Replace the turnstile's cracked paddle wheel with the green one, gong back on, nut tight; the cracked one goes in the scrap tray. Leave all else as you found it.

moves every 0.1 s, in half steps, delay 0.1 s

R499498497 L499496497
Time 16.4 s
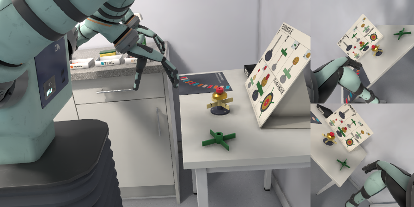C524 R491556409500600500600500498081t513490603i518589604m503590605e490486343 L486558508500600500400500502081t513510603i518411604m503410605e399542535

R497492497e495486502 L496490499e497484503
R496478499e483460506 L496476499501500498500e488454504
R494460498501500498500e474438507 L494462498e483430504
R494448498e470426506 L494450498e487420506
R494442498e469426503 L494442498e493418506
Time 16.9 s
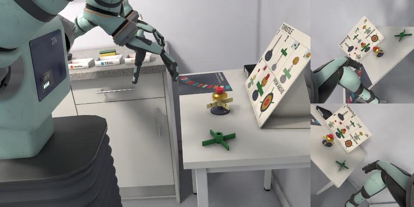C524 R491550409501600500600499498081t513490603i518589604m503590605e486478343 L486552508501600501400501502081t513510603i518411604m503410605e397533536

R499446497e474434501 L499444497e496426505
R501452498e478442502 L501450498e499434504
R501458498e481448504 L501458498e497444503
R501462498e485452505 L499462497e497450503
R499464497e487452506 L499462497e497450501
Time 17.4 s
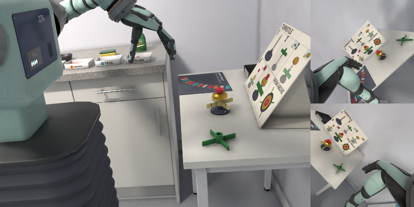C524 R491537409500600500600500498081t513490603i518589604m503590605e479460344 L485539508500600500400500502081t513510603i518411604m503410605e396513537

R497474497e490458509 L499472497500500500500e497454501
R499488497e495476509 Le499474502
Re498494506
hold
hold
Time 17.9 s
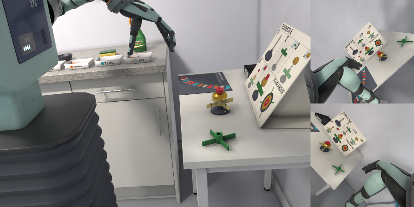C524 R491533409500600500600500498081t513490603i518589604m503590605e477451345 L485535508500600500400500502081t513510603i518411604m503410605e395504538

hold
hold
B501505496
B502514489
R499498504499500502500 B503525480
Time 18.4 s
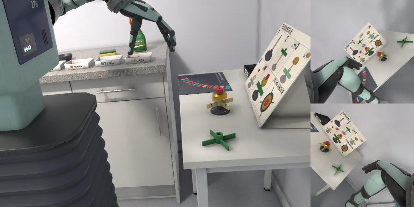C524 R491533409501600500600500497081t513490603i518589604m503590605e476451346 L487534508500600501400500503081t513510603i518411604m503410605e396504538

B505534473
B507543466
B509550460
B510556456
B510560453
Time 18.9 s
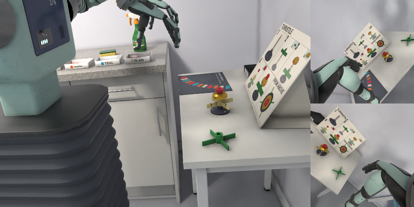C524 R496533421500600500599500485081t513490603i518589604m503590605e474451358 L504535520501600500401501516081t513510603i518411604m503410605e415504558

B511563450
B511563449
B511562450
B511560452
B510556456
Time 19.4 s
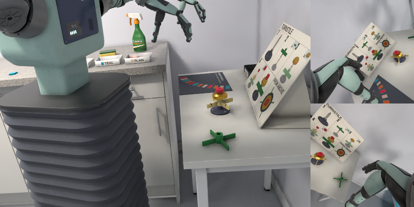C524 R506533438500600500594500467081t513490603i518589604m503590605e472451379 L532535534500600500406500534081t513510603i518411604m503410605e452504587

B508550461
B507543466
B506534473
B504525480
R494496493 B502515488
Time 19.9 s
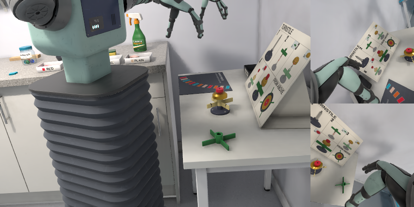C524 R515533448499600500589501455081t513490603i518589604m503590605e474451395 L554535540500600500411500546081t513510603i518411604m503410605e484504604

hold
hold
R489502483 L491500484500516500500t500499500i500501500m500501500 B500500500
R489510468 L494510472500536500500t500494501i500506501m500507500
R486522448 L496524454500564500500t500489501i500511501m500512500
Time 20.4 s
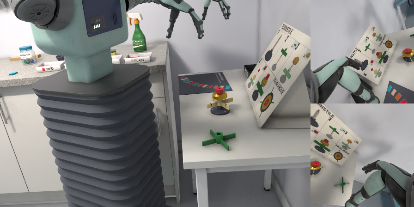C524 R514534445500600500588500453081t513490603i518589604m503590605e473451396 L555535537501600500416500555081t513509604i518412605m503411605e489504606

R479530426 L492534435500586500500t500485501i500514501m500512500
R472534410 L487536420500600500500t500487500i500512500m500512500
R467534406 L483534415500602500500t500489500i500511500m500512500e588478460
R468532415 L484528423498594499500t500494500i500503500m500503500e588486454
R473528425 L488526436497582501500t501474496i500516498m500509499
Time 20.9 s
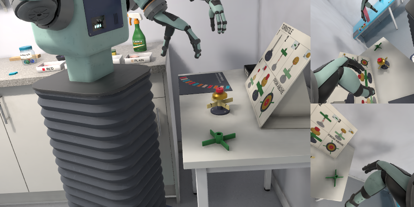C524 R509543424500600500589501454081t513490603i518589604m503590605e465456380 L553545518500600501485499599048t513491605i518431606m503430605e505501600

R475526431 L489528438497582501500t500497500i500503500m500504500e585576438
R474530422 L486532430498592499500t501482496i500513498m500509499e592606415
R471534412 L485536420500602500500t500509501i500495500m500500501e594592392
R469536407 L485540415500604500500m500499500
R468536404501500498500 L484544413501604498500i500493501
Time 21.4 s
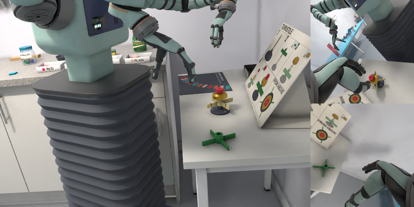C524 R502552403499600500589501454081t513490603i518589604m503590605e449463365 L550555500500600500566500575029t513479604i518439605m503436605e529518580

R468534404e408544455 L484552417501602498500
R467532411e408554461 L486558429501592498500
R471530423e421546472 L488562446501570498500
R478522440e440532484 L491558467499546497500
R486512465e464522493 L496540488499522497500
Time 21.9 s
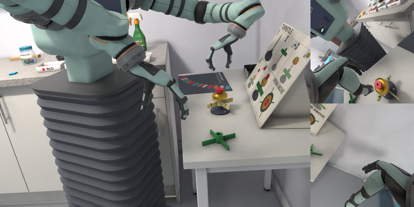C524 R494562378500600501589500454081t513490603i518589604m503590605e425475353 L547572480499600501600501502040t513487605i518434606m503435605e543529545

R492504482e482512497 L497522501
R497500492 L500510504
R499498497 L501502503500500500500
L499500502
hold
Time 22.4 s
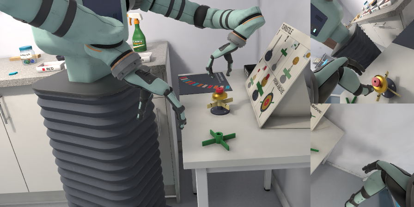C524 R493564374500600501589500454081t513490603i518589604m503590605e419478352 L547577479500600501600500496040t513487605i518434606m503435605e542533541

L497498501
hold
hold
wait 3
R497496503 L497494503
hold
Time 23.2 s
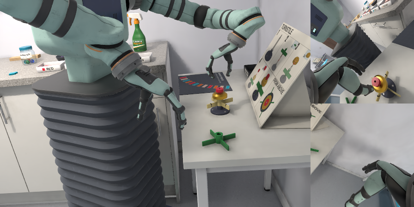C524 R493564374500600501589500454081t513490603i518589604m503590605e419478352 L547577479500600501600500496040t513487605i518434606m503435605e542533541

hold
hold
L499500502500514500500t500498500i500501500
L499502502498534499500t500491499i500506499m500502500
L496504499498560499500t500498500i500503500e519464462
L496506500500582500500t500492499i500505499m500503500e527440450
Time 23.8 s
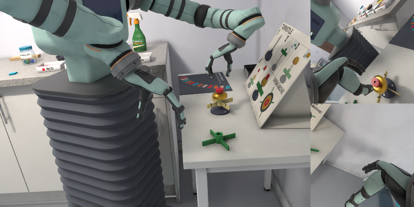C524 R493563374500600501589500454081t513490603i518589604m503590605e419478352 L547577479500600500599500484036t513484604i518436605m503435605e543532539

R498496499 L497506501500594500500t500503500i500499500m500501500e527432446
L497506501500598500500e521438446
L497506503501600498500e511450453
L497506503501600498500e505466463
L497506503500600500500e503480475
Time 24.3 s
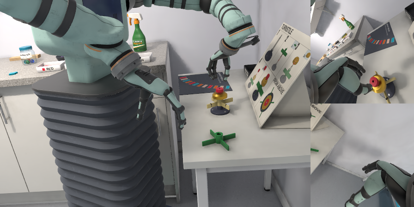C524 R493563374500600501589500454081t513490603i518589604m503590605e419477352 L546580479500600500551500414034t513484604i518437605m503437605e548516526

L497508503500600500500e502490490
L497508503500600500500e499504502
L497508503500598500500e498512516
L497508503500588500500
L497508503500576500500
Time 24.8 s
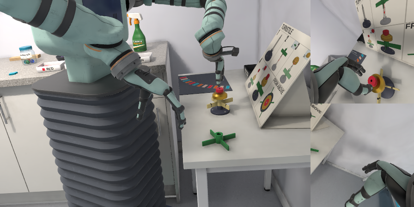C524 R493563374500600501589500454081t513490603i518589604m503590605e419477352 L546583479500600500459500409035t513484604i518437605m503437605e549514525

L497516503498554499500
L499526504498534499500
L499528502500516500500
L499522502t500498500i500502500m500502500
L499512502t500492500i500508500m500508500
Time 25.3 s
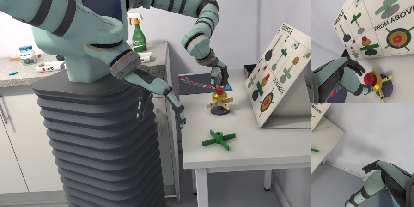C524 R493563374500600501589500454081t513490603i518589604m503590605e419477352 L545588479500600500423500437035t513484604i518437605m503437605e546526533

Lt500498500i500501500m500501500
Lt500489498i500506499m500503499
Lt501481495i499512497m500504498
Lt502475491i499517495m500508497
Lm500506498
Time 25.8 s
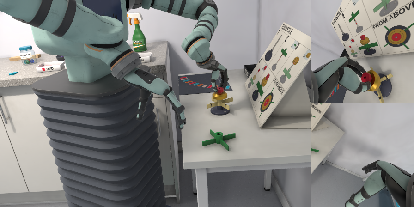C524 R493563374500600501589500454081t513490603i518589604m503590605e419477352 L546590480500600500423500436022t513477604i518442605m503443604e545527533

Lt502476491i499519494m500507499
hold
Li500519494
Lt502482494i501514496m501504499
L497498501500498500500t501483495i500513497m501503499
L497498501500482500500
L499498502498462499500i499513496
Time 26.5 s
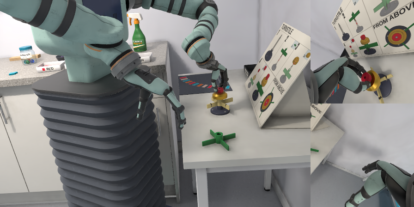C524 R493563374500600501589500454081t513490603i518589604m503590605e419477352 L546590479500600500424500435020t513476604i518442605m504444605e545527533

L499498502500442500500
L499498502500424500500
L497498501500408500500t504482494
L497496503500398500500t505480493i498513496m500505498e504480474
L499496504499394502500t506477491i498515495m500506497
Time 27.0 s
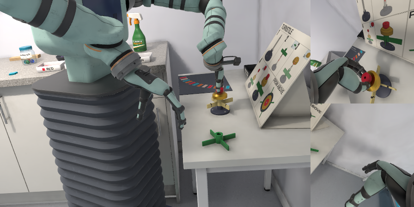C524 R493563374500600501589500454081t513490603i518589604m503590605e419477352 L546590479501600500483500401020t511477604i519443605m504444605e547519523

L499498504499394502500t505474489i499517494m500507497
L499498504500392500500t504475490i499517494m500506498
L498496506500392500500
L498496506498394499500
L498498506498394499500
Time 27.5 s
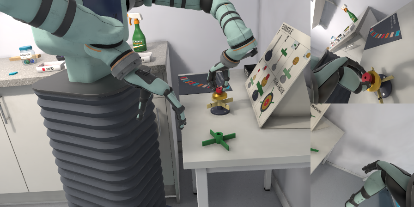C524 R493563374500600501589500454081t513490603i518589604m503590605e419477352 L546590479501600501576500435020t513477604i518444605m504446604e548517524

L496498505497392501500
L496498505497392501500
L496498505499394502500
L496498505500394500500t505473489e483494584
L496498505498392499500
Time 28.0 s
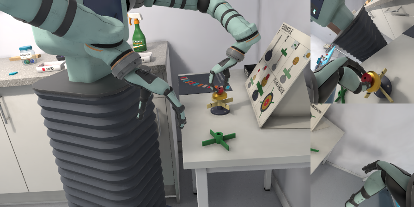C524 R493563374500600501589500454081t513490603i518589604m503590605e419477352 L546590479500600501595500531020t511477604i517444605m504446604e547518543

L494498504498392499500
L497498503498394499500e481472568
L497500503499396497500
L497498503499406497500
L493498502498422499500t506475490e485498529
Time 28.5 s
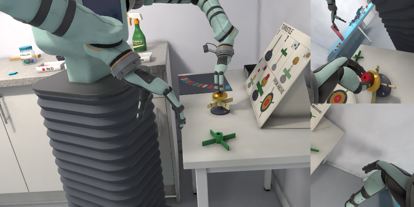C524 R493563374500600501589500454081t513490603i518589604m503590605e419478352 L546590480500600502524498597020t512476604i517443605m503445604e542511562

L491500501497426501500e467554541
L491500501498414499500e458584542
L493498502500402496500e461592524
L496498500500396496500
L496498499500394496500t505481493i500513496m500505498
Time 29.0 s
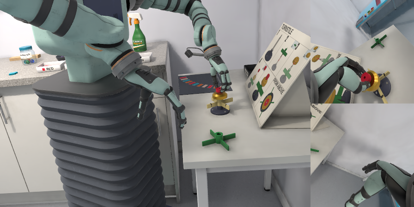C524 R493563374500600500589500454081t513490603i518589604m503590605e419478352 L546590480498600501445498583020t512476604i517443605m503445604e535522570

L496498499500408496500t501493498i500505499m500502499
L498498499500430496500t499500500i500499500m500499500
L498498499501460496500t500501500m500499500
L498496499501486496500t501501500i499498500m500498500
Lt501502500i500498500m500498500
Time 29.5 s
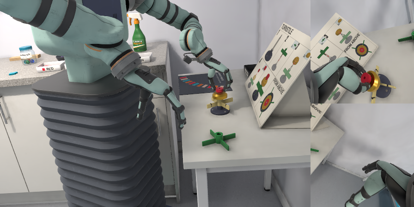C524 R493563374500600501589500454081t513490603i518589604m503590605e419478352 L546590479499600500406500534024t510478604i518441605m503443604e530541563

Lt501503500i500496500m500496500
L499498502501508498500t501503500i500498500m500497500
L499498502500542500500t501504500i500501500
L499498502500580500500i500501500
L497496501500602500500m500499500
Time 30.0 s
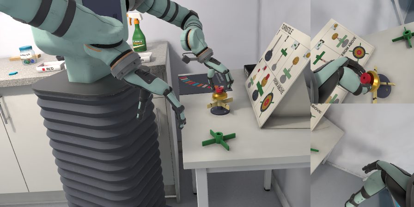C524 R493563374500600501589500454081t513490603i518589604m503590605e419478352 L546590479500600500415500553031t512482604i517439605m503439604e531538565

L499496504500608500500i500499501m500499501e526404523
L499494502497600501500t501500501
L500494500497590501500i500499500
L502494501499582502500
L504494501500578500500
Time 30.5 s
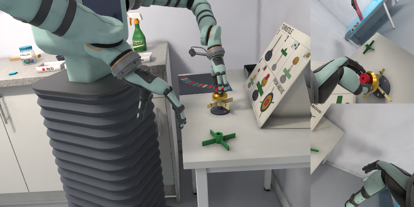C524 R493563374500600500589500454081t513490603i518589604m503590605e419477352 L545591480500600501491499600033t513484605i517438606m503438605e538516568

L504494500498576499500e514500475
L498494499499582502500
L496494500499598502500
L498494499499608502500
L498496499499610502500
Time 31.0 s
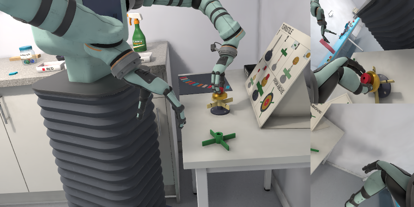C524 R493563374500600500589500454081t513490603i518589604m503590605e419478352 L546590480501600500566499575033t513483605i517438605m503438605e542515559

L498498499500610500500
L496498499501612498500
L498496499503612499500
L500496500503612499500e511494410
L499496502501610496500
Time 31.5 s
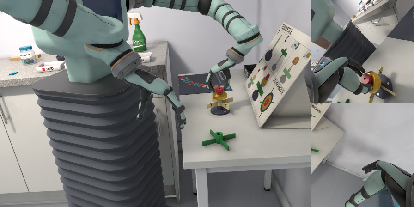C524 R493563374500600501589500454081t513490603i518589604m503590605e419478352 L546590479499600499598501480033t513483605i517438605m503438605e547519538

L499496502501610496500
L499498502503612497500
L499498502501612496500e500492455
L499496502501606498500t500494500i500505500m500505500
L499496502501594498500
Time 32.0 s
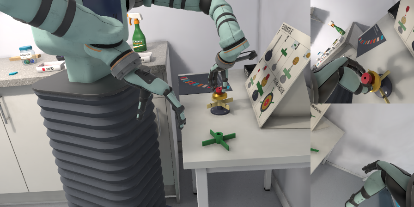C524 R493563374500600501589500454081t513490603i518589604m503590605e419478352 L546590479500600499532499405033t513483605i517438605m503438605e548518523

L499498502501568498500t500494500i500505500m500505500
L499498502501532498500t500499500i500505500m500505500
L499498502501500498500t500492498i500505499m500502499
L499498502500482500500t501483495i500510497m500504498
L499498502500464500500t502475491i500515495m501506497
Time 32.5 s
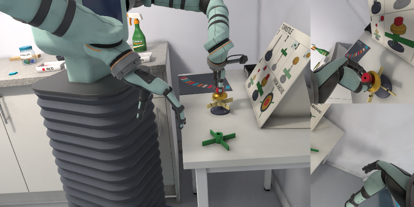C524 R493563374500600501589500454081t513490603i518589604m503590605e419478352 L546590479500600500496500400022t513478605i517443606m503445605e548518522

L499496502500440500500
L499496502500418500500t503476491i499516495m500507498
L499496504498400499500m500507498
L499496504498392499500
L499496504500390500500t504476491
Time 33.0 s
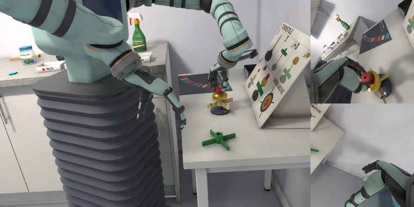C524 R493563374500600501589500454081t513490603i518589604m503590605e419478352 L546590479501600500562500422020t512477604i518444605m503446605e548516523

L499496504500388500500
L497496503498388499500
L497496503497388501500
L497496503497388501500
L497496503499388502500
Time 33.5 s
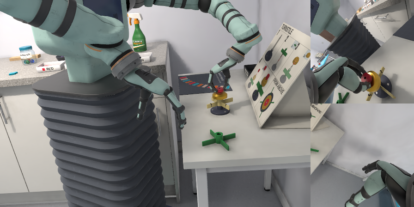C524 R493563374500600501589500454081t513490603i518589604m503590605e419478352 L546590479501600500599499514020t511477604i518444605m503446605e548517540

L497496503499388502500t506475491i499514495m500505498e479488584
L497498503498390499500
L497498503499390497500
L497498503498396499500
L497498503497410501500
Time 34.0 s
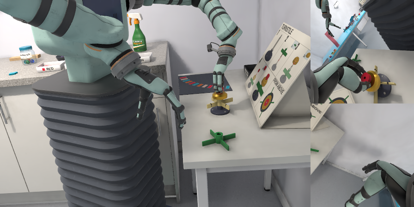C524 R493563374500600501589500454081t513490603i518589604m503590605e419478352 L546590479501600502538498593020t512477604i517443605m503446605e542513561

L493498502497422501500e486502527
L491498501497422501500e465560542
L493498502498408499500e450602541
L496498500499396497500
L496498500499388497500
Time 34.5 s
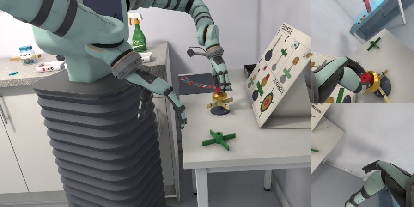C524 R493563374500600501589500454081t513490603i518589604m503590605e419477352 L546590480499600501458499591020t512476604i517443605m503445605e535520570

L496496499499394497500t504486496i500510498m500504499
L498496499499410497500t500498500i500502500m500501500
L498496499499434497500t499501500i500499500m500499500
L498496499501466498500t499501500m500498500
Lt500501500i500498500m500498500
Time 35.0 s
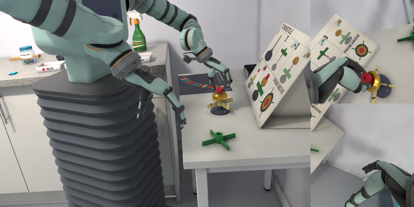C524 R493563374500600501589500454081t513490603i518589604m503590605e419477352 L546590480499600499406500534023t511478605i517441605m503444605e529542563

L497498501t501502500i500498500m500497500
Lt501506500i500495500m500495500
Li500497500
Lt501503500i500499500m501498500
L499498502500520500500m501499500
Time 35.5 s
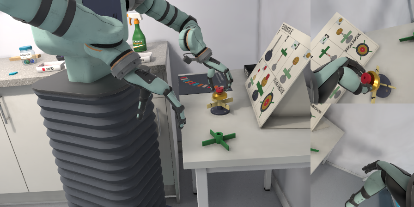C524 R493563374500600501589500454081t513490603i518589604m503590605e419477352 L546590479500600500405500532033t512484605i517437605m503438605e528543562

L499498502500560500500
L497498501500592500500
L497496501500606500500
L499496502497606501500
L500494500497598501500e536408494
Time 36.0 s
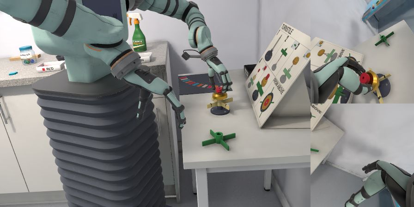C524 R493563374500600500589500454081t513490603i518589604m503590605e419477352 L545590480500600502448499586034t512484605i517438605m504438605e532529570

L502494501497588501500
L504494501499584502500
R497498501 L504494501499582502500
L500494500499584502500
L496494499499596502500
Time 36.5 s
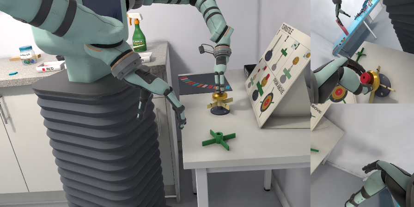C524 R493563374500600501589500454081t513490603i518589604m503590605e419477352 L546590480501600501527499596034t512484605i517438605m504438605e540512565

L496494499499606502500
L498494499499610502500
L498496499499612502500
L497496497500612500500
L496496499500612500500
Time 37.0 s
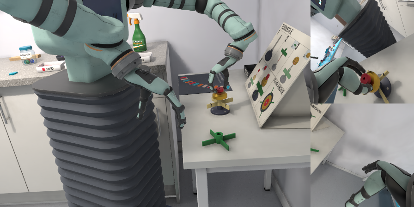C524 R493563374500600500589500454081t513490603i518589604m503590605e419477352 L546590480500600499596500529034t512484605i517438605m504438605e545519549

L497496501503612499500e513496409
L497496501503612499500
L498496499503612499500
L498496499501612498500
L499498502501614498500
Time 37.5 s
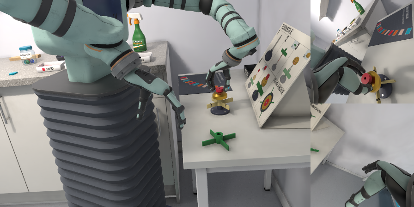C524 R493563374500600501589500454081t513490603i518589604m503590605e419477352 L546590479500600499573500432034t512484605i517438605m504438605e548519528

L499498502501610498500t500496500i500504500m500503500
L497496501503598499500t500494500i500505500m500505500
L497496501503580499500t500494500i500506500m500505500
L499498502500544500500t500495500i500506500m500505500
L499498502500510500500t500499500i500502500m499500500
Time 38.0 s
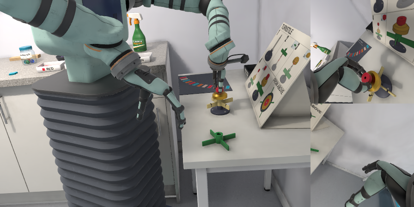C524 R493563374500600501589500454081t513490603i518589604m503590605e419477352 L546590479500600500494500400025t513479605i517442606m504443605e547520522

L499498502500486500500t501489497i500507498m500502499
L499498502500470500500t502480494i500513496m500504498
L499498502500448500500t501483494i500512496
L497498503500424500500t502482494i499513496m500505499
L499496504500406500500t504481494i499514496
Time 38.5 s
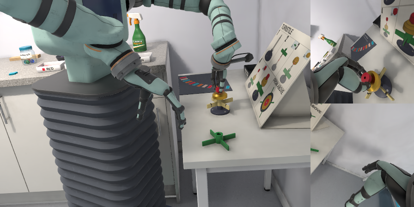C524 R493563374500600501589500454081t513490603i518589604m503590605e419478352 L546590479500600500523500403020t511477604i518443605m503445604e547519522

L499496504498396499500t504479493i499515495
L499496504498390499500t505476492i499516495m501505498
L499496504500388500500t505475491
L497498503499390502500
L497498503497390501500t506475491m500505498
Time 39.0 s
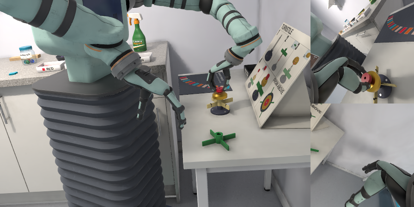C524 R493563374500600501589500454081t513490603i518589604m503590605e419477352 L546590479501600501594500467020t510477604i519444605m504446604e548518530

L497496503498388499500
L497496503500388500500
L497498503497390501500
L497498503498390499500t507475491e478480581
L497498503498390499500
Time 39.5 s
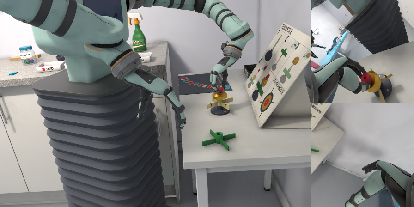C524 R493563374500600501589500454081t513490603i518589604m503590605e419477352 L546590479500600501576499565020t510477604i519444605m503446604e544518553

L499498504498392499500
L496498505498404499500
L493498502497416501500t507476491i498517494e484498532
L491498501497418501500e465554540
L493498502500408500500e457586535
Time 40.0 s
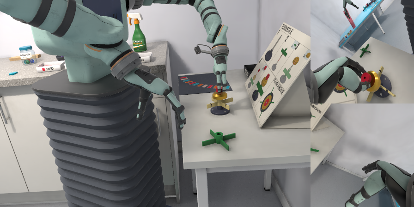C524 R493563374500600501589500454081t513490603i518589604m503590605e419478352 L546590480500600501495499600020t511477604i518443605m503445604e540512566

L493498502499396497500
L496498500499390497500
L496498499499394497500t504484496i500512497m500504499
L496496499500410496500t500496499i500503499m500501499
L496496499500432496500t499501500i500499500m500499500
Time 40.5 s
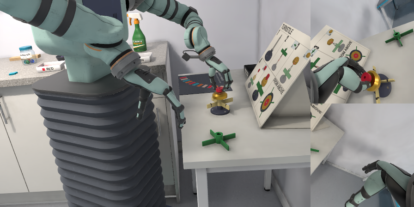C524 R493563374500600501589500454081t513490603i518589604m503590605e419477352 L546590480499600500416499554020t513477604i517442606m503445605e531535568

L498498499501464498500t500501500m500498500
L498498499501488498500t501502500i500498500m500498500
Lt501502500i500498500m500498500
Lt501506500i500495500m500495500
Lt501504500i500498500
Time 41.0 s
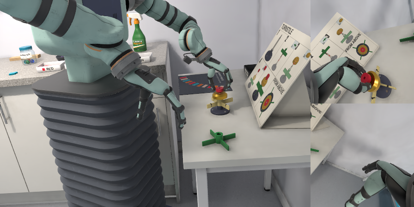C524 R493563374500600501589500454081t513490603i518589604m503590605e419477352 L546590479500600500405500532027t512480604i517440606m503442605e528544562

hold
L499496502500508500500
L499498502500544500500m500500501
L497498501500582500500e521424546
L497498503500602500500
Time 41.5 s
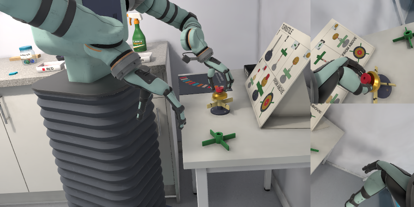C524 R493563374500600501589500454081t513490603i518589604m503590605e419478352 L546590479500600500415500553033t513483604i517438606m503438605e529540565

L499496504499608502500
L499494502499600502500
L500494500497590501500e538414480
L500496500497586501500
L504494501499582502500e528460466
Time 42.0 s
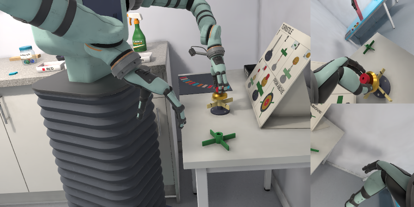C524 R493563374500600500589500454081t513490603i518589604m503590605e419478352 L545590480501600501491499600033t513484604i517438606m503438606e537517569

L504494501500582500500
L498494499499592502500
L496496499499604502500
L496496499499610502500
L496496499499612502500
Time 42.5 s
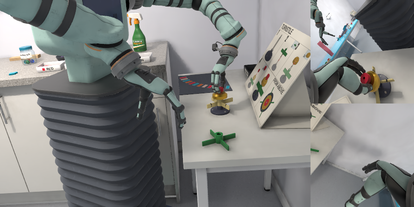C524 R493563374500600500589500454081t513490603i518589604m503590605e419478352 L546590480501600500570499571033t513484604i517438606m503438606e542516559

L496496499501612503500
L498496499502612501500e519500405
L498496499501612498500
L497496501501612498500
L497498501503612499500
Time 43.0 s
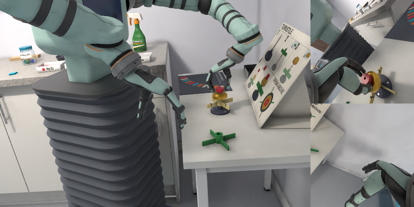C524 R493563374500600501589500454081t513490603i518589604m503590605e419477352 L546590479500600499597500475033t513484604i517438606m503438606e547519537

L497496501503612499500
L497496501501612498500
L497498501501612498500t500499500i500502500m500502500
L499498502501604498500t500495500i500506500m500506500
L499496502501590498500
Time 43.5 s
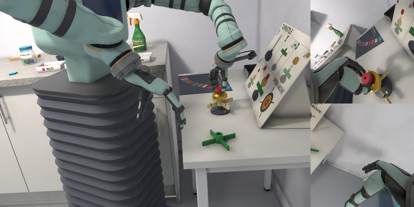C524 R493563374500600501589500454081t513490603i518589604m503590605e419477352 L546590479500600499527499404031t513483604i517439606m503439606e547519523

L497498501503558499500t500495500i500506500m500506500
Lt500498500i500501500
L500498500500494500500t500494499i500506499m501502499
L500498500500478500500t501485496i500512496m501504498
L499498502500458500500t502477492i500518494m501507497
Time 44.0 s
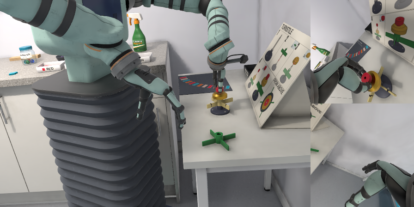C524 R493563374500600501589500454081t513490603i518589604m503590605e419477352 L546590479500600500498500400022t513479604i517442606m503445605e547520522

L499498502500434500500m500507497
L499496502498412499500t503481494i499515495
L499496502498398499500t504482495i499514496
L499496504500392500500t505480494i499516495m500507498
L499496504500390500500t505477492i499517494m500507497
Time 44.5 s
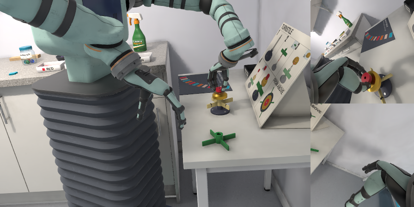C524 R493563374500600501589500454081t513490603i518589604m503590605e419477352 L546590479501600500567500426020t511478604i519444605m503446605e548518524

L499498504497390501500
L499496504497390501500
L499496504500390500500
L498498506500388500500t506477492m501505499
L498496506498388499500e481492589
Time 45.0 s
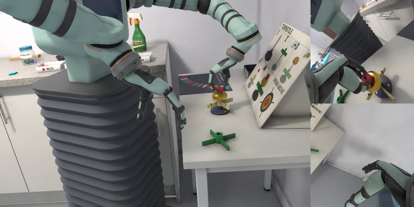C524 R493563374500600501589500454081t513490603i518589604m503590605e419477352 L546590479501600501598499521019t511478604i519445605m503448604e547519541

L498496506498390499500t507478493i498515495m501505499
L496498505498390499500t508480493i498514495
L498498506498390499500t508482494i498513496m500504498
L496498505498400499500t508483495i498512496
L493498506498414499500i498513496
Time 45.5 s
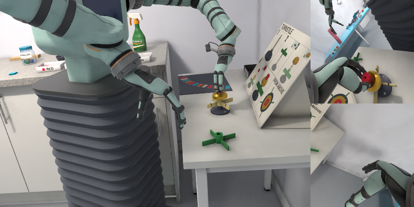C524 R493563374500600501589500454081t513490603i518589604m503590605e419478352 L547590479501600502531498595019t512477604i519444606m503447605e541514562

L490498503497420501500t506481494i498516495e476524536
L489500502497412501500t505479493i499518494m501506498e459574540
L490498503498402499500t505477492i499518494e457592524
L493498502499394497500
L494498500499390497500t505480493i499516495
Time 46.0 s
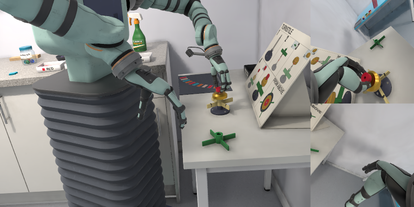C524 R493563374500600501589500454081t513490603i518589604m503590605e419477352 L546590480499600501449499586020t513477604i517443606m503446605e534523571

L494496498500402496500t502492498i500507498m500503499
L494496498501420496500t499500500i501500500m500499500
L496496499501452498500t499501500i500499500
L496498499501482498500t500502500i500499500m500498500
Lt501502500i500498500m500498500
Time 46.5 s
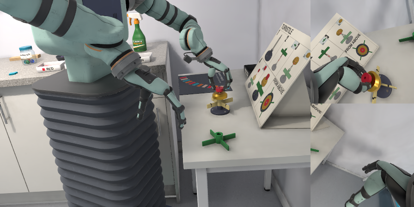C524 R493563374500600501589500454081t513490603i518589604m503590605e419477352 L546589480500600499406500533024t512479604i518442606m503444605e528543563

Lt501504500i500496500m500495500
Lt500504500i500496500m500494500
Lt500503500
L499496502500502500500i500499500
L499496502500534500500m501500500e513464522
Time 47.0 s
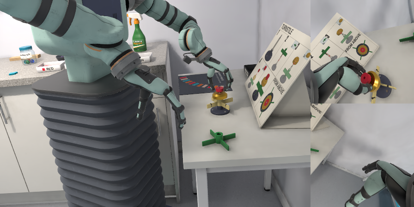C524 R493563374500600501589500454081t513490603i518589604m503590605e419477352 L546590479500600500406500533033t513483604i518437606m503438605e528543562

L499498502500576500500
L499498502500600500500i500501499
L497498503499608502500
L497496503499604502500
L500494500497594501500e538410484
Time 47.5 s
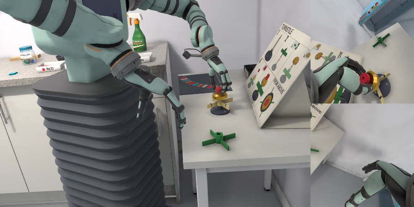C524 R493563374500600500589500454081t513490603i518589604m503590605e419478352 L545590480500600502455499590033t513484604i518438605m504438605e533527570

L500494500497586501500
L504494501500582500500
L504494501500580500500e518494468
L500494500499588502500
L496496499499602504500
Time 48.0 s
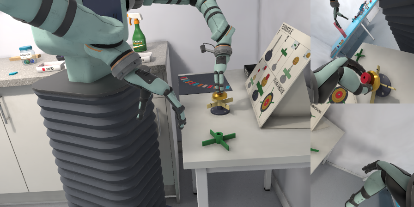C524 R493563374500600501589500454081t513490603i518589604m503590605e419477352 L546590480501600501533498594033t513484604i518438605m504438605e541512564

L496496499499610504500
L496496499499612502500
L498496499500612500500e524510409
L498496499503612499500
L498496499503610499500
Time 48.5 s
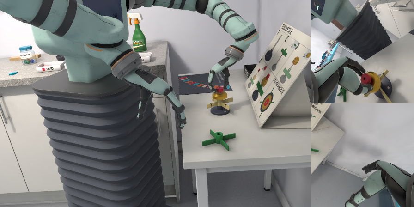C524 R493563374500600500589500454081t513490603i518589604m503590605e419477352 L546590480500600499598500520033t513484604i518438605m504438605e546519547

L497498501503612499500
L497498501501612498500
L499496502501612498500
L499496502501612496500
L497498501501612496500
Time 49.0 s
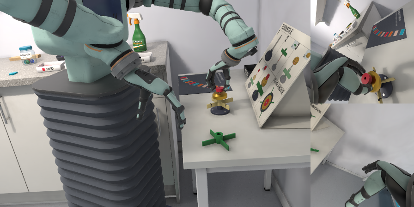C524 R493563374500600501589500454081t513490603i518589604m503590605e419477352 L546589479499600499566500425033t513484604i518438605m504438605e548519527

L498498499503604499500t500495500i500504500m500505500
L499498502503594499500
L499498502501566498500t500495500i500504500m500505500
Lt500496500i500504500m500505500
L499496502501498498500i500501500m500501500
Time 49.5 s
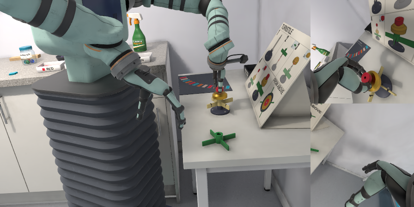C524 R493563374500600501589500454081t513490603i518589604m503590605e419477352 L546590479500600500493500400025t513479605i518441605m504443605e547520523

L499496502500482500500t501489497i500506498m500502498
L499498502500462500500t501482494i499511497m500504498
L499498502500438500500t502480493i499513496m500506497
L499496504500416500500t503483495i499511497m500505499
L499496504498400499500i500512497
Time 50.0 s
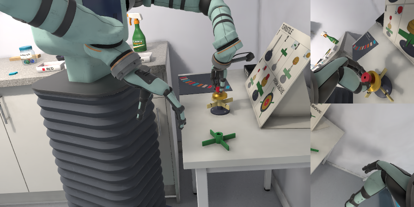C524 R493563374500600501589500454081t513490603i518589604m503590605e419477352 L546590479500600500529500404020t512477604i517443605m504445604e547519522

L499496504498392499500t503481494i500513497m500506499
L499496504500390500500t503478493i499514496m500506498
L499498504499388502500t504477492
L499496504497388501500
L497496503498390499500
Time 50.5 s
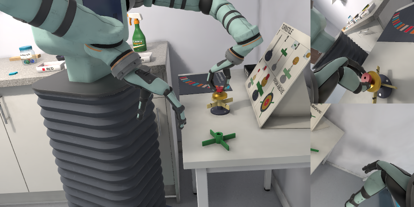C524 R493563374500600501589500454081t513490603i518589604m503590605e419477352 L546590479500600500597500475020t511477604i517444605m503446605e548518532

L497498503500390500500
L497496503499390502500e482492587
L497496503498390499500
L497498503498388499500
L497498503498388499500
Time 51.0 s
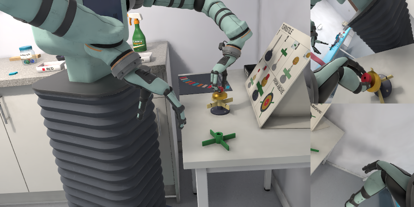C524 R493563374500600501589500454081t513490603i518589604m503590605e419478352 L546590479501600501570499571020t511477604i517444605m503446605e544517554

L497498503498396499500
L494498504498410499500
L493498502497420501500t506477492i500515495e479514533
L493498502498416499500e462568539
L493498502501404498500
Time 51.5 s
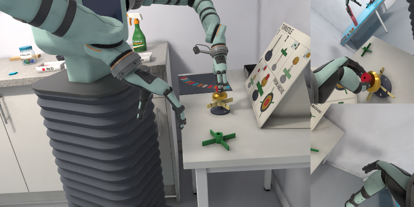C524 R493563374500600501589500454081t513490603i518589604m503590605e419477352 L546590480499600501488499599020t511477604i518443605m503445605e539513567

L496498500499392497500
L496498500497388497500t507479493i499514496
L496496500497400497500t503490497i499507498m500503499
L496496499499416497500t499500500i500501500m500499500
L496498499501446498500t499501500i500499500
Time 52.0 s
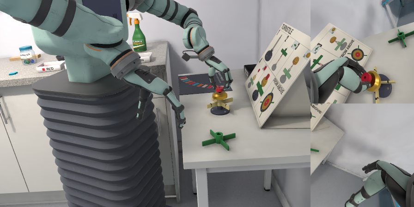C524 R493563374500600501589500454081t513490603i518589604m503590605e419478352 L546589480499600499412500548021t512477604i518442605m503445605e530536567

L498496499501476496500t499501500i500499500m500498500
Lt501501500i500498500m500498500
Lt501503500i500497500m500497500
L497498501t502506500i500496500m500496500
Lt502504500i500498500m500496500
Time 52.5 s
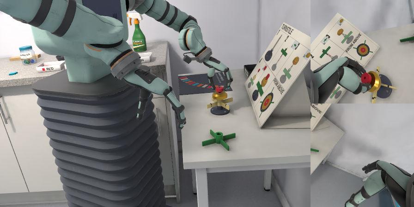C524 R493563374500600501589500454081t513490603i518589604m503590605e419478352 L546589480501600500405501532028t511480604i518439605m503441605e528543562

L499498502500504500500
L499498502500534500500
L497498501502574501500
L497496501502600501500
L499496502499610502500e527402531
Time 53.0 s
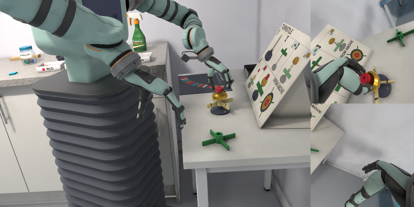C524 R493563374500600501589500454081t513490603i518589604m503590605e419478352 L545590479500600501424499564033t513483604i518438605m503438605e530537567

L499496502497604503500
L499494502497592501500e535414487
L502494501497586501500
L504494501499582502500
L504494500500580500500
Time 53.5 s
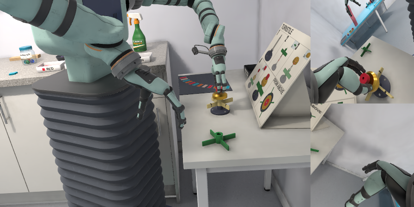C524 R493563374500600500589500454081t513490603i518589604m503590605e419477352 L546590480501600501503499600033t513483604i518438605m503438605e538514568

L499494497499588502500
L496496499499602504500
L496496500497610501500
L498496499499612502500
L498496499502612501500
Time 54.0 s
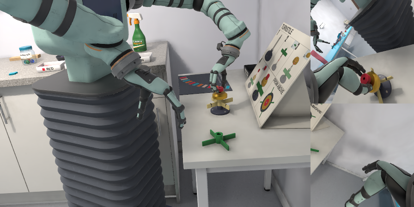C524 R493563374500600500589500454081t513490603i518589604m503590605e419477352 L546590480501600500581500559033t513483604i518438605m503438605e543517556

L497496497500612500500
L496496499500612500500
L497496501503612499500
L499496502501612496500e506490421
L500496500501612498500
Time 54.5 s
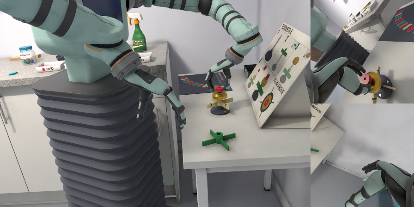C524 R493563374500600501589500454081t513490603i518589604m503590605e419477352 L546590480500600499591500459033t513483604i518438605m503438605e547519534

L498496499503612499500
L497496501501612498500
L499498502501606498500t500495500i500505500m500505500
L499498502501594498500
L497498501501564498500t500495500i500505500m500505500
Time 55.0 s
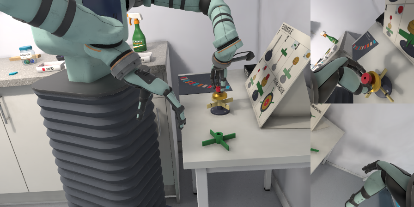C524 R493563374500600501589500454081t513490603i518589604m503590605e419477352 L546589479500600499513499401029t513481604i518440605m503440605e547518523

Lt500496500i500505500m500505500
L499498502500482500500i500503499m500501499
L499498502500444500500t501489497i499508498m500502499
L499498502500418500500t502481494i499512496m500504498
L499496502500400500500
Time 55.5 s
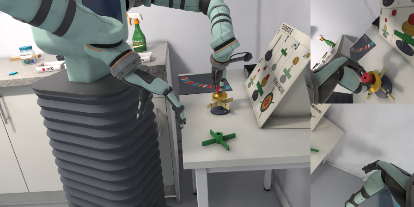C524 R493563374500600501589500454081t513490603i518589604m503590605e419477352 L546590479500600500521500402021t512478604i518443605m503445604e547518522

L499496504500392500500t504480494i499513496
L499496504499390502500t504479492i499515495m501505498
L499496504497390501500
L499496504498388499500
L498496506500388500500
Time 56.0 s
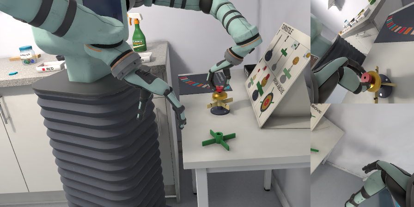C524 R493563374500600501589500454081t513490603i518589604m503590605e419477352 L546590479501600500594499466020t511477604i518444605m504446604e548518530

L496496505499388502500
L497496503497390501500
L497496503498390499500t507478493i499513496m500504499
L496496505498388499500
L497496503498388499500e477476573
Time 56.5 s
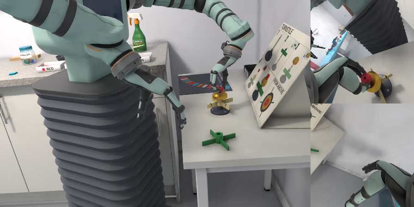C524 R493563374500600501589500454081t513490603i518589604m503590605e419477352 L546589479501600501576499565020t511478604i517444605m504446604e544518553

L497498503498396499500
L497498503498408499500
L494496504497418501500
L491498501497420501500e474536535
L491498501500414500500e458584538
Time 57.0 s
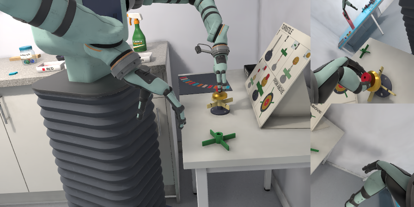C524 R493563374500600501589500454081t513490603i518589604m503590605e419477352 L546589480500600501497499600020t512477604i517443605m504445604e540511566

L493498502498404499500
L496498500499396497500
L496496499499394497500
L496496499499402497500
L496496499500424496500i500516495m500505498
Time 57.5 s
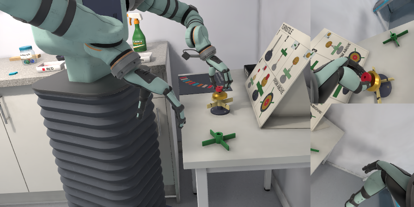C524 R493563374500600501589500454081t513490603i518589604m503590605e419477352 L546589480499600500419499558020t513476604i517443605m504445604e531533569

L496496499501462496500
L498496499501488498500
hold
hold
hold
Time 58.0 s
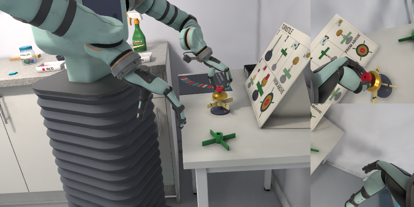C524 R493563374500600500589500454081t513490603i518589604m503590605e419477352 L546589480500600500406500535020t514476604i518443605m503445604e529542563

L498494499
L498490499
L498488499
L498488499t503481493i499515495
L497490501t501487496i500511496m500502499
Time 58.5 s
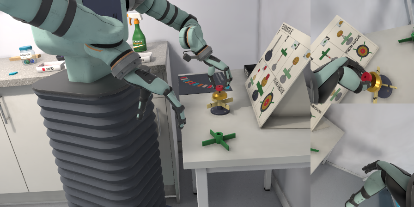C524 R493563374500600501589500454081t513490603i518589604m503590605e419477352 L546588479500600500407500535020t514476604i518443605m503446604e529542563

L497492501
L499494502
Li499511497
hold
hold
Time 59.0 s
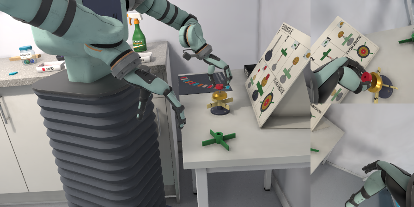C524 R493563374500600501589500454081t513490603i518589604m503590605e419477352 L546587479500600500407500535020t514477604i518442605m503445604e529542563

L495486496500504500500
L487476489500512500500
L470484467500530500500e515490482
L451498443500548500500
L441508429500560500500t501486496i499512497
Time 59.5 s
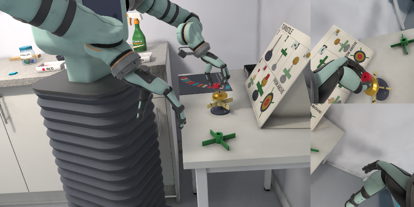C524 R493563374500600500589500454081t513490603i518589604m503590605e419477352 L541584474500600500413500550020t514477604i518442605m503445604e531540561

L438518425500566500500t501483495i499514496m500503499
L442534433499560502500t502481494i499515496m500504499
L452548446497550501500t502480493i499516495m500505498
L470562465498532499500t502479492i499518494m501507498
L486572486498514499500e485526488
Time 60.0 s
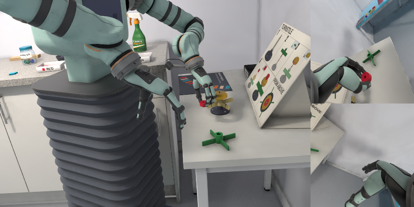C524 R493563374500600501589500454081t513490603i518589604m503590605e419477352 L527594456501600500450500586020t513476604i517442605m503446604e533544550

L494564498
L497548503
L497532501
L497520501t501486496i500512497m500504499
L499508502t500495499i500504499m500501500
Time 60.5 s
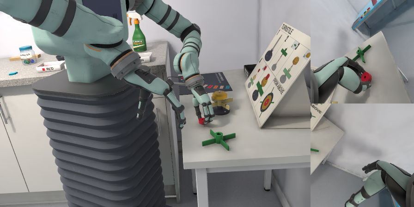C524 R493563374500600501589500454081t513490603i518589604m503590605e419478352 L526608455500600500453500588020t513476604i517443605m503446604e529550548

Lt500501500i500499500m500499500
Lt500501500i500499500
Lt500501500i500498500m500498500
Lt500502500i500498500m500498500
Lt500503500i499497500m500496500
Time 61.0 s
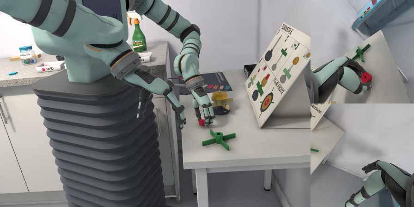C524 R493563374500600501589500454081t513490603i518589604m503590605e419478352 L526609455501600500453500588024t513479604i517440605m503444605e529551548

Lt500503500
Li500499500m500497500
Lt500502500m500498500
hold
hold
Li501500500m500499500
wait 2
L499484502t500506500i500494500m500494500
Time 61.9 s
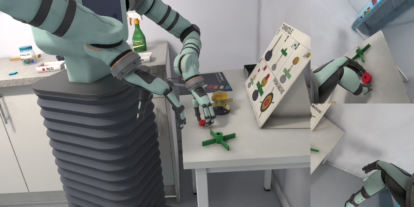C524 R493563374500600501589500454081t513490603i518589604m503590605e419478352 L526609455501600500453500588032t512483604i518438605m503439605e529551548

L499466502t500512501i500489500m500488501
L500448504t500516500i500485500m500484500
L503436508500498500500t500513500i500488500m500487500
L513432518500494500500
L523436530500488500500e521458525
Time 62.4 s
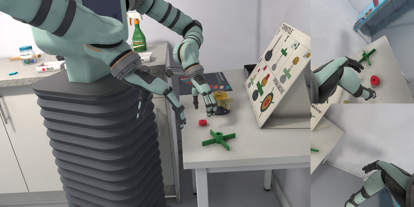C524 R493563374500600501589500454081t513490603i518589604m503590605e419478352 L527597456501600500452501587064t512499605i518422606m503422605e532547549

L532444544499482502500
L543454557500478500500
L547468563502478501500
L549476563502476501500
L543488555500478500500
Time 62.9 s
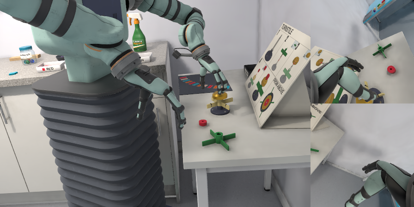C524 R493563374500600501589500454081t513490603i518589604m503590605e419477352 L538585470500600500436500577068t512501604i518421606m503420605e534535561

L536500546500482500500
L524516533500486500500
L515530523501492498500
L507536511
L501536503
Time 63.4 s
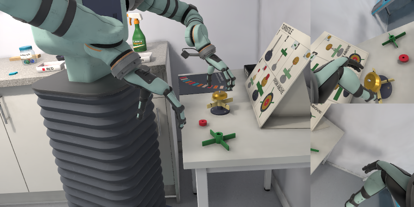C524 R493563374500600501589500454081t513490603i518589604m503590605e419477352 L546589480500600500427500568068t512501604i518421606m503420605e531532569

L497528501
L497516501
L498506499
hold
hold
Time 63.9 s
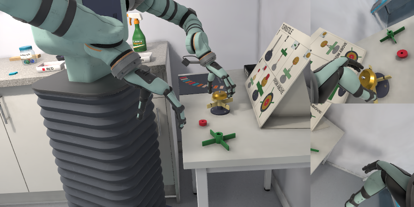C524 R493563374500600501589500454081t513490603i518589604m503590605e419477352 L546595479500600500427500568068t512501604i518421606m503420605e529536569

Lt500497500i500502500m500503500
Lt500491500i500508500m500509500
Lt500488500i500511500m500512500
Lt500496500i500501500m500504500
Lt501493500i500503500m500502500
Lt501485498i499509499m500503499
Lt502476496i499516498m500507499
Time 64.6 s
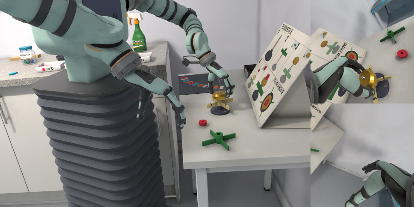C524 R493563374500600501589500454081t513490603i518589604m503590605e419477352 L546595479500600500427500568051t513492605i518428606m503429605e529536569

Lt501477496m500508499
Lt501475495i500518497m501511498
hold
Lt502475495
Lt503478495i499516498
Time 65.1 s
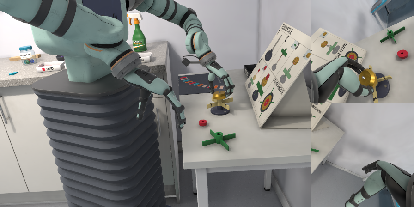C524 R493563374500600501589500454081t513490603i518589604m503590605e419477352 L546594479501600500427501568042t512487604i518431605m503432605e529536569

Lt503486498i499511499m500505500
L497502503t502493499i499507500m500503500
L497490503t502496500i499505500m500502500
L499472504500498500500t502498500i500504500m500502500
L500450511500496500500i500506500m500503500
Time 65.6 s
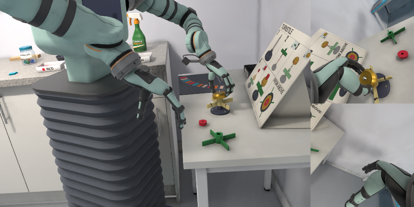C524 R493563374500600501589500454081t513490603i518589604m503590605e419477352 L546593479501600500427500568041t513484604i518431605m503431605e529535569

L507438522500492500500t499505500i500500501m500501500e513454518
L518460543500486500500i500499500
L523488547500484500500
L514500526
L503500508
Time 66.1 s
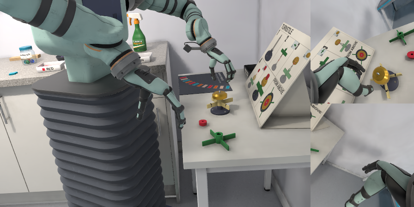C524 R493563374500600501589500454081t513490603i518589604m503590605e419477352 L549584487500600500421500561040t513487604i518434605m503434605e530526575

hold
Lt500501500i500499500m500499500
L495498496500502500500t500507500i500493500m500493500
L492500488500504500500t500512500i500488500m500488500
L491504484500506500500t500512500i500488500m500488500
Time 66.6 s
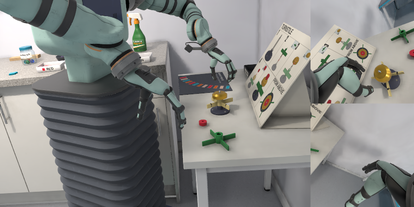C524 R493563374500600501589500454081t513490603i518589604m503590605e419477352 L550584487500600500421500561045t512489604i518432605m503432605e530526575

L490504481500508500500
L488504481500508500500
L488506481500506500500
L490508481500506500500
L491512484500506500500
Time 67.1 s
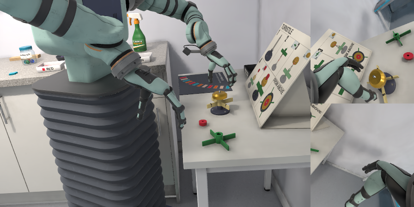C524 R493563374500600501589500454081t513490603i518589604m503590605e419477352 L547586482500600500425500566068t512501604i518420605m503420605e531530571

L493518489
L495522496500502500500
L496524499
L497524501
L497520501
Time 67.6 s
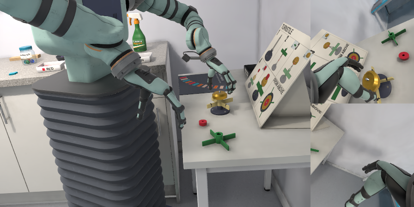C524 R493563374500600501589500454081t513490603i518589604m503590605e419477352 L546592479500600501427500568068t512501604i518420605m503420605e530534569

L497514501
L499508502
L499502502
hold
Lt500497500i500501500m500501500
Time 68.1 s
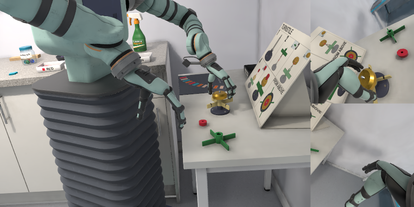C524 R493563374500600501589500454081t513490603i518589604m503590605e419477352 L546596479500600500427500568068t512501604i518420605m503420605e529536568

Lt500491500i500507500m500507500
Lt500487500i500512500m500512500
Lt500493500i500511500m500512500
Lt500499500i500505500m500505500
Lt500497500i500501500m500499500
Lt501486500i500506500m500501500
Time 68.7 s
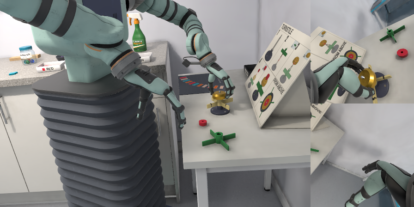C524 R493563374500600501589500454081t513490603i518589604m503590605e419477352 L546596479500600500427500568050t512493604i518430605m503431605e529536568

Lt502476497i499512499m500506499
Lt502474495i499516498m500508498
hold
Lt502475495i500518497m501509498
hold
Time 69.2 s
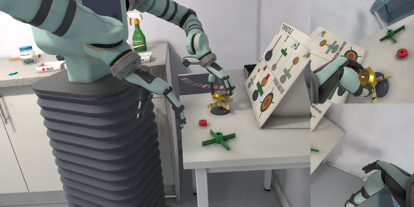C524 R493563374500600501589500454081t513490603i518589604m503590605e419477352 L546596480500600500427500568046t513489604i518430605m503431605e529536568

hold
L498482499
L499464502
L503446510498498499500
L509440521498494499500
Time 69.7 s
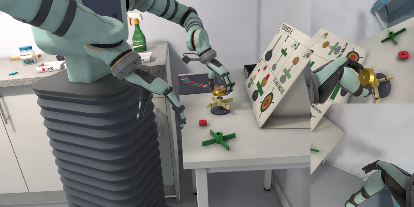C524 R493563374500600501589500454081t513490603i518589604m503590605e419477352 L546591480500600500427500568046t513490605i519430605m504431605e530535569

L519462541500486500500
L528492562500478500500
L536518575500474500500e477472543
L539532583500472500500e474476539
L539542583500472500500e474484535
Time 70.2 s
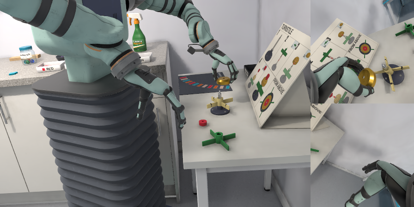C524 R493563374500600501589500454081t513490603i518589604m503590605e419477352 L554588495500600500416500554046t513490605i519430605m504431605e527525578

L537548576500472500500
L526558557502480501500
L513564533503488499500
L505558515501494498500
L500546504
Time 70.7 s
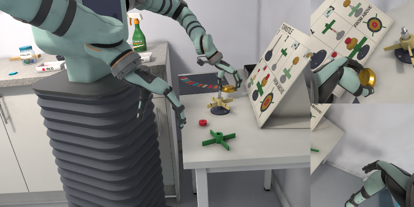C524 R493563374500600501589500454081t513490603i518589604m503590605e419478352 L561604510500600500407500537046t513490605i519430605m504431605e521527584

L498530499
L496518499t502481497i499513499m500506500
L496508500t500493500i500504500m500502500
L497500501t500501500i500499500m500499500
Lt500501500i500499500
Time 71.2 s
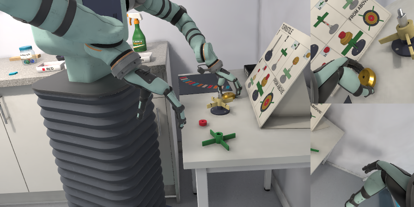C524 R493563374500600501589500454081t513490603i518589604m503590605e419478352 L561610510500600500407500537048t513491605i519430605m504430605e520533582

Lt500501500i500498500m500498500
Lt500502500i500498500m500498500
Lt500507500i500495500m500494500
Li499496500m500493500
Lt500503500i499499500m500493500
Lm500495500
Lt500499500
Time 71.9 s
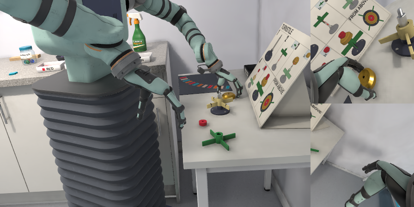C524 R493563374500600501589500454081t513490603i518589604m503590605e419478352 L561610510500600500407500537062t512498605i518424605m504422605e520533582

hold
Lm499499500
Lm499500501
hold
Lm500501501
Lm500502500
L499494502t500499500i500502500
L499480502t500493500i500508500m500508500
L498460499t500490500i500504500m500512500
L496434494i500504500
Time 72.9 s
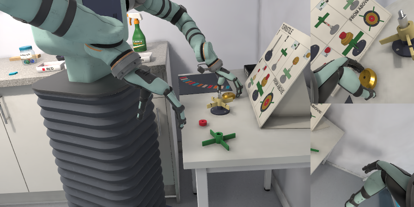C524 R493563374500600501589500454081t513490603i518589604m503590605e419478352 L561609510500600500407500537057t512495605i518428605m503424606e520532583

L492418486500502500500t500497500i500504500
L479418464500506500500i500502500m500501500e521464495
L467430440500510500500t501492499i500507499m500503499e527486478
L459446421500512500500t500500499i500501500m500501500
L455462410499514502500t501490498i500507499m500504499
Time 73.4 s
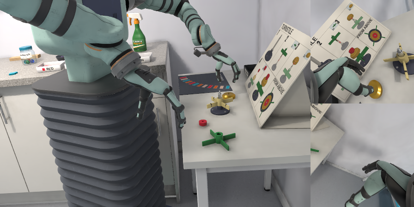C524 R493563374500600500589500454081t513490603i518589604m503590605e419477352 L557590502501600500409501541040t513487605i518434605m503434605e524523582

L456474413499514502500t500503500i500498500m500499500
L459488422500512500500i500498500
L469518446500508500500
L482548470500506500500
L490558488
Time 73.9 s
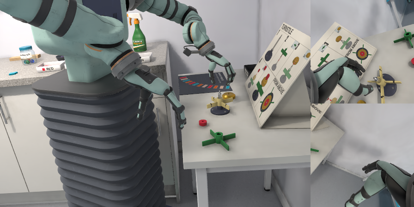C524 R493563374500600501589500454081t513490603i518589604m503590605e419477352 L547586481500600500414500550039t513486604i518435605m503434605e530535568

L496556499e490526492
L499542502
L499522502
L497508501
hold
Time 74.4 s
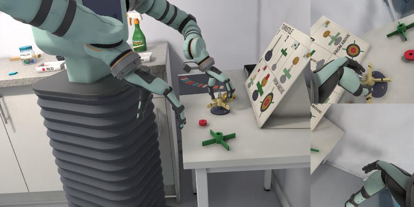C524 R493563374500600501589500454081t513490603i518589604m503590605e419478352 L546599479500600500414500552040t513487604i518434605m503434605e528542565

hold
Lt500497500i500503500m500503500
Lt500491500i500508500m500508500
Lt500488500i500512500m500512500
Lt500492500i500508500m500508500
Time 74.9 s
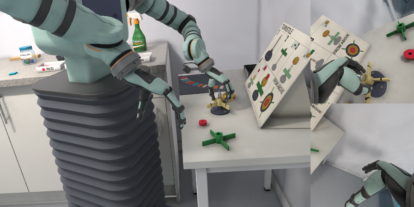C524 R493563374500600501589500454081t513490603i518589604m503590605e419478352 L546600479500600500414500552030t513482604i518440605m503439605e527542565

Lt500495499i500503499m500502499
Lt501487496i499508497m500503498
Lt502479492i499513495m501506497
Lt502479492i499514495
Li500514496
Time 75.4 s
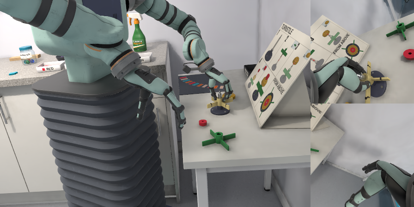C524 R493563374500600501589500454081t513490603i518589604m503590605e419478352 L546600479500600500414500552017t513475603i517445604m504446604e527542565

Lt502480493
Lm500505499
Li499514495
hold
L500494500
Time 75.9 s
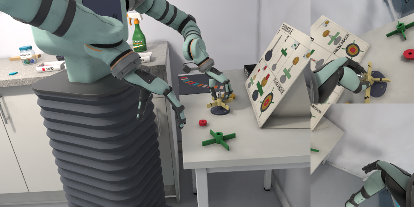C524 R493563374500600501589500454081t513490603i518589604m503590605e419478352 L546600479500600500414500552017t512475604i518446605m504446604e527542565

L500480500
L500458500
L500432500
L500416504500498500500t504479492m500505498
L504418523500494500500
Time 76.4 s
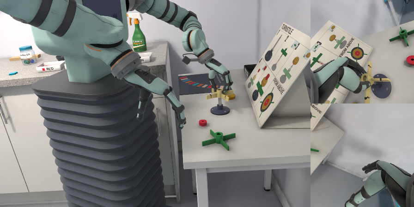C524 R493563374500600501589500454081t513490603i518589604m503590605e419478352 L546589479500600500414500551017t512475604i518446605m504447604e529539566

L511432545500490500500e507440537
L517462575500484500500
L521488598500478500500
L525504608500476500500
L527510609500476500500
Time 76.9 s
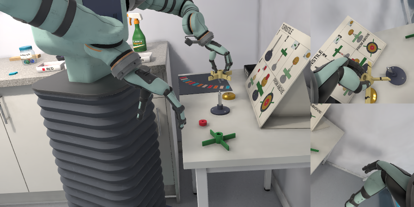C524 R493563374500600501589500454081t513490603i518589604m503590605e419478352 L551578497500600499408500539016t513475604i518445605m503447604e528524579

L525510608502474501500
L525510608502474501500
L531510606500476500500
L535510605501476498500
L543508602503476499500
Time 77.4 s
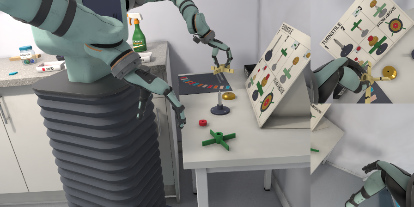C524 R493563374500600501589500454081t513490603i518589604m503590605e419478352 L559582527500600499401500516016t513475604i518445605m503447604e516504593

L551508596502476501500
L563508588500478500500
L572508581500480500500
L582508572500480500500
L588506561501482498500e519528490
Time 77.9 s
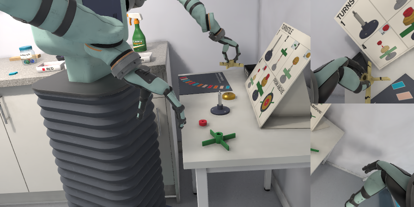C524 R493563374500600501589500454081t513490603i518589604m503590605e419478352 L576585551499600499400499495016t513475604i518445605m503447604e513496595

L595504553503484499500
L598504546503486499500
L600504540501486498500
L599504537501486498500
L586508533501488498500
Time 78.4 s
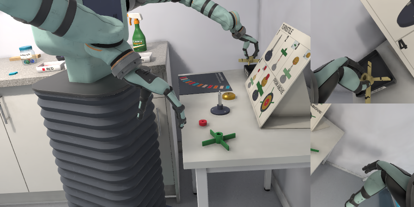C524 R493563374500600500589500454081t513490603i518589604m503590605e419478352 L603587566499600499402499481016t513475604i518445605m503447604e520507590

L569514526503492499500
L542516514503494499500
L518516503
L504510500
L501504498
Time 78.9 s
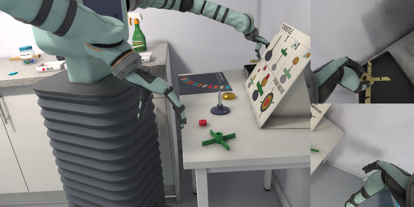C524 R493563374500600500589500454081t513490603i518589604m503590605e419478352 L617592571499600500403499474016t513475604i518445605m503447604e528518581

L499498497501500498500t503480493m500506497
L499496497
hold
Lt502483494i499512496m500504498
Lt501487496i499510497m500502499
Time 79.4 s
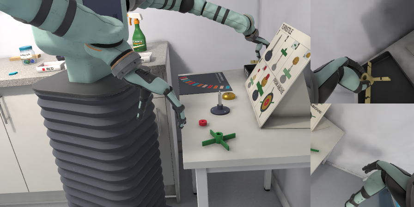C524 R493563374500600500589500454081t513490603i518589604m503590605e419478352 L617592571500600500403500475016t513475604i518445605m503447603e528519580

hold
Li500510497
Lm501503499
hold
L496496499
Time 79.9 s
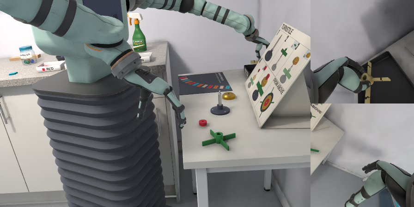C524 R493563374500600500589500454081t513490603i518589604m503590605e419478352 L617592571500600500403500475017t513475604i518445605m503447604e528519580

hold
hold
L498506499
L499518497
L497534497
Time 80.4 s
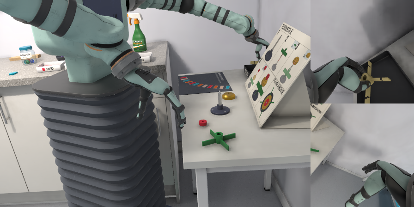C524 R493563374500600500589500454081t513490603i518589604m503590605e419478352 L617594571500600500403500474017t513475604i518445605m504447604e528519580

L496544499
L496538499
L498528499
L497518501
L497512501t501490497i499507498m500503499
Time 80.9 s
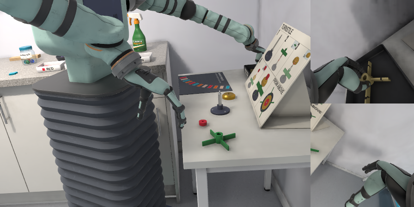C524 R493563374500600500589500454081t513490603i518589604m503590605e419478352 L617604570500600500403500475017t513475604i518445605m504447604e529526576

Lt500497499i500503499m500501499
Lt500501500i500499500m500499500
Lt500501500i500499500m500498500
Lt500501500i500498500m500498500
Lt500502500i500498500m500497500
Lt500503500i500497500m500497500
hold
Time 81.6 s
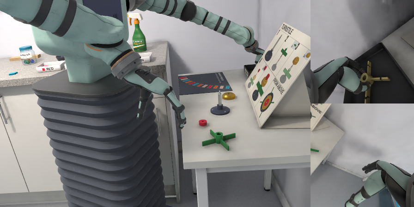C524 R493563374500600500589500454081t513490603i518589604m503590605e419478352 L617606570500600500403500475022t513478604i518442605m503444604e529528575

Lt500503500i500498500m500498501
Lm500497501
hold
Lt500502501
hold
Li500499500
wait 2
L496476499
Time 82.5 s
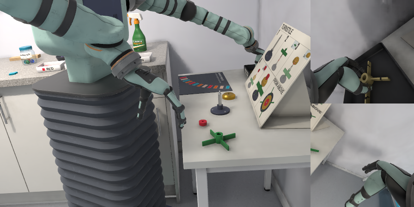C524 R493563374500600500589500454081t513490603i518589604m503590605e419478352 L617606570500600500403500475031t513483605i518439605m503439605e529528575

L496456499
L492432499500502500500
L483418494500504500500t500502500i500497501m500497501
L458428482500512500500t500504500i500496501m500495501e477430545
L431450468499520502500i500496500
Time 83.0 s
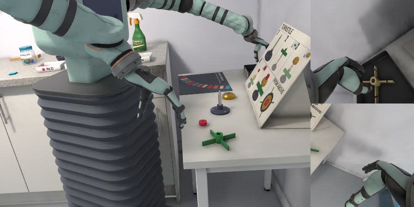C524 R493563374500600500589500454081t513490603i518589604m503590605e419478352 L615591569501600500403501477034t513484605i518437606m503438605e527519581

L410472460499526502500
L400488454497528501500
L395496450497530501500
L396498446499532502500
L404498438499536502500
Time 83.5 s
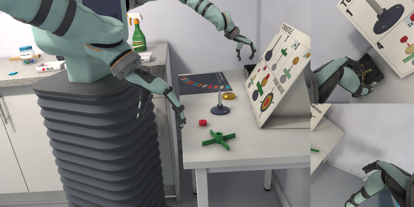C524 R493563374500600500589500454081t513490603i518589604m503590605e419478352 L590586557501600500400501502040t512487605i518434605m503435606e517502592

L409498429499538502500
L416498421499542502500
L426498414499546502500
L435498407499548502500
L443498402499548502500
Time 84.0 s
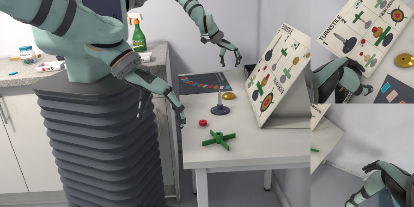C524 R493563374500600500589500454081t513490603i518589604m503590605e419478352 L568586536501600501408501539040t512487605i518434605m503435606e514497594

L453498397499550502500
L461498393497552501500
L464498390497550501500
L466496391499550502500
L466496391500552500500
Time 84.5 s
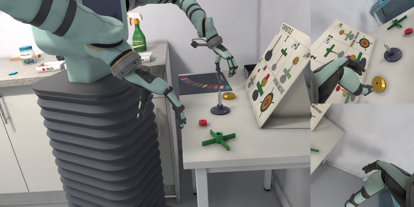C524 R493563374500600500589500454081t513490603i518589604m503590605e419478352 L557587507500600500436500577040t512487605i518434605m503435606e521508589

L466496393498550499500e553532439
L466496393497550501500e555528429
L466496393499550502500e551532421
L467496394500550500500
L467496394498550499500
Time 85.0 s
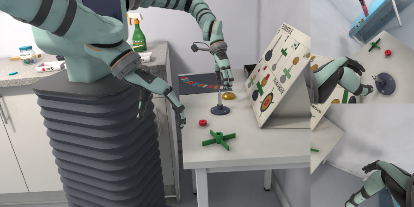C524 R493563374500600500589500454081t513490603i518589604m503590605e419477352 L548587478500600501479499598040t512487605i518434605m503435606e535519572

L466496393498550499500
L466496393500550500500
L467496394500550500500
L467494396498550499500
L467496400498548499500
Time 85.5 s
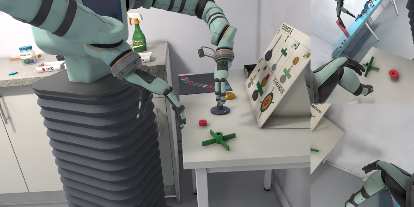C524 R493563374500600500589500454081t513490603i518589604m503590605e419477352 L540587448500600501526499596040t512487605i518434605m503435606e545524543

L471498408500544500500
L475504424498534499500
L482512446498524499500
L490516470498514499500
L493516489498508499500
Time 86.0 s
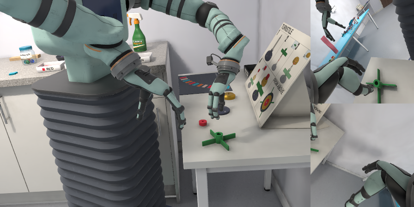C524 R493563374500600501589500454081t513490603i518589604m503590605e419477352 L534589427500600501557500582040t512487605i518434605m503435606e543529516

L496510499
L499504502
L499502502
L499500502500500500500
hold
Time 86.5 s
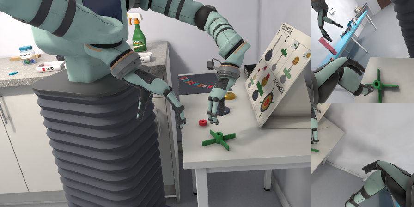C524 R493563374500600501589500454081t513490603i518589604m503590605e419477352 L533592426500600500558500581040t512487605i518434605m503435606e542531514

L499496502
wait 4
L499498504
L500498506
hold
hold
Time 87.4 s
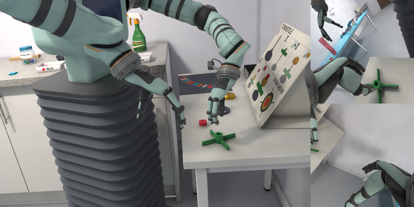C524 R493563374500600501589500454081t513490603i518589604m503590605e419477352 L533592426500600500558500581040t512487605i518434605m503435606e542531514

hold
L500514504
L500534504
L500550504
L500556504
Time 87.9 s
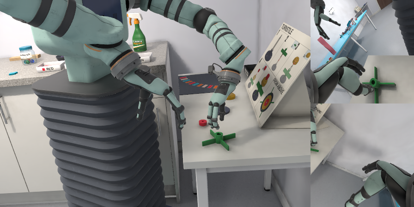C524 R493563374500600501589500454081t513490603i518589604m503590605e419477352 L534597426500600500558500581040t512487605i518434605m503435606e540533513

L499544504
L499526502
L499510502
hold
L499498504
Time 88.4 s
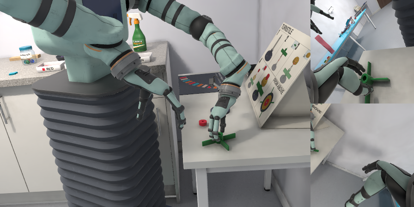C524 R493563374500600501589500454081t513490603i518589604m503590605e419477352 L534606427500600500558500581040t512487605i518434605m503435606e537539512

Lt500495500i500503500m500504500
Lt500490500i500508500m500509500
L499496502t500488500i500512500m500512500
Lt500495500i500511500m500506500
Lt500495500i500506500m500505500
Lt501495498i499502499m500502499
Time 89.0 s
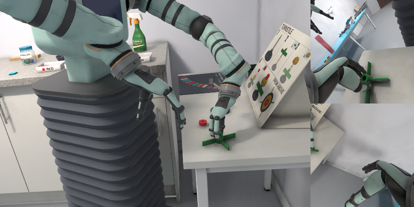C524 R493563374500600501589500454081t513490603i518589604m503590605e419477352 L534606427500600500558500581020t513477605i518444606m503445606e537540512

Lt502486496i499506498m500505498
Lt502482494i499509496m500505497
Li499510497
Lt501483494i499512496m501507497
Lm501507498
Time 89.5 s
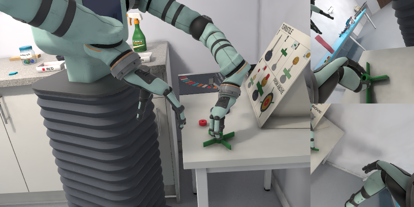C524 R493563374500600501589500454081t513490603i518589604m503590605e419477352 L534606427500600500558500581017t513475604i518445605m503446605e537540512

Lt501483494
Lt501482494i500513496
L499494502m500508497
L499478502t501481493
L500460506500496500500i499513496
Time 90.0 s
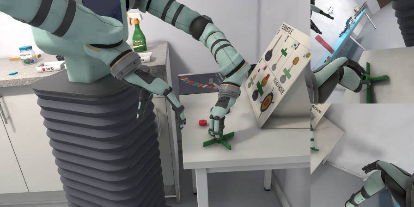C524 R493563374500600501589500454081t513490603i518589604m503590605e419477352 L534606427500600500558500581016t513475604i518446605m503446605e537539512

L505438521500486500500t501480493
L509426540500470500500t501479492i499514495m501508497
L514432570500448500500t501478491i499515494
L520446593500430500500
L521456604499422502500i499515495m501509497
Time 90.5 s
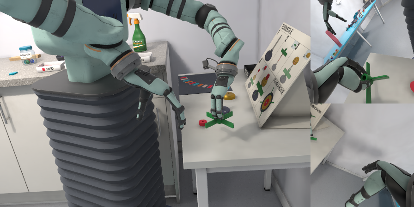C524 R493563374500600501589500454081t513490603i518589604m503590605e419477352 L536591435501600500538499593016t513474604i518446605m503446605e544529526

L520462606499420502500
L521464604499420502500
L521466602500420500500
L521470598502422501500
L520478589502430501500
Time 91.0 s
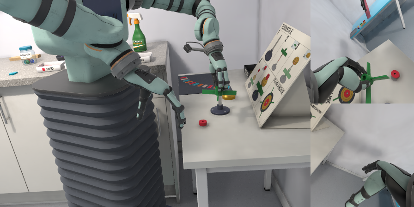C524 R493563374500600501589500454081t513490603i518589604m503590605e419477352 L542580463500600499465501594016t513474604i518446605m503446606e541523557

L514498570503446499500
L511518549503462499500
L506526528502478501500
L500524511
L499514504501498498500
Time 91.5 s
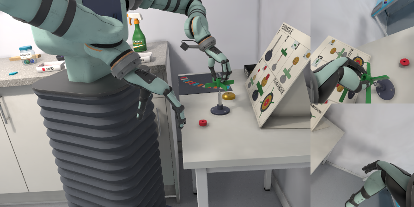C524 R493563374500600501589500454081t513490603i518589604m503590605e419477352 L545581479500600500427500569016t513474604i518446605m503446606e535523569

L499506502
hold
hold
L497498501
hold
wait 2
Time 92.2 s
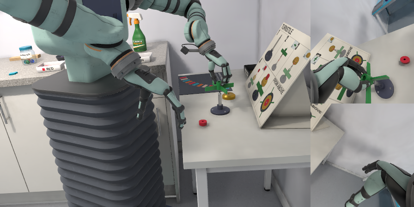C524 R493563374500600501589500454081t513490603i518589604m503590605e419477352 L546584479500600500427500568016t513474604i518446605m503446606e534525569

hold
hold
L498498499
hold
hold
L497496501
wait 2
L499502502t501479492m501510495
L499506502
L499508502
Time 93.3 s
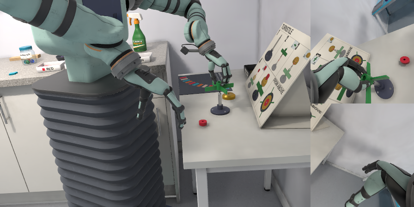C524 R493563374500600501589500454081t513490603i518589604m503590605e419477352 L546584479500600500427500568016t513474604i518446605m503446606e534526568

L499508502
L499508502
L497508501
L497508501
L500508500
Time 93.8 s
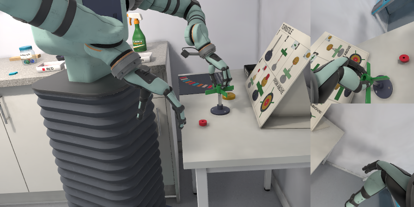C524 R493563374500600501589500454081t513490603i518589604m503590605e419477352 L546587479500600500427500568016t512475604i518446605m504446605e534527568

L500510500
L497510501
L497508501
L497508501
L497508501
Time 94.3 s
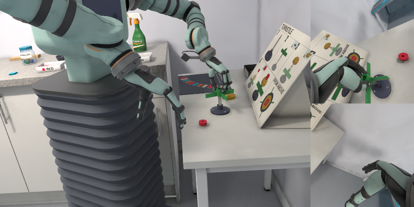C524 R493563374500600501589500454081t513490603i518589604m503590605e419477352 L546591479500600500427500568016t512475604i518446605m504446605e533529568

L499508502
L499508502
L497510501
L497510501
L497508501
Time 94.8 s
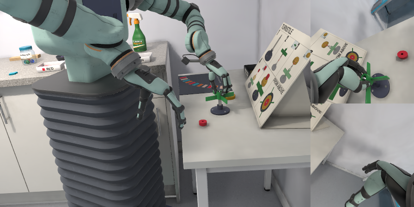C524 R493563374500600501589500454081t513490603i518589604m503590605e419477352 L546594479500600500427500568016t512475604i518446605m504446605e532531568

L497508501
L499508502
L499508502
L500508500
L498508499
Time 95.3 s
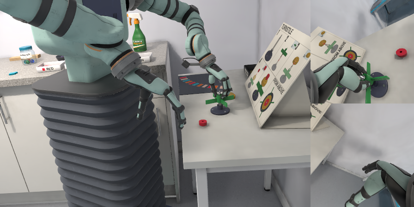C524 R493563374500600501589500454081t513490603i518589604m503590605e419477352 L546597479500600500427500568016t512474604i518446605m504446605e532533567

L497508501
L499508502
L499508502
Lt503478492m500509496
hold
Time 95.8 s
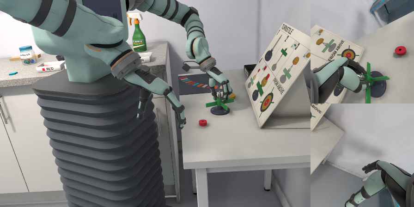C524 R493563374500600501589500454081t513490603i518589604m503590605e419477352 L546600479500600500427500568016t512475604i518446605m504446605e531535567

hold
Lt501488497i499508498m500504499
Lt499500500i500500501m501500500
Lt500501500i500499500m500499500
Lt500501500i500498500m500498500
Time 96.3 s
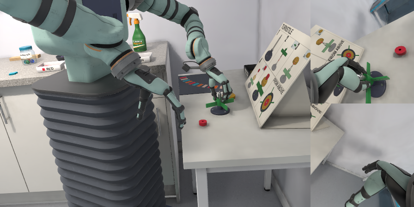C524 R493563374500600501589500454081t513490603i518589604m503590605e419477352 L546600479500600500427500568017t512476605i518446606m503446605e531535567

Lt500501500i500498500m500498500
Lt500502500i500497500m500497500
Lt500506500i500493500m500495500
Lt500505500i499492500
Li499492500
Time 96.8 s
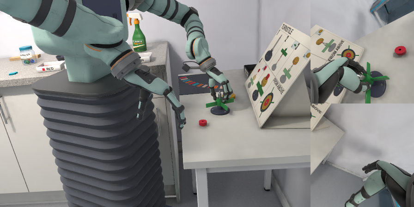C524 R493563374500600501589500454081t513490603i518589604m503590605e419477352 L546600479500600500427500568024t512479605i518443605m503442605e531535567

Li499496500
Li500501500
Li500503500
hold
hold
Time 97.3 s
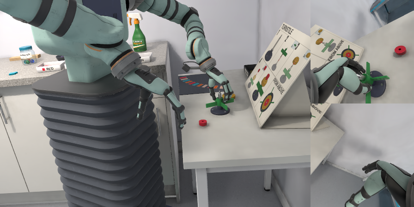C524 R493563374500600501589500454081t513490603i518589604m503590605e419477352 L546600479500600500427500568031t512483605i517438605m503439605e531535567

L498482499
L499464502
L499444504
L502430507500498500500t500502500i500497500m500497500
L509438521499492502500t500508500i500492500m500491500
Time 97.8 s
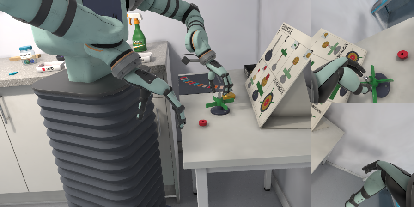C524 R493563374500600501589500454081t513490603i518589604m503590605e419477352 L546591480500600500427500568031t512483605i517439605m503439605e532531568

L518456537499486502500t500513500i500487500m500486500e502454524
L527486557500480500500t501516500i500485500m500485500
L536512574500476500500m500489500
L542526582500474500500
L540530581500472500500
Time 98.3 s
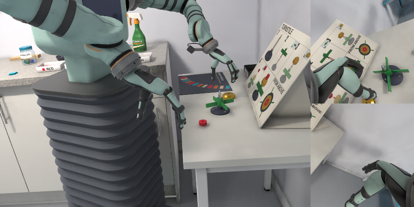C524 R493563374500600501589500454081t513490603i518589604m503590605e419477352 L553586494500600499416500554066t513499605i518422605m503421606e530521577

L535532571503474499500t500501500
L529530558503480499500
L518522537500488500500
L508514518500494500500
L502506507
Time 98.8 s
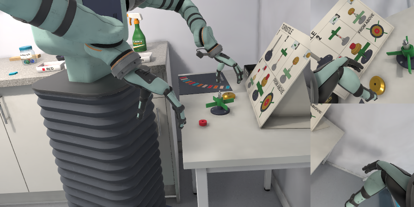C524 R493563374500600501589500454081t513490603i518589604m503590605e419477352 L561595509499600500408500539068t513501605i518421605m503420606e524519584

L499502502501498498500
hold
hold
hold
L497514501
L497534501e501520492
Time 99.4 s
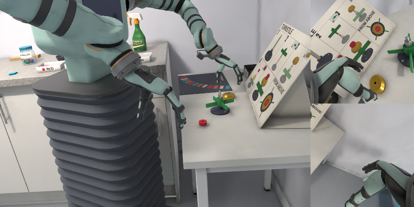C524 R493563374500600501589500454081t513490603i518589604m503590605e419477352 L561596509500600500407500537068t513501605i518421605m503420606e524519584

L497550501
L499556502
L499546502
L497526501
L496510500
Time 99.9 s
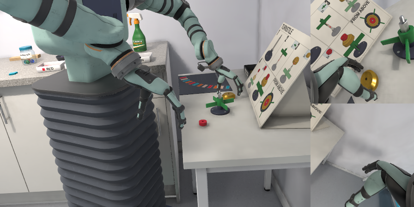C524 R493563374500600501589500454081t513490603i518589604m503590605e419477352 L562608510500600500407500537068t513501605i518421605m503420606e523528581

hold
hold
Lt500498500i500502500m500502500
Lt500492500i500508500m500508500
Lt500489500i500512500m500512500
Lt500489500i500510500m500511500
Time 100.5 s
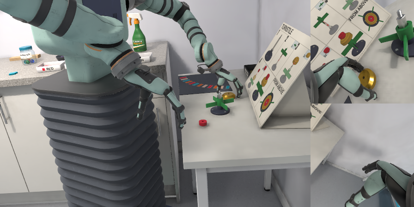C524 R493563374500600501589500454081t513490603i518589604m503590605e419477352 L561610510500600500407500537063t513499605i518424605m503423606e523529581

Lt500495500i500503500m500502500
Lt500488499i500507499m500501499
Lt501478497i500513499m500504499
Lt501477496i500515498m500506498
Lt502475495i499519497m500510498
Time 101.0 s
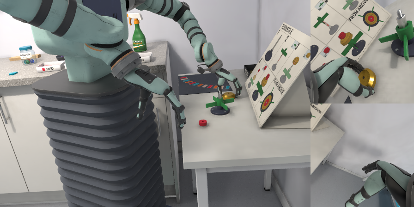C524 R493563374500600501589500454081t513490603i518589604m503590605e419477352 L561610510500600500407500537048t513491605i518430605m503430605e523529581

hold
hold
hold
hold
L500482500
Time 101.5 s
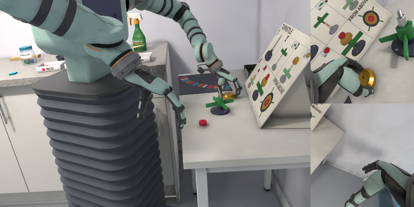C524 R493563374500600501589500454081t513490603i518589604m503590605e419477352 L561610510500600500407500537046t513490605i517431605m503432605e523529581

L498464499
L493442491500504500500
L487426478500508500500
L476426457500516500500
L466434438500522500500
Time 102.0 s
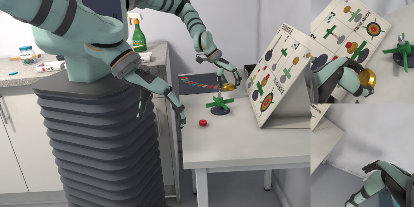C524 R493563374500600500589500454081t513490603i518589604m503590605e419477352 L560597506500600500409500541046t513490605i517431605m503432605e524523583

L460442425499526502500e531492469
L459448422499528502500
L461458428500526500500
L465470435500524500500
L472492451500518500500
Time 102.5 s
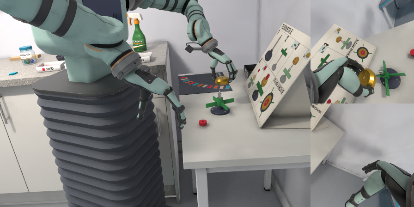C524 R493563374500600501589500454081t513490603i518589604m503590605e419477352 L549584486500600500422500562046t513490605i517431605m503432605e532521575

L479512466500512500500
L488520481498508499500
L494520493
L497512501
hold
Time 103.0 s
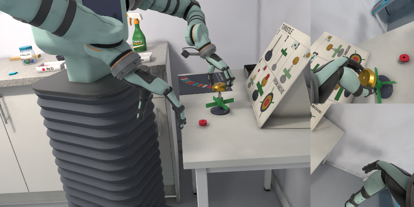C524 R493563374500600501589500454081t513490603i518589604m503590605e419477352 L546588479500600500427500569046t513490605i517431605m503432605e534528569

L499498502
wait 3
L500500500
L500504500
L498508499
L498508499
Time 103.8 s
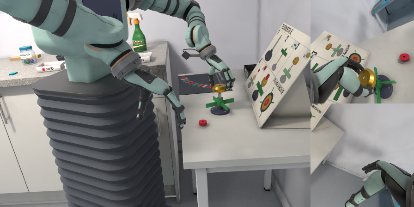C524 R493563374500600501589500454081t513490603i518589604m503590605e419477352 L546589479500600500427500569046t513490605i517431605m503432605e533528569

L499508502
L499506502
L497506501500500500500
L497508501
L499508502
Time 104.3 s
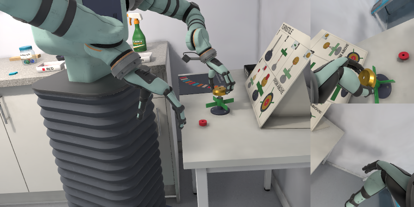C524 R493563374500600501589500454081t513490603i518589604m503590605e419477352 L546592479500600500427500569046t513490605i517431605m503432605e533530568

L499508502
L497508501
L498508499
L498506499
L499506502
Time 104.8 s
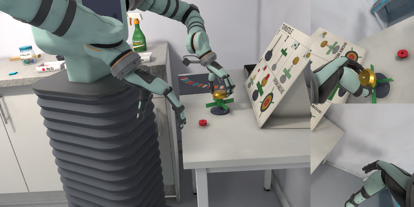C524 R493563374500600501589500454081t513490603i518589604m503590605e419477352 L546595479500600500427500568046t513490605i517431605m503432605e532532568

hold
Lt502474495m501508499
L499498502
hold
hold
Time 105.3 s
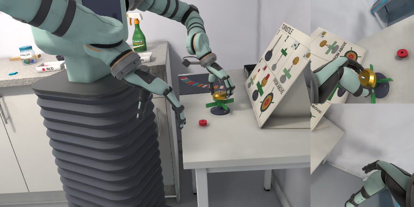C524 R493563374500600501589500454081t513490603i518589604m503590605e419477352 L546596479500600500427500569046t513490605i517431605m503432605e532533568

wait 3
Lt501487498i500509499m500504499
Lt501500500i500501500m500501500
Lt500501500i500499500m500499500
Lt500501500i500498500m500498500
Lt500501500i500498500m500497500
Lt500502500i500497500m500497500
Lt499506500i500495500m500495500
Lt499504500i500497500
Lt500502500
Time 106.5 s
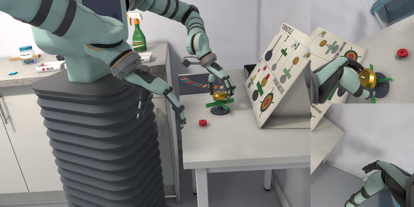C524 R493563374500600501589500454081t513490603i518589604m503590605e419477352 L546596479500600500427500568058t513496605i518425605m503426605e532533568

hold
L497496501t500499500
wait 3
L500480500
L498462499t500497500i500503500m501503500
L490448492500504500500t500495500i500505500m501505500
L480442480500508500500t500495500i500505500m500505500
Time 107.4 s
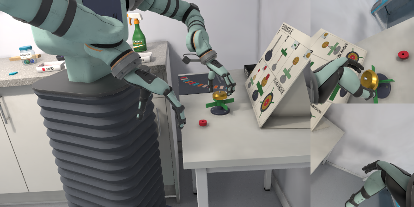C524 R493563374500600501589500454081t513490603i518589604m503590605e419477352 L546592479500600500427500569058t513496605i518425605m503425605e532531568

L464462459500516500500t500495500i500505500m500505500
L450490440500524500500t500496500i500505500m500505500
L439512430501528503500t500496500m500504500
L438522427499528502500t500495500i500504500m500502500
L443530436500526500500t500499500i500501500m500501500e502538437
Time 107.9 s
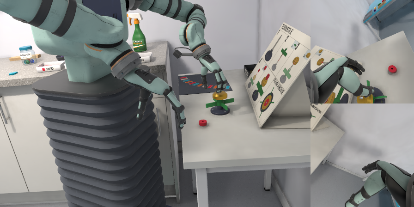C524 R493563374500600501589500454081t513490603i518589604m503590605e419477352 L536586467500600500440499580044t513489605i518433605m504433605e536533558

L453534448500522500500t500495500i500504500m500503500e499532446
L471528470498514499500t499500500i500499500m500501500e496522471
L486520491i500499500
L496510500m500499500
L499504502t500501500
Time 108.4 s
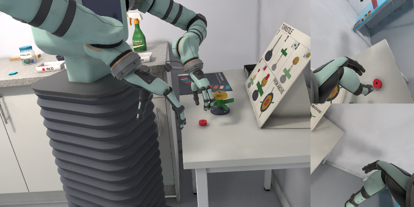C524 R493563374500600501589500454081t513490603i518589604m503590605e419477352 L526594455500600500454500589039t513486605i518435605m504435605e536541547

hold
L499500502
hold
hold
hold
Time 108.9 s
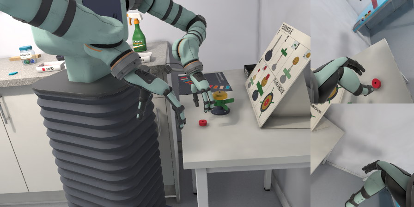C524 R493563374500600501589500454081t513490603i518589604m503590605e419477352 L526595455500600500454500589040t513487605i518435605m504435605e536542547

L499514502
L499534502
L497548501
L497556501
L499544502
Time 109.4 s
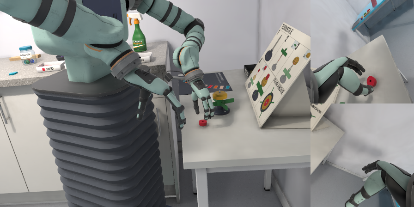C524 R493563374500600501589500454081t513490603i518589604m503590605e419477352 L526604455500600500454500589040t513487605i518434605m504435605e533545547

L497526503
L497512503
L499502502
hold
Lt500497500i500503500m500503500
Lt500491500i500508500m500508500
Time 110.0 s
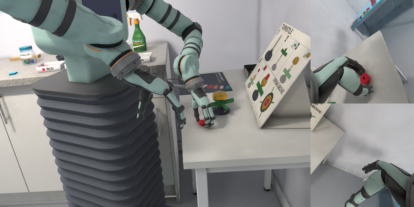C524 R493563374500600501589500454081t513490603i518589604m503590605e419477352 L526609455500600500454500589040t513487605i518435605m504435605e531549546

Lt500490500i500510500m500509500
Lt501493499i500504499m500502499
Lt500499500i500502500m500502500
Lm500503500
Lt501491498i500508499m500504500
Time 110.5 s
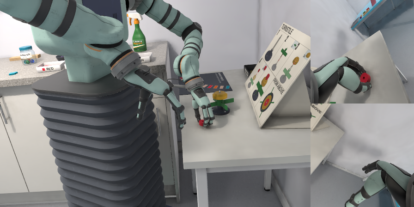C524 R493563374500600501589500454081t513490603i518589604m503590605e419477352 L526609455500600500454500589025t513479604i518442605m504442605e531549546

Lt502481494i499513496m500506498
Lt502479493i499513496
Lm500505498
Lt501480494i500514496m500507498
hold
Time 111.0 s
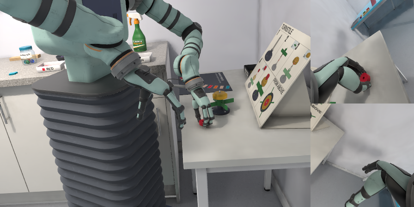C524 R493563374500600501589500454081t513490603i518589604m503590605e419477352 L526609455500600500454500589020t513477604i518444605m503444605e531549546

Lt502480493i499515495m501507497
L499496502
L499482502
L501466503
L505446508500492500500
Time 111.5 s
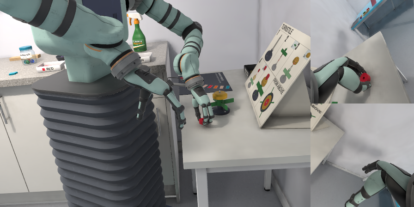C524 R493563374500600501589500454081t513490603i518589604m503590605e419477352 L526607455500600500454500589020t513477604i518444605m503444605e531548547

L514430518500478500500e515476512
L527428536500458500500t502478492i499515495m500507498e509480522
L540432552500440500500t502477492i499516495
L549440561500426500500
L553448565502422501500
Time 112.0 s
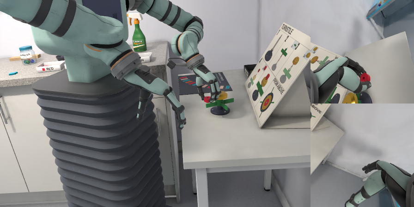C524 R493563374500600501589500454081t513490603i518589604m503590605e419477352 L533590464500600500425500566020t513477604i517444605m503444605e533544552

L549460561502426501500e493506508
L543472555503434499500
L534492541503450499500
L521514529501464498500
L511522517501480498500
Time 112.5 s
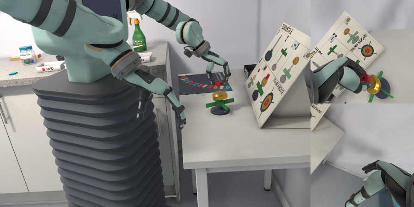C524 R493563374500600501589500454081t513490603i518589604m503590605e419477352 L545583477499600499401499514020t513477604i517444605m503444605e530546555

L503520508503492499500t501478492m501508497
hold
L499502502
hold
hold
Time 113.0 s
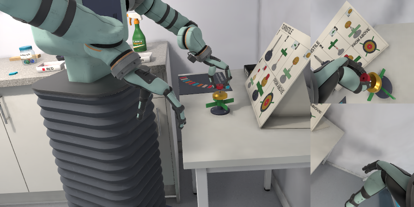C524 R493563374500600501589500454081t513490603i518589604m503590605e419477352 L546587479499600500400499507020t513477604i517444605m503444605e528548555

hold
L497500501
L498502499
L500504500
L499506502
L499508502
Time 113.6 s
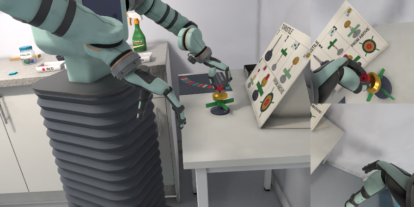C524 R493563374500600501589500454081t513490603i518589604m503590605e419477352 L546588479500600500400499507020t513477604i517444605m503444605e528548555

L499508502
hold
hold
hold
L499500502500528500500
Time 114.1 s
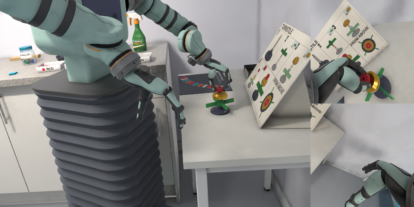C524 R493563374500600501589500454081t513490603i518589604m503590605e419477352 L546590479500600500400500507020t512477604i517445605m503445605e528549555

L499500502498558499500
L499500502497582501500e525420559
L499500502499602502500
L499502502499610502500
L499502502499610502500
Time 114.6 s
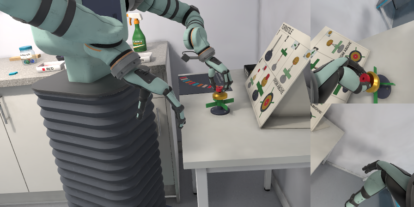C524 R493563374500600501589500454081t513490603i518589604m503590605e419478352 L546590479500600501427499569020t512478604i517445605m503445605e532533566

L499500502497600501500
L500500500497588501500e536416477
L502500501499580502500
L504500501500574500500
L504500500500572500500t501475491i500513495m501505498
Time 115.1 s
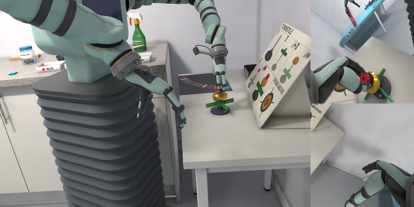C524 R493563374500600500589500454081t513490603i518589604m503590605e419478352 L546590479500600501505499600020t513478604i517446605m503446604e540511565

L502500501500578500500
L502500501497594501500
L503500499497606501500
L501500498499612502500t499477492m500506498
L499498497500612500500
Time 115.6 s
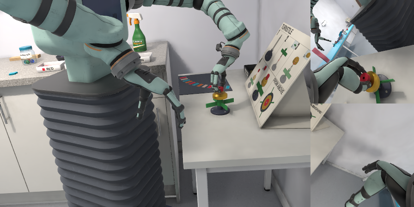C524 R493563374500600500589500454081t513490603i518589604m503590605e419478352 L546590480500600500579500562020t514477604i518444605m504445604e544515556

L500498496500612500500
L499500497500612500500e515502405
L497500497501612498500
L497498497501612498500
L497498497501612498500
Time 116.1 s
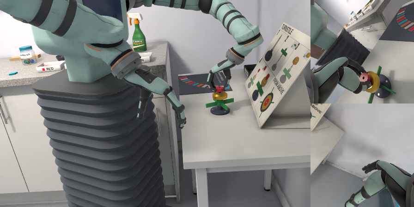C524 R493563374500600500589500454081t513490603i518589604m503590605e419477352 L546590480500600499593500463020t513477604i518444605m503445605e548518533

L496500499501612498500
L496500499501612498500
L496500499501606498500t499485496i499510497m501505499
L496500499501596498500t500496500i500502500m500501500
L496500500500574500500t500501500i500499500m500499500
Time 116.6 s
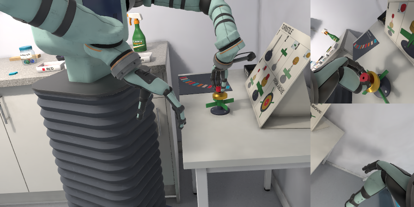C524 R493563374500600501589500454081t513490603i518589604m503590605e419477352 L546590479500600499517499402020t513477604i518444605m503444605e548518522

L497500501500540500500t500501500i500499500m500499500
Lt499502500i500499500m500498500
Lt499502500i500498500m500497500
Lt499505500i500496500m500495500
Li500496500
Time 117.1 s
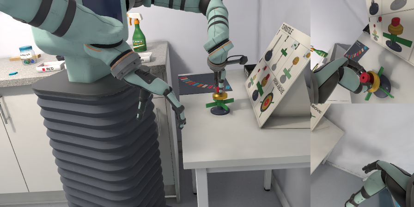C524 R493563374500600501589500454081t513490603i518589604m503590605e419477352 L546591479500600500492500400027t513480605i518441605m503441605e547519522

Lt500503500i499498500
hold
L499496504
hold
hold
L499498502500458500500
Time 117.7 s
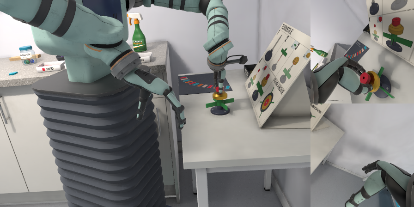C524 R493563374500600501589500454081t513490603i518589604m503590605e419477352 L546590479500600499492499400033t513483605i517438605m503438605e547519522

L499498502500416500500
L499498502500398500500
L499496502499392502500
L499496502499390502500
L500496504500390500500
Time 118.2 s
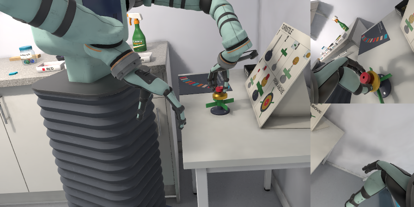C524 R493563374500600501589500454081t513490603i518589604m503590605e419477352 L546590479500600500559500420033t513483605i517438605m503438605e548517523

L499496504500390500500
L499498504497390501500
L499498504497390501500
L499498504497390501500
L499498504498390499500e482490587
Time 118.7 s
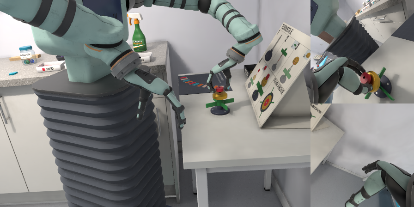C524 R493563374500600501589500454081t513490603i518589604m503590605e419477352 L546590479500600501599500511033t513483605i517438605m503438605e547518541

L499496504498390499500
L499496504498390499500
L499498504498392499500
L497498501498404499500e491458535
L496496500498420499500
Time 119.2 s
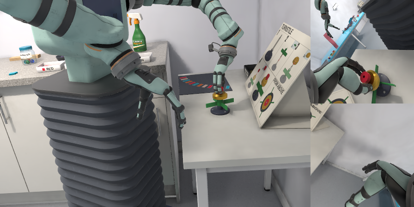C524 R493563374500600501589500454081t513490603i518589604m503590605e419477352 L547590480500600502540498592033t513483605i517438605m503438605e542513562

L492496499497428501500e482514532
L492496499497420501500e461572547
L497496501499408497500
L501496503500398496500
L502496501499392497500t500498500i500501500m500501500
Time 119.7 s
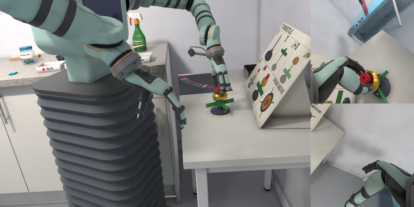C524 R493563374500600501589500454081t513490603i518589604m503590605e419477352 L546590479499600501464498593033t513483605i517438605m503438605e536520570

L500496500499396497500t500494500i500505500m500505500
L500496500500408496500
L498496499501442496500t500495500i500505500m500505500
Lt500500499i500505500m500505500
L497498501503506499500t501493498i500504499m500501499
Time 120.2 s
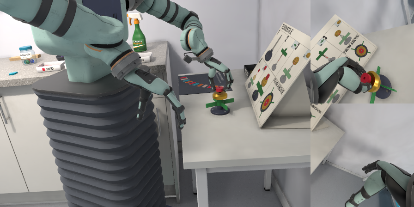C524 R493563374500600501589500454081t513490603i518589604m503590605e419477352 L546590479499600499407500536025t512480605i517443605m503442605e530540563

L499498504501520498500t502483495i500509497m500503498
L499498502501542498500t503475492i500514495m501505498
L499496502500568500500i500515495
L499496502500590500500i499515495
L497498501502604501500t503477492m500505498e525412520
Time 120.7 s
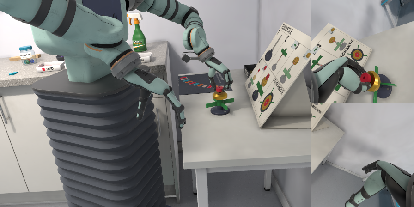C524 R493563374500600501589500454081t513490603i518589604m503590605e419477352 L546590480500600500421500562020t512478604i518444605m504445604e532533568

L497498501499600502500
L497496501497586501500i499516495m500506498e536414479
L497496501499578502500
L501496503500574500500e529454464
L502496501500574500500e510508478
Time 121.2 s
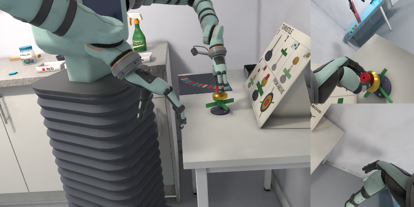C524 R493563374500600500589500454081t513490603i518589604m503590605e419477352 L546590480500600501496499600020t511477604i517443605m503445604e540510566

L499496502500576500500
L497496501499586502500
L497498501499602502500
L497498501499610502500
L497496501500610500500t501479493i500518494
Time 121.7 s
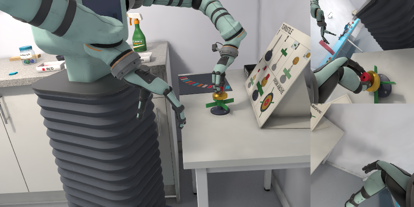C524 R493563374500600500589500454081t513490603i518589604m503590605e419477352 L546590480500600500569500573020t513476604i517443606m503445605e543516557

L497496501501610498500
L497496501501612498500
L497498501503612499500e512496411
L499498502501612496500
L499496502501610496500
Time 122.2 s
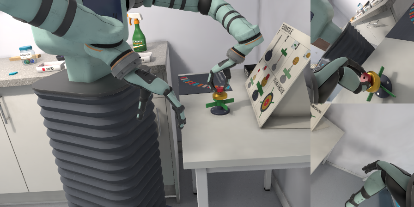C524 R493563374500600501589500454081t513490603i518589604m503590605e419477352 L546590479499600499597501477020t512477604i517444605m503445605e548519535

L499496502501610496500
L499498502501612498500e498490454
L499498502501610498500t502481494i500514495m500505498
L499496502501596496500t501492498i500506498m500502499
L499496502501578498500t500501500i500499500m500499500
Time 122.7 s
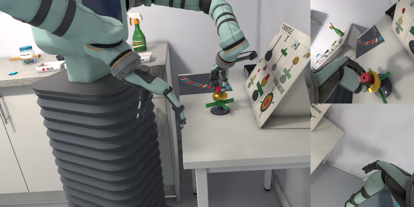C524 R493563374500600501589500454081t513490603i518589604m503590605e419477352 L546590479499600499529500404020t512477604i517444605m503445605e548517522

L501496503501546498500t500501500
L499498502501516498500t500502500i500499500m500498500
L499498502t500502500i500498500m500498500
Lt500504500i500496500m500495500
L499496502498500499500i500496500
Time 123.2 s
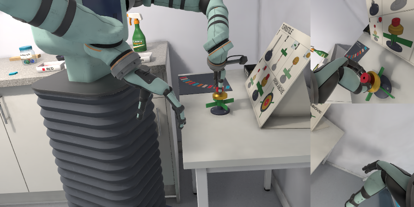C524 R493563374500600501589500454081t513490603i518589604m503590605e419477352 L546590479500600500491500400026t512480604i517441606m503443605e547518522

Lt501503500i500498500
L499498504500492500500t501501500
L499498504500458500500
L499498502500420500500i501500500m500499501
L499498502499398502500
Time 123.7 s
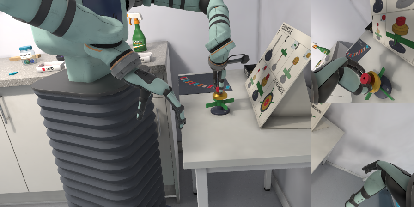C524 R493563374500600501589500454081t513490603i518589604m503590605e419477352 L546590480501600500505500400033t513483604i517438606m503439605e548518522

L499498502499392502500
L499496502500390500500
L499496504500390500500
L499498504497390501500
L499498504497390501500
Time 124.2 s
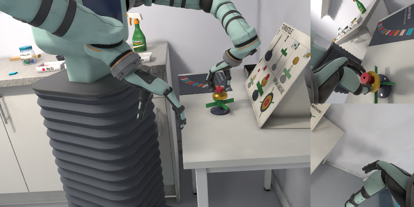C524 R493563374500600501589500454081t513490603i518589604m503590605e419477352 L546590479500600501587500451033t513483604i518438606m503438606e548516528

L499498502498388499500
L499498502498388499500
L499496504497390501500
L499496504497390501500e480484582
L499498504498390499500
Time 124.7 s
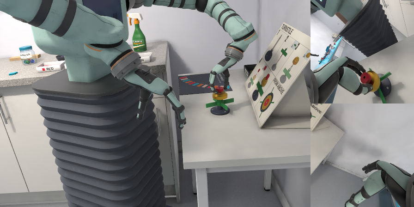C524 R493563374500600501589500454081t513490603i518589604m503590605e419477352 L546590479500600501586499551033t513483604i518438606m503438606e545517551

L499498504498392499500
L497496501498406499500
L496496500498422499500
L492498499497428501500e485508529
L492498499497422501500e465564542
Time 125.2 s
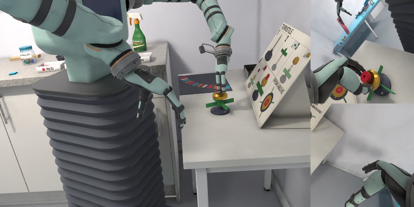C524 R493563374500600501589500454081t513490603i518589604m503590605e419477352 L547590480500600501511499599033t513483604i518438606m503438606e542508563

L497496501498410499500e458588538
L501496503500400496500
L502496501500392496500i500502500m500502500
L500494500499396497500t500495500i500506500m500506500
L498496499499406497500
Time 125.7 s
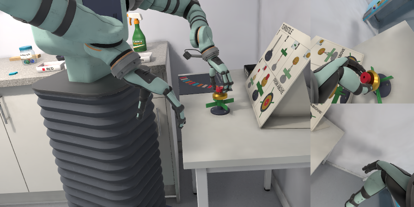C524 R493563374500600500589500454081t513490603i518589604m503590605e419477352 L546590480499600500431499573033t513483604i518438606m503438606e533528569

L498498499501438496500t500495500i500506500m500506500
L497498501t501500500i500502500m500501500
L499496502503504499500t501492498i499505498m500502498
L499498504501518498500t502483495i499510496m501505497
L499498502501540498500t502479494i499513496m501506498
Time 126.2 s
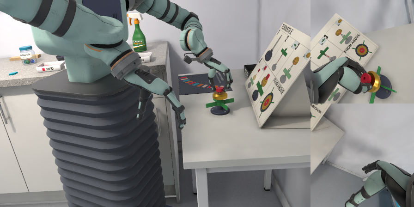C524 R493563374500600501589500454081t513490603i518589604m503590605e419477352 L546590479499600499407500536024t512480604i518444606m503444605e531540563

L499498502500566500500t502479494i499513496
L497498501500586500500t502478492i499515495m500506498e517422534
L497498501502602501500
L497498501499600502500i500515495
L497496501497586501500t502479493
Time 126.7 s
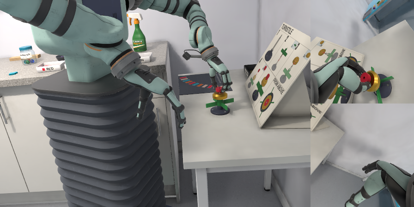C524 R493563374500600500589500454081t513490603i518589604m503590605e419477352 L546590479500600501448499586020t512478604i517444605m503446605e534524570

L497496503499578502500e536424467
L499496502500574500500
L501498503500570500500e516490474
L499496502500570500500e504532484
L499496502499580502500
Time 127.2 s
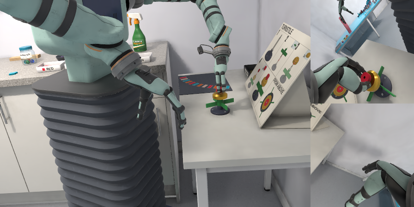C524 R493563374500600501589500454081t513490603i518589604m503590605e419477352 L546590479501600500520499598020t513477604i518444605m503446604e541509563

L499498502499596502500
L497496501500608500500
L497496501502612501500
L497496501502612501500e522508408
L497496503501612498500
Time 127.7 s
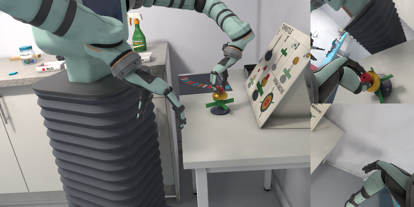C524 R493563374500600501589500454081t513490603i518589604m503590605e419478352 L546590479500600499589500545020t513477604i518444605m503445605e545518550

L497496503501612498500t501480493
L499496504503612499500
L499496504503612497500
L499498502501612496500
L499498502501610498500e499490451
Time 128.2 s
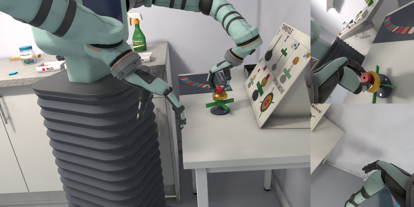C524 R493563374500600501589500454081t513490603i518589604m503590605e419477352 L546590479499600499583500444020t512477604i518444605m503445605e548519529

L499496502501610498500
L501496503501600498500t501490498i500508498m500503499
L501496503501582498500t500499500i499500500m500501500
L499496502501556498500t500501500i500499500m500499500
L499498502500526500500t500501500i500498500m500498500
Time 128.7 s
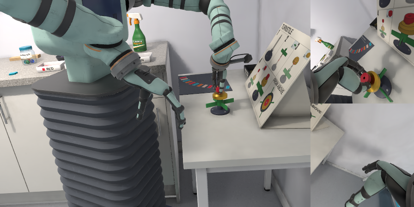C524 R493563374500600501589500454081t513490603i518589604m503590605e419477352 L546590479500600500502500400022t511479604i518443605m503445605e548518522

Lt500501500i500498500m500498500
Lt500502500i500498500m500497500
Lt501504500i500496500m500495500
Li500497500
hold
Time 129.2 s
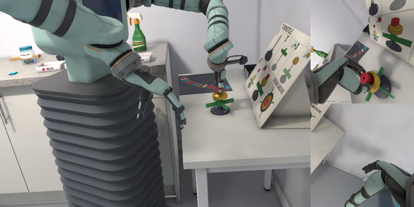C524 R493563374500600501589500454081t513490603i518589604m503590605e419477352 L546590479500600500491500400029t512481604i518440606m503441605e547519522

L499496502500472500500m501499500
L499498502500432500500
L499498502500404500500
L499498502500392500500
L499496502498390499500
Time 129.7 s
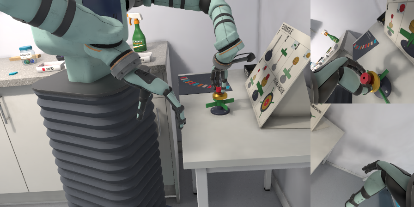C524 R493563374500600501589500454081t513490603i518589604m503590605e419477352 L546590479500600500534500406033t512484604i518438606m504438605e548517521

L499496504498390499500
L499498504499390502500
L499498504499390502500
L499496504497390501500
L499496502498390499500
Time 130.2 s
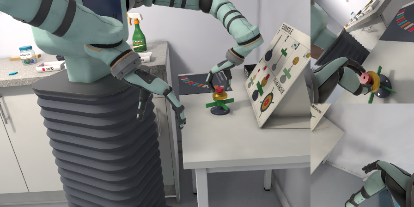C524 R493563374500600501589500454081t513490603i518589604m503590605e419477352 L546590479500600501598500482033t512484604i518438606m504438605e548517534

L499498502498388499500e485492586
L499498504497388501500
L499498504497390501500
L499498502498390499500e480468563
L499498502498400499500
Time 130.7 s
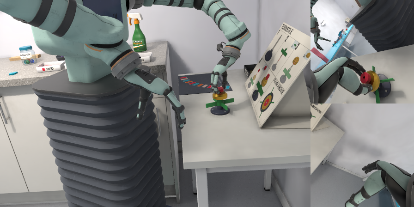C524 R493563374500600501589500454081t513490603i518589604m503590605e419478352 L546590480500600501565499576033t513484604i518438606m504438605e543515557

L497496501498416499500
L494496500498426499500e490494522
L490496498497426501500e471548543
L494496500498414499500e460584545
L499496502499404497500
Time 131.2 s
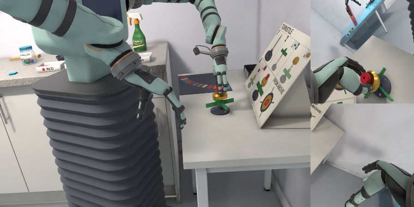C524 R493563374500600501589500454081t513490603i518589604m503590605e419477352 L546591479499600501489499599033t513484604i518438606m504438605e539512567

L503496503500394496500
L502496501500392496500t500496500i500505500m500504500
L500496500500402496500t500495500i500506500m500505500
L498496499501424496500i500506500
L497496501501460498500t500496500i500505500m500505500
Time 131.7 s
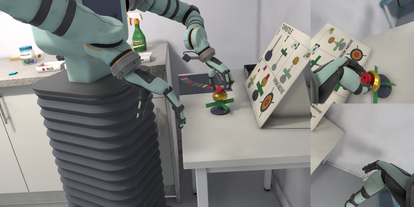C524 R493563374500600501589500454081t513490603i518589604m503590605e419478352 L546590480499600499413499550027t513481604i518441606m504441605e532535565

L497498501501494498500t501495499i500504499m500501500
L499498502501514498500t502486497i500509497m500503499
L499498504501530498500t502480494i499513495m500505498
L499498502501556498500t502479494m500505498
L499498502502578501500t501478493i499515495m500505498
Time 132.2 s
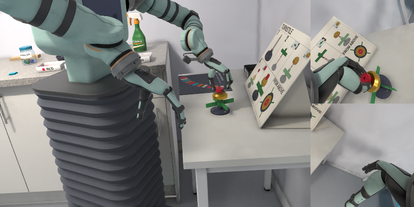C524 R493563374500600501589500454081t513490603i518589604m503590605e419478352 L546590479500600499411500545021t513479604i518445605m504445605e531537565

L499498504502596501500
L499498504499604502500e525410512
L499498502497594501500
L499496502497580501500e537418469
L501496503500574500500
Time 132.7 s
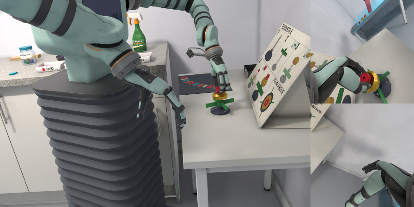C524 R493563374500600500589500454081t513490603i518589604m503590605e419477352 L546591479500600500474500597020t512478604i518445605m503445605e537517569

L504498501500570500500e523468466
L502496501500568500500e506516483
L501496503500572500500
L499498502499588502500
L500498500499604502500
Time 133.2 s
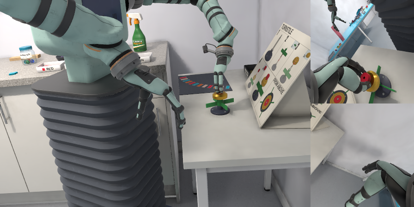C524 R493563374500600501589500454081t513490603i518589604m503590605e419477352 L546590480501600501540499592020t513477604i518444605m503445605e542512562

L500496500500610500500
L498496499500612500500
L498496499500612500500
L498496499500612500500e516500408
L497496501501612498500
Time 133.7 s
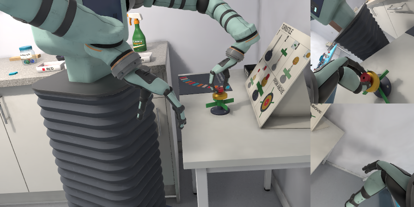C524 R493563374500600501589500454081t513490603i518589604m503590605e419477352 L546590480500600499599500515020t512477604i518444605m503444605e547519543

L497496501501614498500
L497496501502614501500
L497498501502612501500
L497498501501612498500e498492454
L497496501501608498500t501485495i499512496m500505498
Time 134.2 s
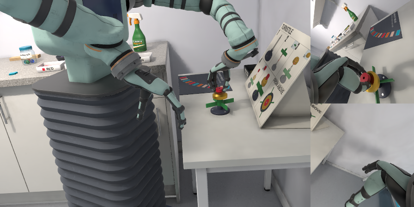C524 R493563374500600501589500454081t513490603i518589604m503590605e419478352 L546591479500600500562500422020t512477604i518444605m503444605e548518525

L497496501500594500500t500495499i500504499m500502500
L497496501500574500500t500501500i500499500m500499500
L499496502500542500500t500501500i500499500m500498500
L499498502500514500500t500501500i500498500m500498500
Lt500501500i500498500m500497500
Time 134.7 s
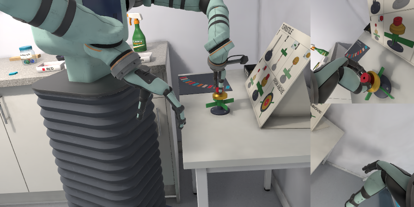C524 R493563374500600501589500454081t513490603i518589604m503590605e419477352 L546590479500600500492500400024t512480604i518442606m503443605e548518522

Lt500504500i500496500m500496500
L497496501500500500500t500504500
hold
L499498504500490500500
L499498504500454500500
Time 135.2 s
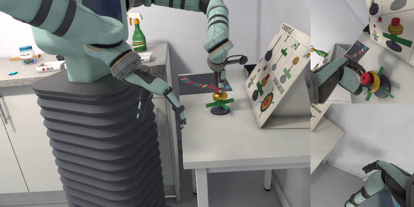C524 R493563374500600501589500454081t513490603i518589604m503590605e419477352 L546590479500600500491500400032t512483604i518438606m503439605e548518522

L499498502500416500500t501500500
L499498502500398500500
L499496502500392500500
L499496502497390501500
L500498504497390501500
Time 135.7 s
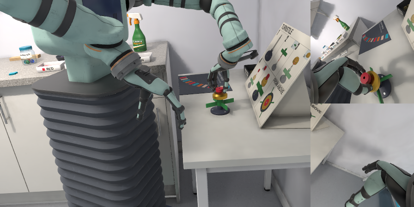C524 R493563374500600501589500454081t513490603i518589604m503590605e419477352 L546590479500600500561500421033t513484604i518438606m503438605e548516523

L498498506499390502500
L499496504500390500500
L501496503500390500500
L499498502497390501500
L499498504498390499500e482490587
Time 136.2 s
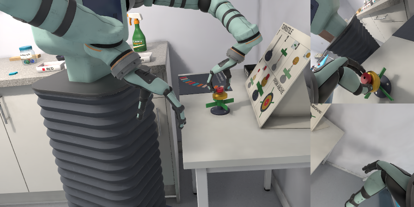C524 R493563374500600501589500454081t513490603i518589604m503590605e419477352 L546590479500600501599499514033t513484604i518438606m503438605e547517541

L499498504498390499500
L499498502498390499500
L499498504498392499500e484462554
L497498503498408499500
L496496500496424499500
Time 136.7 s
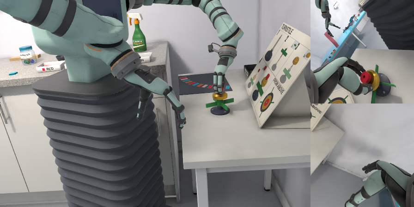C524 R493563374500600501589500454081t513490603i518589604m503590605e419477352 L547591480500600502538498592033t513484604i518438606m503438605e542511561

L492496499498432499500e484514530
L492496499497424501500e463572548
L497498501498410499500e457592541
L501496503499400497500
L501496503500392496500i500501500
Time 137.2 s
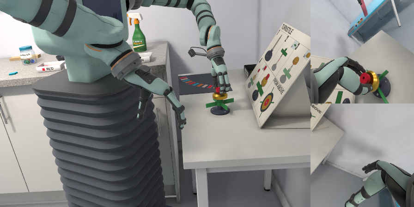C524 R493563374500600501589500454081t513490603i518589604m503590605e419477352 L546591479498600501465499594033t513484604i518438606m503438605e536518569

L500496500500396496500t500495500i500506500m500505500
L500496500500406496500
L498496499501436498500t500495500i500506500
Lt500501500i500502500m500502500
L497498503503504499500t501491498i500506498m501502499
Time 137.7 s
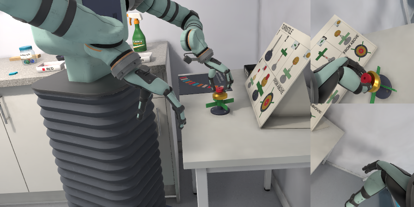C524 R493563374500600501589500454081t513490603i518589604m503590605e419477352 L546590479499600499406500535025t512481605i518443606m503443605e531539563

L497498503503520499500t502481495i499511496m501504498e509480510
L497498501501542498500t503476492i499516494m500506497
L499498502500566500500t502480494i499514496m500504499
L499498502500586500500t502479493i500515495m500504499
L499498504500602500500
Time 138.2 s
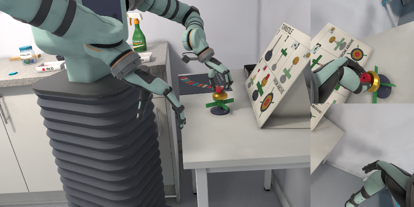C524 R493563374500600501589500454081t513490603i518589604m503590605e419477352 L546591479500600500420500560020t513478604i517444605m503445604e532532567

L499498502499600502500
L499498502499586502500i499516494m501505498e536414479
L499496502499576502500
L501496503500570500500
L502498501500566500500e517486472
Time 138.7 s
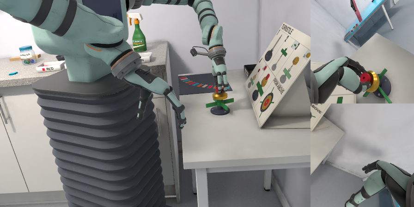C524 R493563374500600500589500454081t513490603i518589604m503590605e419477352 L546591480500600500493500600020t512477604i519445605m504445604e540510566

L501498503500566500500e503528486
L499496502499574502500
L499496502499592502500
L499496502499606502500
L498496499500610500500
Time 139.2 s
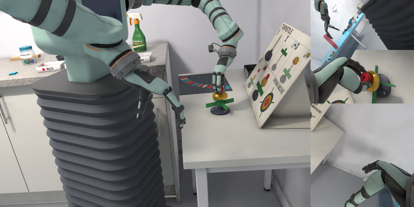C524 R493563374500600501589500454081t513490603i518589604m503590605e419477352 L546591480500600501559499581020t513477604i519444605m504445604e543514558

L498496499500612500500e522512412
L497496501500612500500
L497496501500612500500
L497496501500612500500
L497496501500612500500e504494422
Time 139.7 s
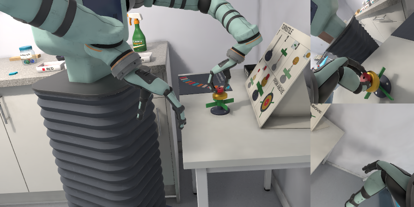C524 R493563374500600501589500454081t513490603i518589604m503590605e419478352 L546591480500600499600500490020t513477604i519444605m504444604e548518537

L497496501501612498500
L497496501501614498500
L499496502503612499500e498496459
L499496502503606499500t501487496i498510497m500504499
L499496502500592500500t500497500i499502500m500501500
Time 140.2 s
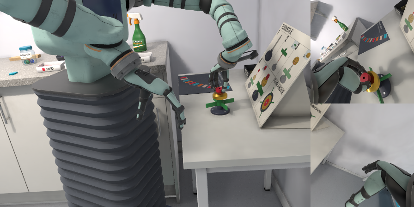C524 R493563374500600501589500454081t513490603i518589604m503590605e419477352 L546591479500600499541499409020t513477604i519445605m504444604e548517522

L499496502500568500500t500501500i500499500m500499500
L499498502500534500500i501499500m500499500
L499498502500510500500t500501500i501498500m500498500
Lt500502500i501498500m500497500
Lt500503500i500497500m500496500
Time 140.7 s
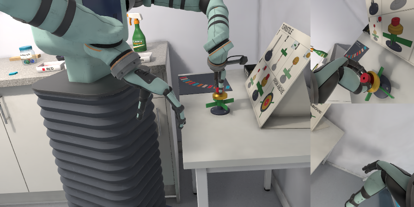C524 R493563374500600501589500454081t513490603i518589604m503590605e419477352 L546591479500600500491500400024t513479604i519442605m504443604e548518522

hold
Lt500503500i499498500
L497498503500480500500i499498500
L499498504500442500500i499499500m500499501
L499498502500412500500i499499500
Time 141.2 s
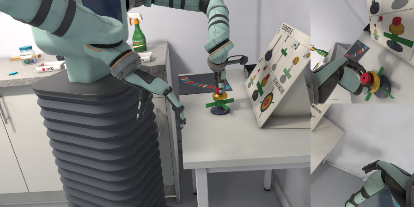C524 R493563374500600501589500454081t513490603i518589604m503590605e419477352 L546591479500600500497500400032t512483604i519439605m504439605e548518521

L500498500500398500500
L499496502500394500500
L499496504497394501500
L499496504497394501500
L499498504499394502500
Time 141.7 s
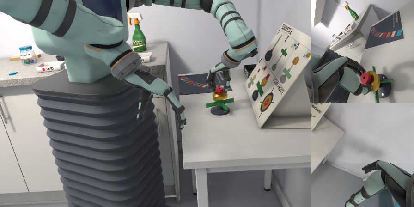C524 R493563374500600501589500454081t513490603i518589604m503590605e419477352 L546591479500600500578500438033t512483604i518438605m504438605e548516526

L501498503500394500500
L501498503498392499500e492498578
L499498504497392501500
L499496504497394501500
L499498504498394499500e481484578
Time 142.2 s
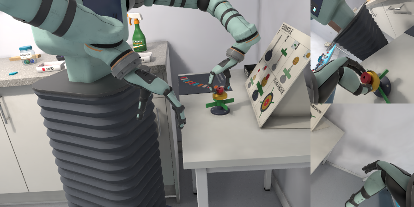C524 R493563374500600501589500454081t513490603i518589604m503590605e419477352 L546591479500600501594500534033t512484604i518438605m504438605e547516546

L499498504498394499500
L497496501498402499500
L497496501498420499500
L497498501498434499500e500456511
L496498500498440499500e500472506
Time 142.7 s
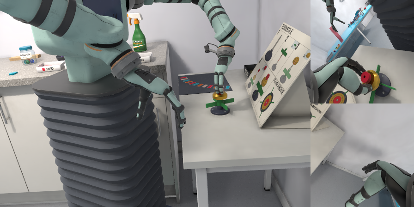C524 R493563374500600501589500454081t513490603i518589604m503590605e419478352 L547591480500600501530499595033t512484604i518438605m504438605e543509561

L492496499497438501500e482524530
L494496500499432502500e465572549
L499496502501426498500
L500498504499414497500
L501498503499400497500
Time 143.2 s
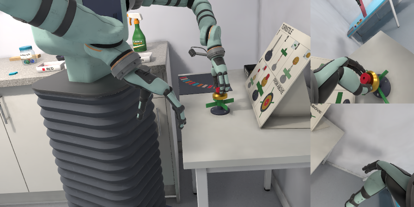C524 R493563374500600501589500454081t513490603i518589604m503590605e419477352 L546591479499600501469499595033t512484604i518438605m504438605e537517568

L500496500499392497500
L501496498501392496500t500498500i500502500m500503500
L500498500501402496500t500495500i500505500m500505500
L497498501503418497500i500505500m500505500
L497496501503450499500t500499500i500505500m500506500e488546457
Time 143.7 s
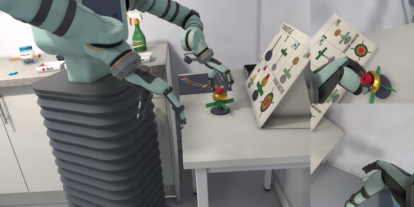C524 R493563374500600501589500454081t513490603i518589604m503590605e419477352 L546591479499600499404500530029t512482604i518440605m504440606e531540562

L497496501503482499500t501499500i500501500m500501500
L499498504503496499500t501492499i500505499m500502499
Lt502484496i499509497m500503498
L499498502501502498500t501487497i499508498
L499498502500518500500t501487497i499508498
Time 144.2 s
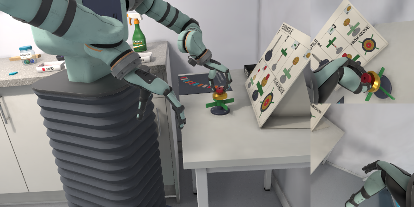C524 R493563374500600501589500454081t513490603i518589604m503590605e419477352 L546590479500600500400500507022t513479604i518444605m504445605e529546556

L499498502500536500500t501485496i500509497m500503499
L499498502500556500500t501483495i500511497m500504499
L499498502500574500500t501481494i500512496
L499498502500590500500t502479493i499513495m500505498e516420549
L499498502499602502500
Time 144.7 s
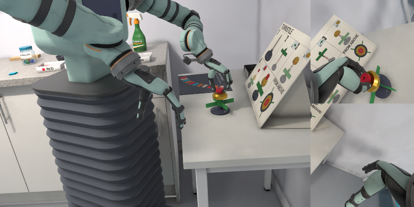C524 R493563374500600501589500454081t513490603i518589604m503590605e419477352 L546591479500600500411500546020t513478604i518445605m503445605e532536564

L499498502499608502500
L499498502499608502500m501505498
L499498502497592501500e538410472
L499496502497574501500
L501496503500566500500
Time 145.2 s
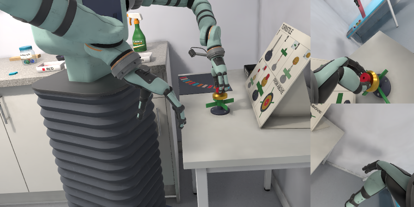C524 R493563374500600500589500454081t513490603i518589604m503590605e419477352 L546591479500600501485499599020t512477604i518444604m503445604e539512567

L504498501500574500500e511508476
L502498501500592500500
L499496502497604501500
L499496502499608504500t499481493i499515495
L498496499499608502500
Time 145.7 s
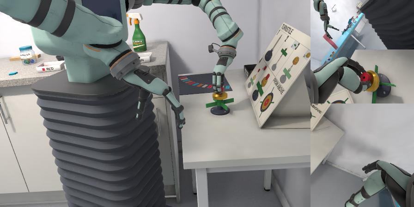C524 R493563374500600501589500454081t513490603i518589604m503590605e419478352 L546591480501600500559499581020t514477604i518443605m503445604e543513558

L498496499500608500500
L498496499500608500500e517506410
L498496499501608498500
L498496499501608498500
L497496501501608498500
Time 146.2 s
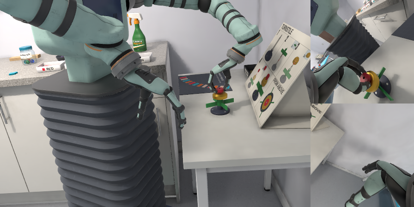C524 R493563374500600500589500454081t513490603i518589604m503590605e419477352 L546591480500600499600500492020t512477604i518444605m503444605e548517537

L497496501501608498500
L497496501503608499500
L497496501502604501500e498494454
L497496501500596500500
L499496502501588498500
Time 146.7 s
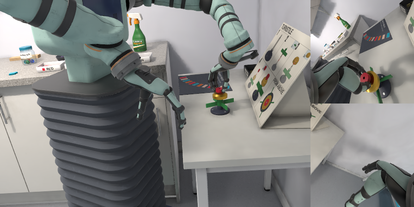C524 R493563374500600501589500454081t513490603i518589604m503590605e419477352 L546591479500600500547500412020t513477604i518444605m503445604e548517522

L499496502501580498500
L499496502500574500500
L501496503500570500500
L499498502500566500500
L497498501500562500500t494480493i500513496
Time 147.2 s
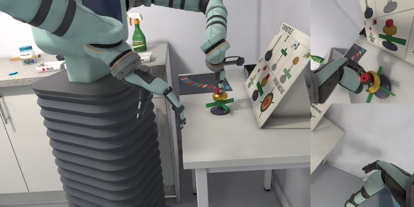C524 R493563374500600501589500454081t513490603i518589604m503590605e419477352 L546591479500600500475500403020t517477604i517445604m503446604e547519523

L497496501498556499500
L497498501498552499500
L497498503500548500500t492481494m501506498
L496498505500542500500
L494498504500536500500t491483493i499511496m501508497
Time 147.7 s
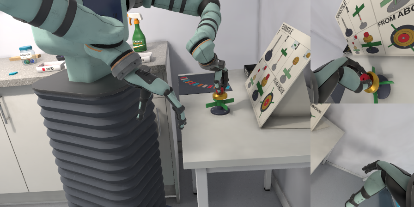C524 R493563374500600501589500454081t513490603i518589604m503590605e419477352 L547591479500600500430500429017t518475604i518446604m503445604e546524530

L493498506500532500500
L493498508500522500500t489484494i499510497
hold
hold
L496496505500500500500t487485494
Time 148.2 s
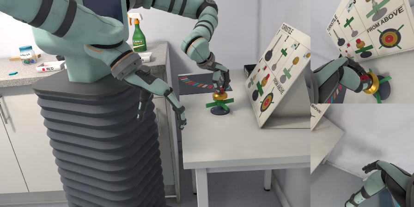C524 R493563374500600501589500454081t513490603i518589604m503590605e419477352 L547591478501600500415501447015t519474603i518448604m504445605e545527535

hold
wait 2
Lt492488495i500506498m501507497
L495498509t496495498i500502499m500503499
L491498512499500502500t500501500i500499500m500499500
Lt499501500i500499500
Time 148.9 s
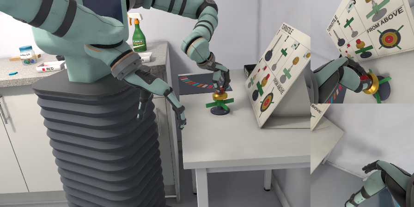C524 R493563374500600501589500454081t513490603i518589604m503590605e419477352 L547591478501600500415501447016t518474603i518448604m504444605e545527535

Lt498502500i500499500m500498500
Lt497502500i499499500m500498500
Lt496505500i499496500m500495500
Lt494512500i499488500m500490500
Lt493513500i500487500m500492500
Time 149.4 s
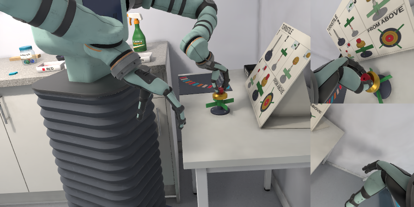C524 R493563374500600501589500454081t513490603i518589604m503590605e419477352 L546591479500600500415500448024t519479604i518443605m504441605e545527535

Lt496508500i500491500
L499498502t498503500i500498500
Lt500500501
hold
hold
Lt500499500
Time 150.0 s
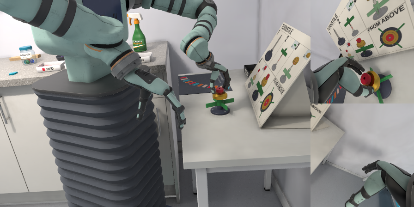C524 R493563374500600501589500454081t513490603i518589604m503590605e419477352 L546591480500600500415500447044t513489605i517432605m503433605e545527535

L499496502
L499494502
L499482502
L499464504t500502500i500498500m500497500
L498436516t500508500i500492500m500492500
L497416531t500513500i500487500m500487500
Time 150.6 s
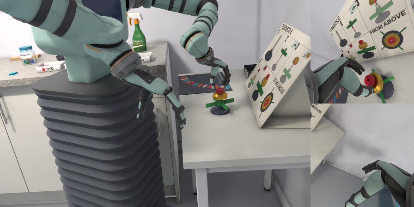C524 R493563374500600501589500454081t513490603i518589604m503590605e419477352 L546585480500600500415500447046t513490604i517431605m503431605e546524536

L498418546t500517499i500484500m500484500
L498432555t500515498i500487499m500485500
L498454546t500510499i500492499
L498474527
L500486513
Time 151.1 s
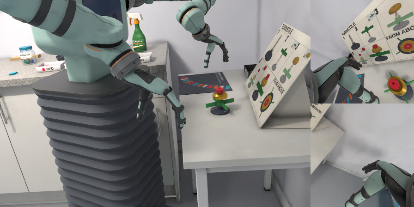C524 R493563374500600501589500454081t513490603i518589604m503590605e419477352 L546568491500600500415500448081t513510603i517411604m503411605e548507546

L500492506
hold
L497496503
hold
hold
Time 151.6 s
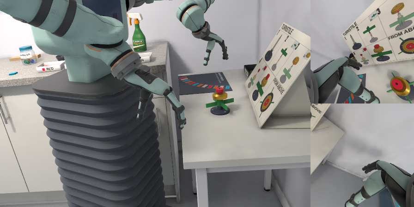C524 R493563374500600501589500454081t513490603i518589604m503590605e419477352 L546567492500600500415500447081t513511603i517411604m503411605e548505548

hold
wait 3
L498498499
hold
hold
hold
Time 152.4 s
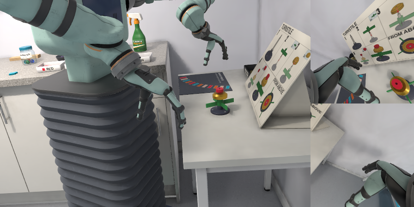C524 R493563374500600501589500454081t513490603i518589604m503590605e419477352 L546567492500600500415500447081t513511603i517411604m503411605e548505547

hold
hold
hold
hold
hold
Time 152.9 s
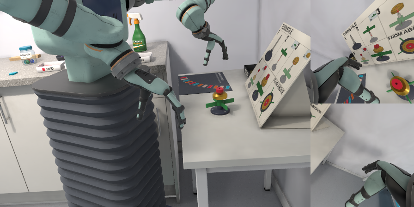C524 R493563374500600501589500454081t513490603i518589604m503590605e419477352 L546567492500600500415500447081t513511603i517411604m503411605e548505547

hold
hold
hold
hold
hold
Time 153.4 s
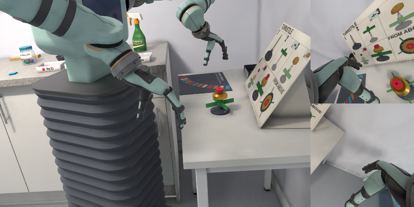C524 R493563374500600501589500454081t513490603i518589604m503590605e419477352 L546567492500600500415500447081t513511603i517411604m503411605e548505547

done
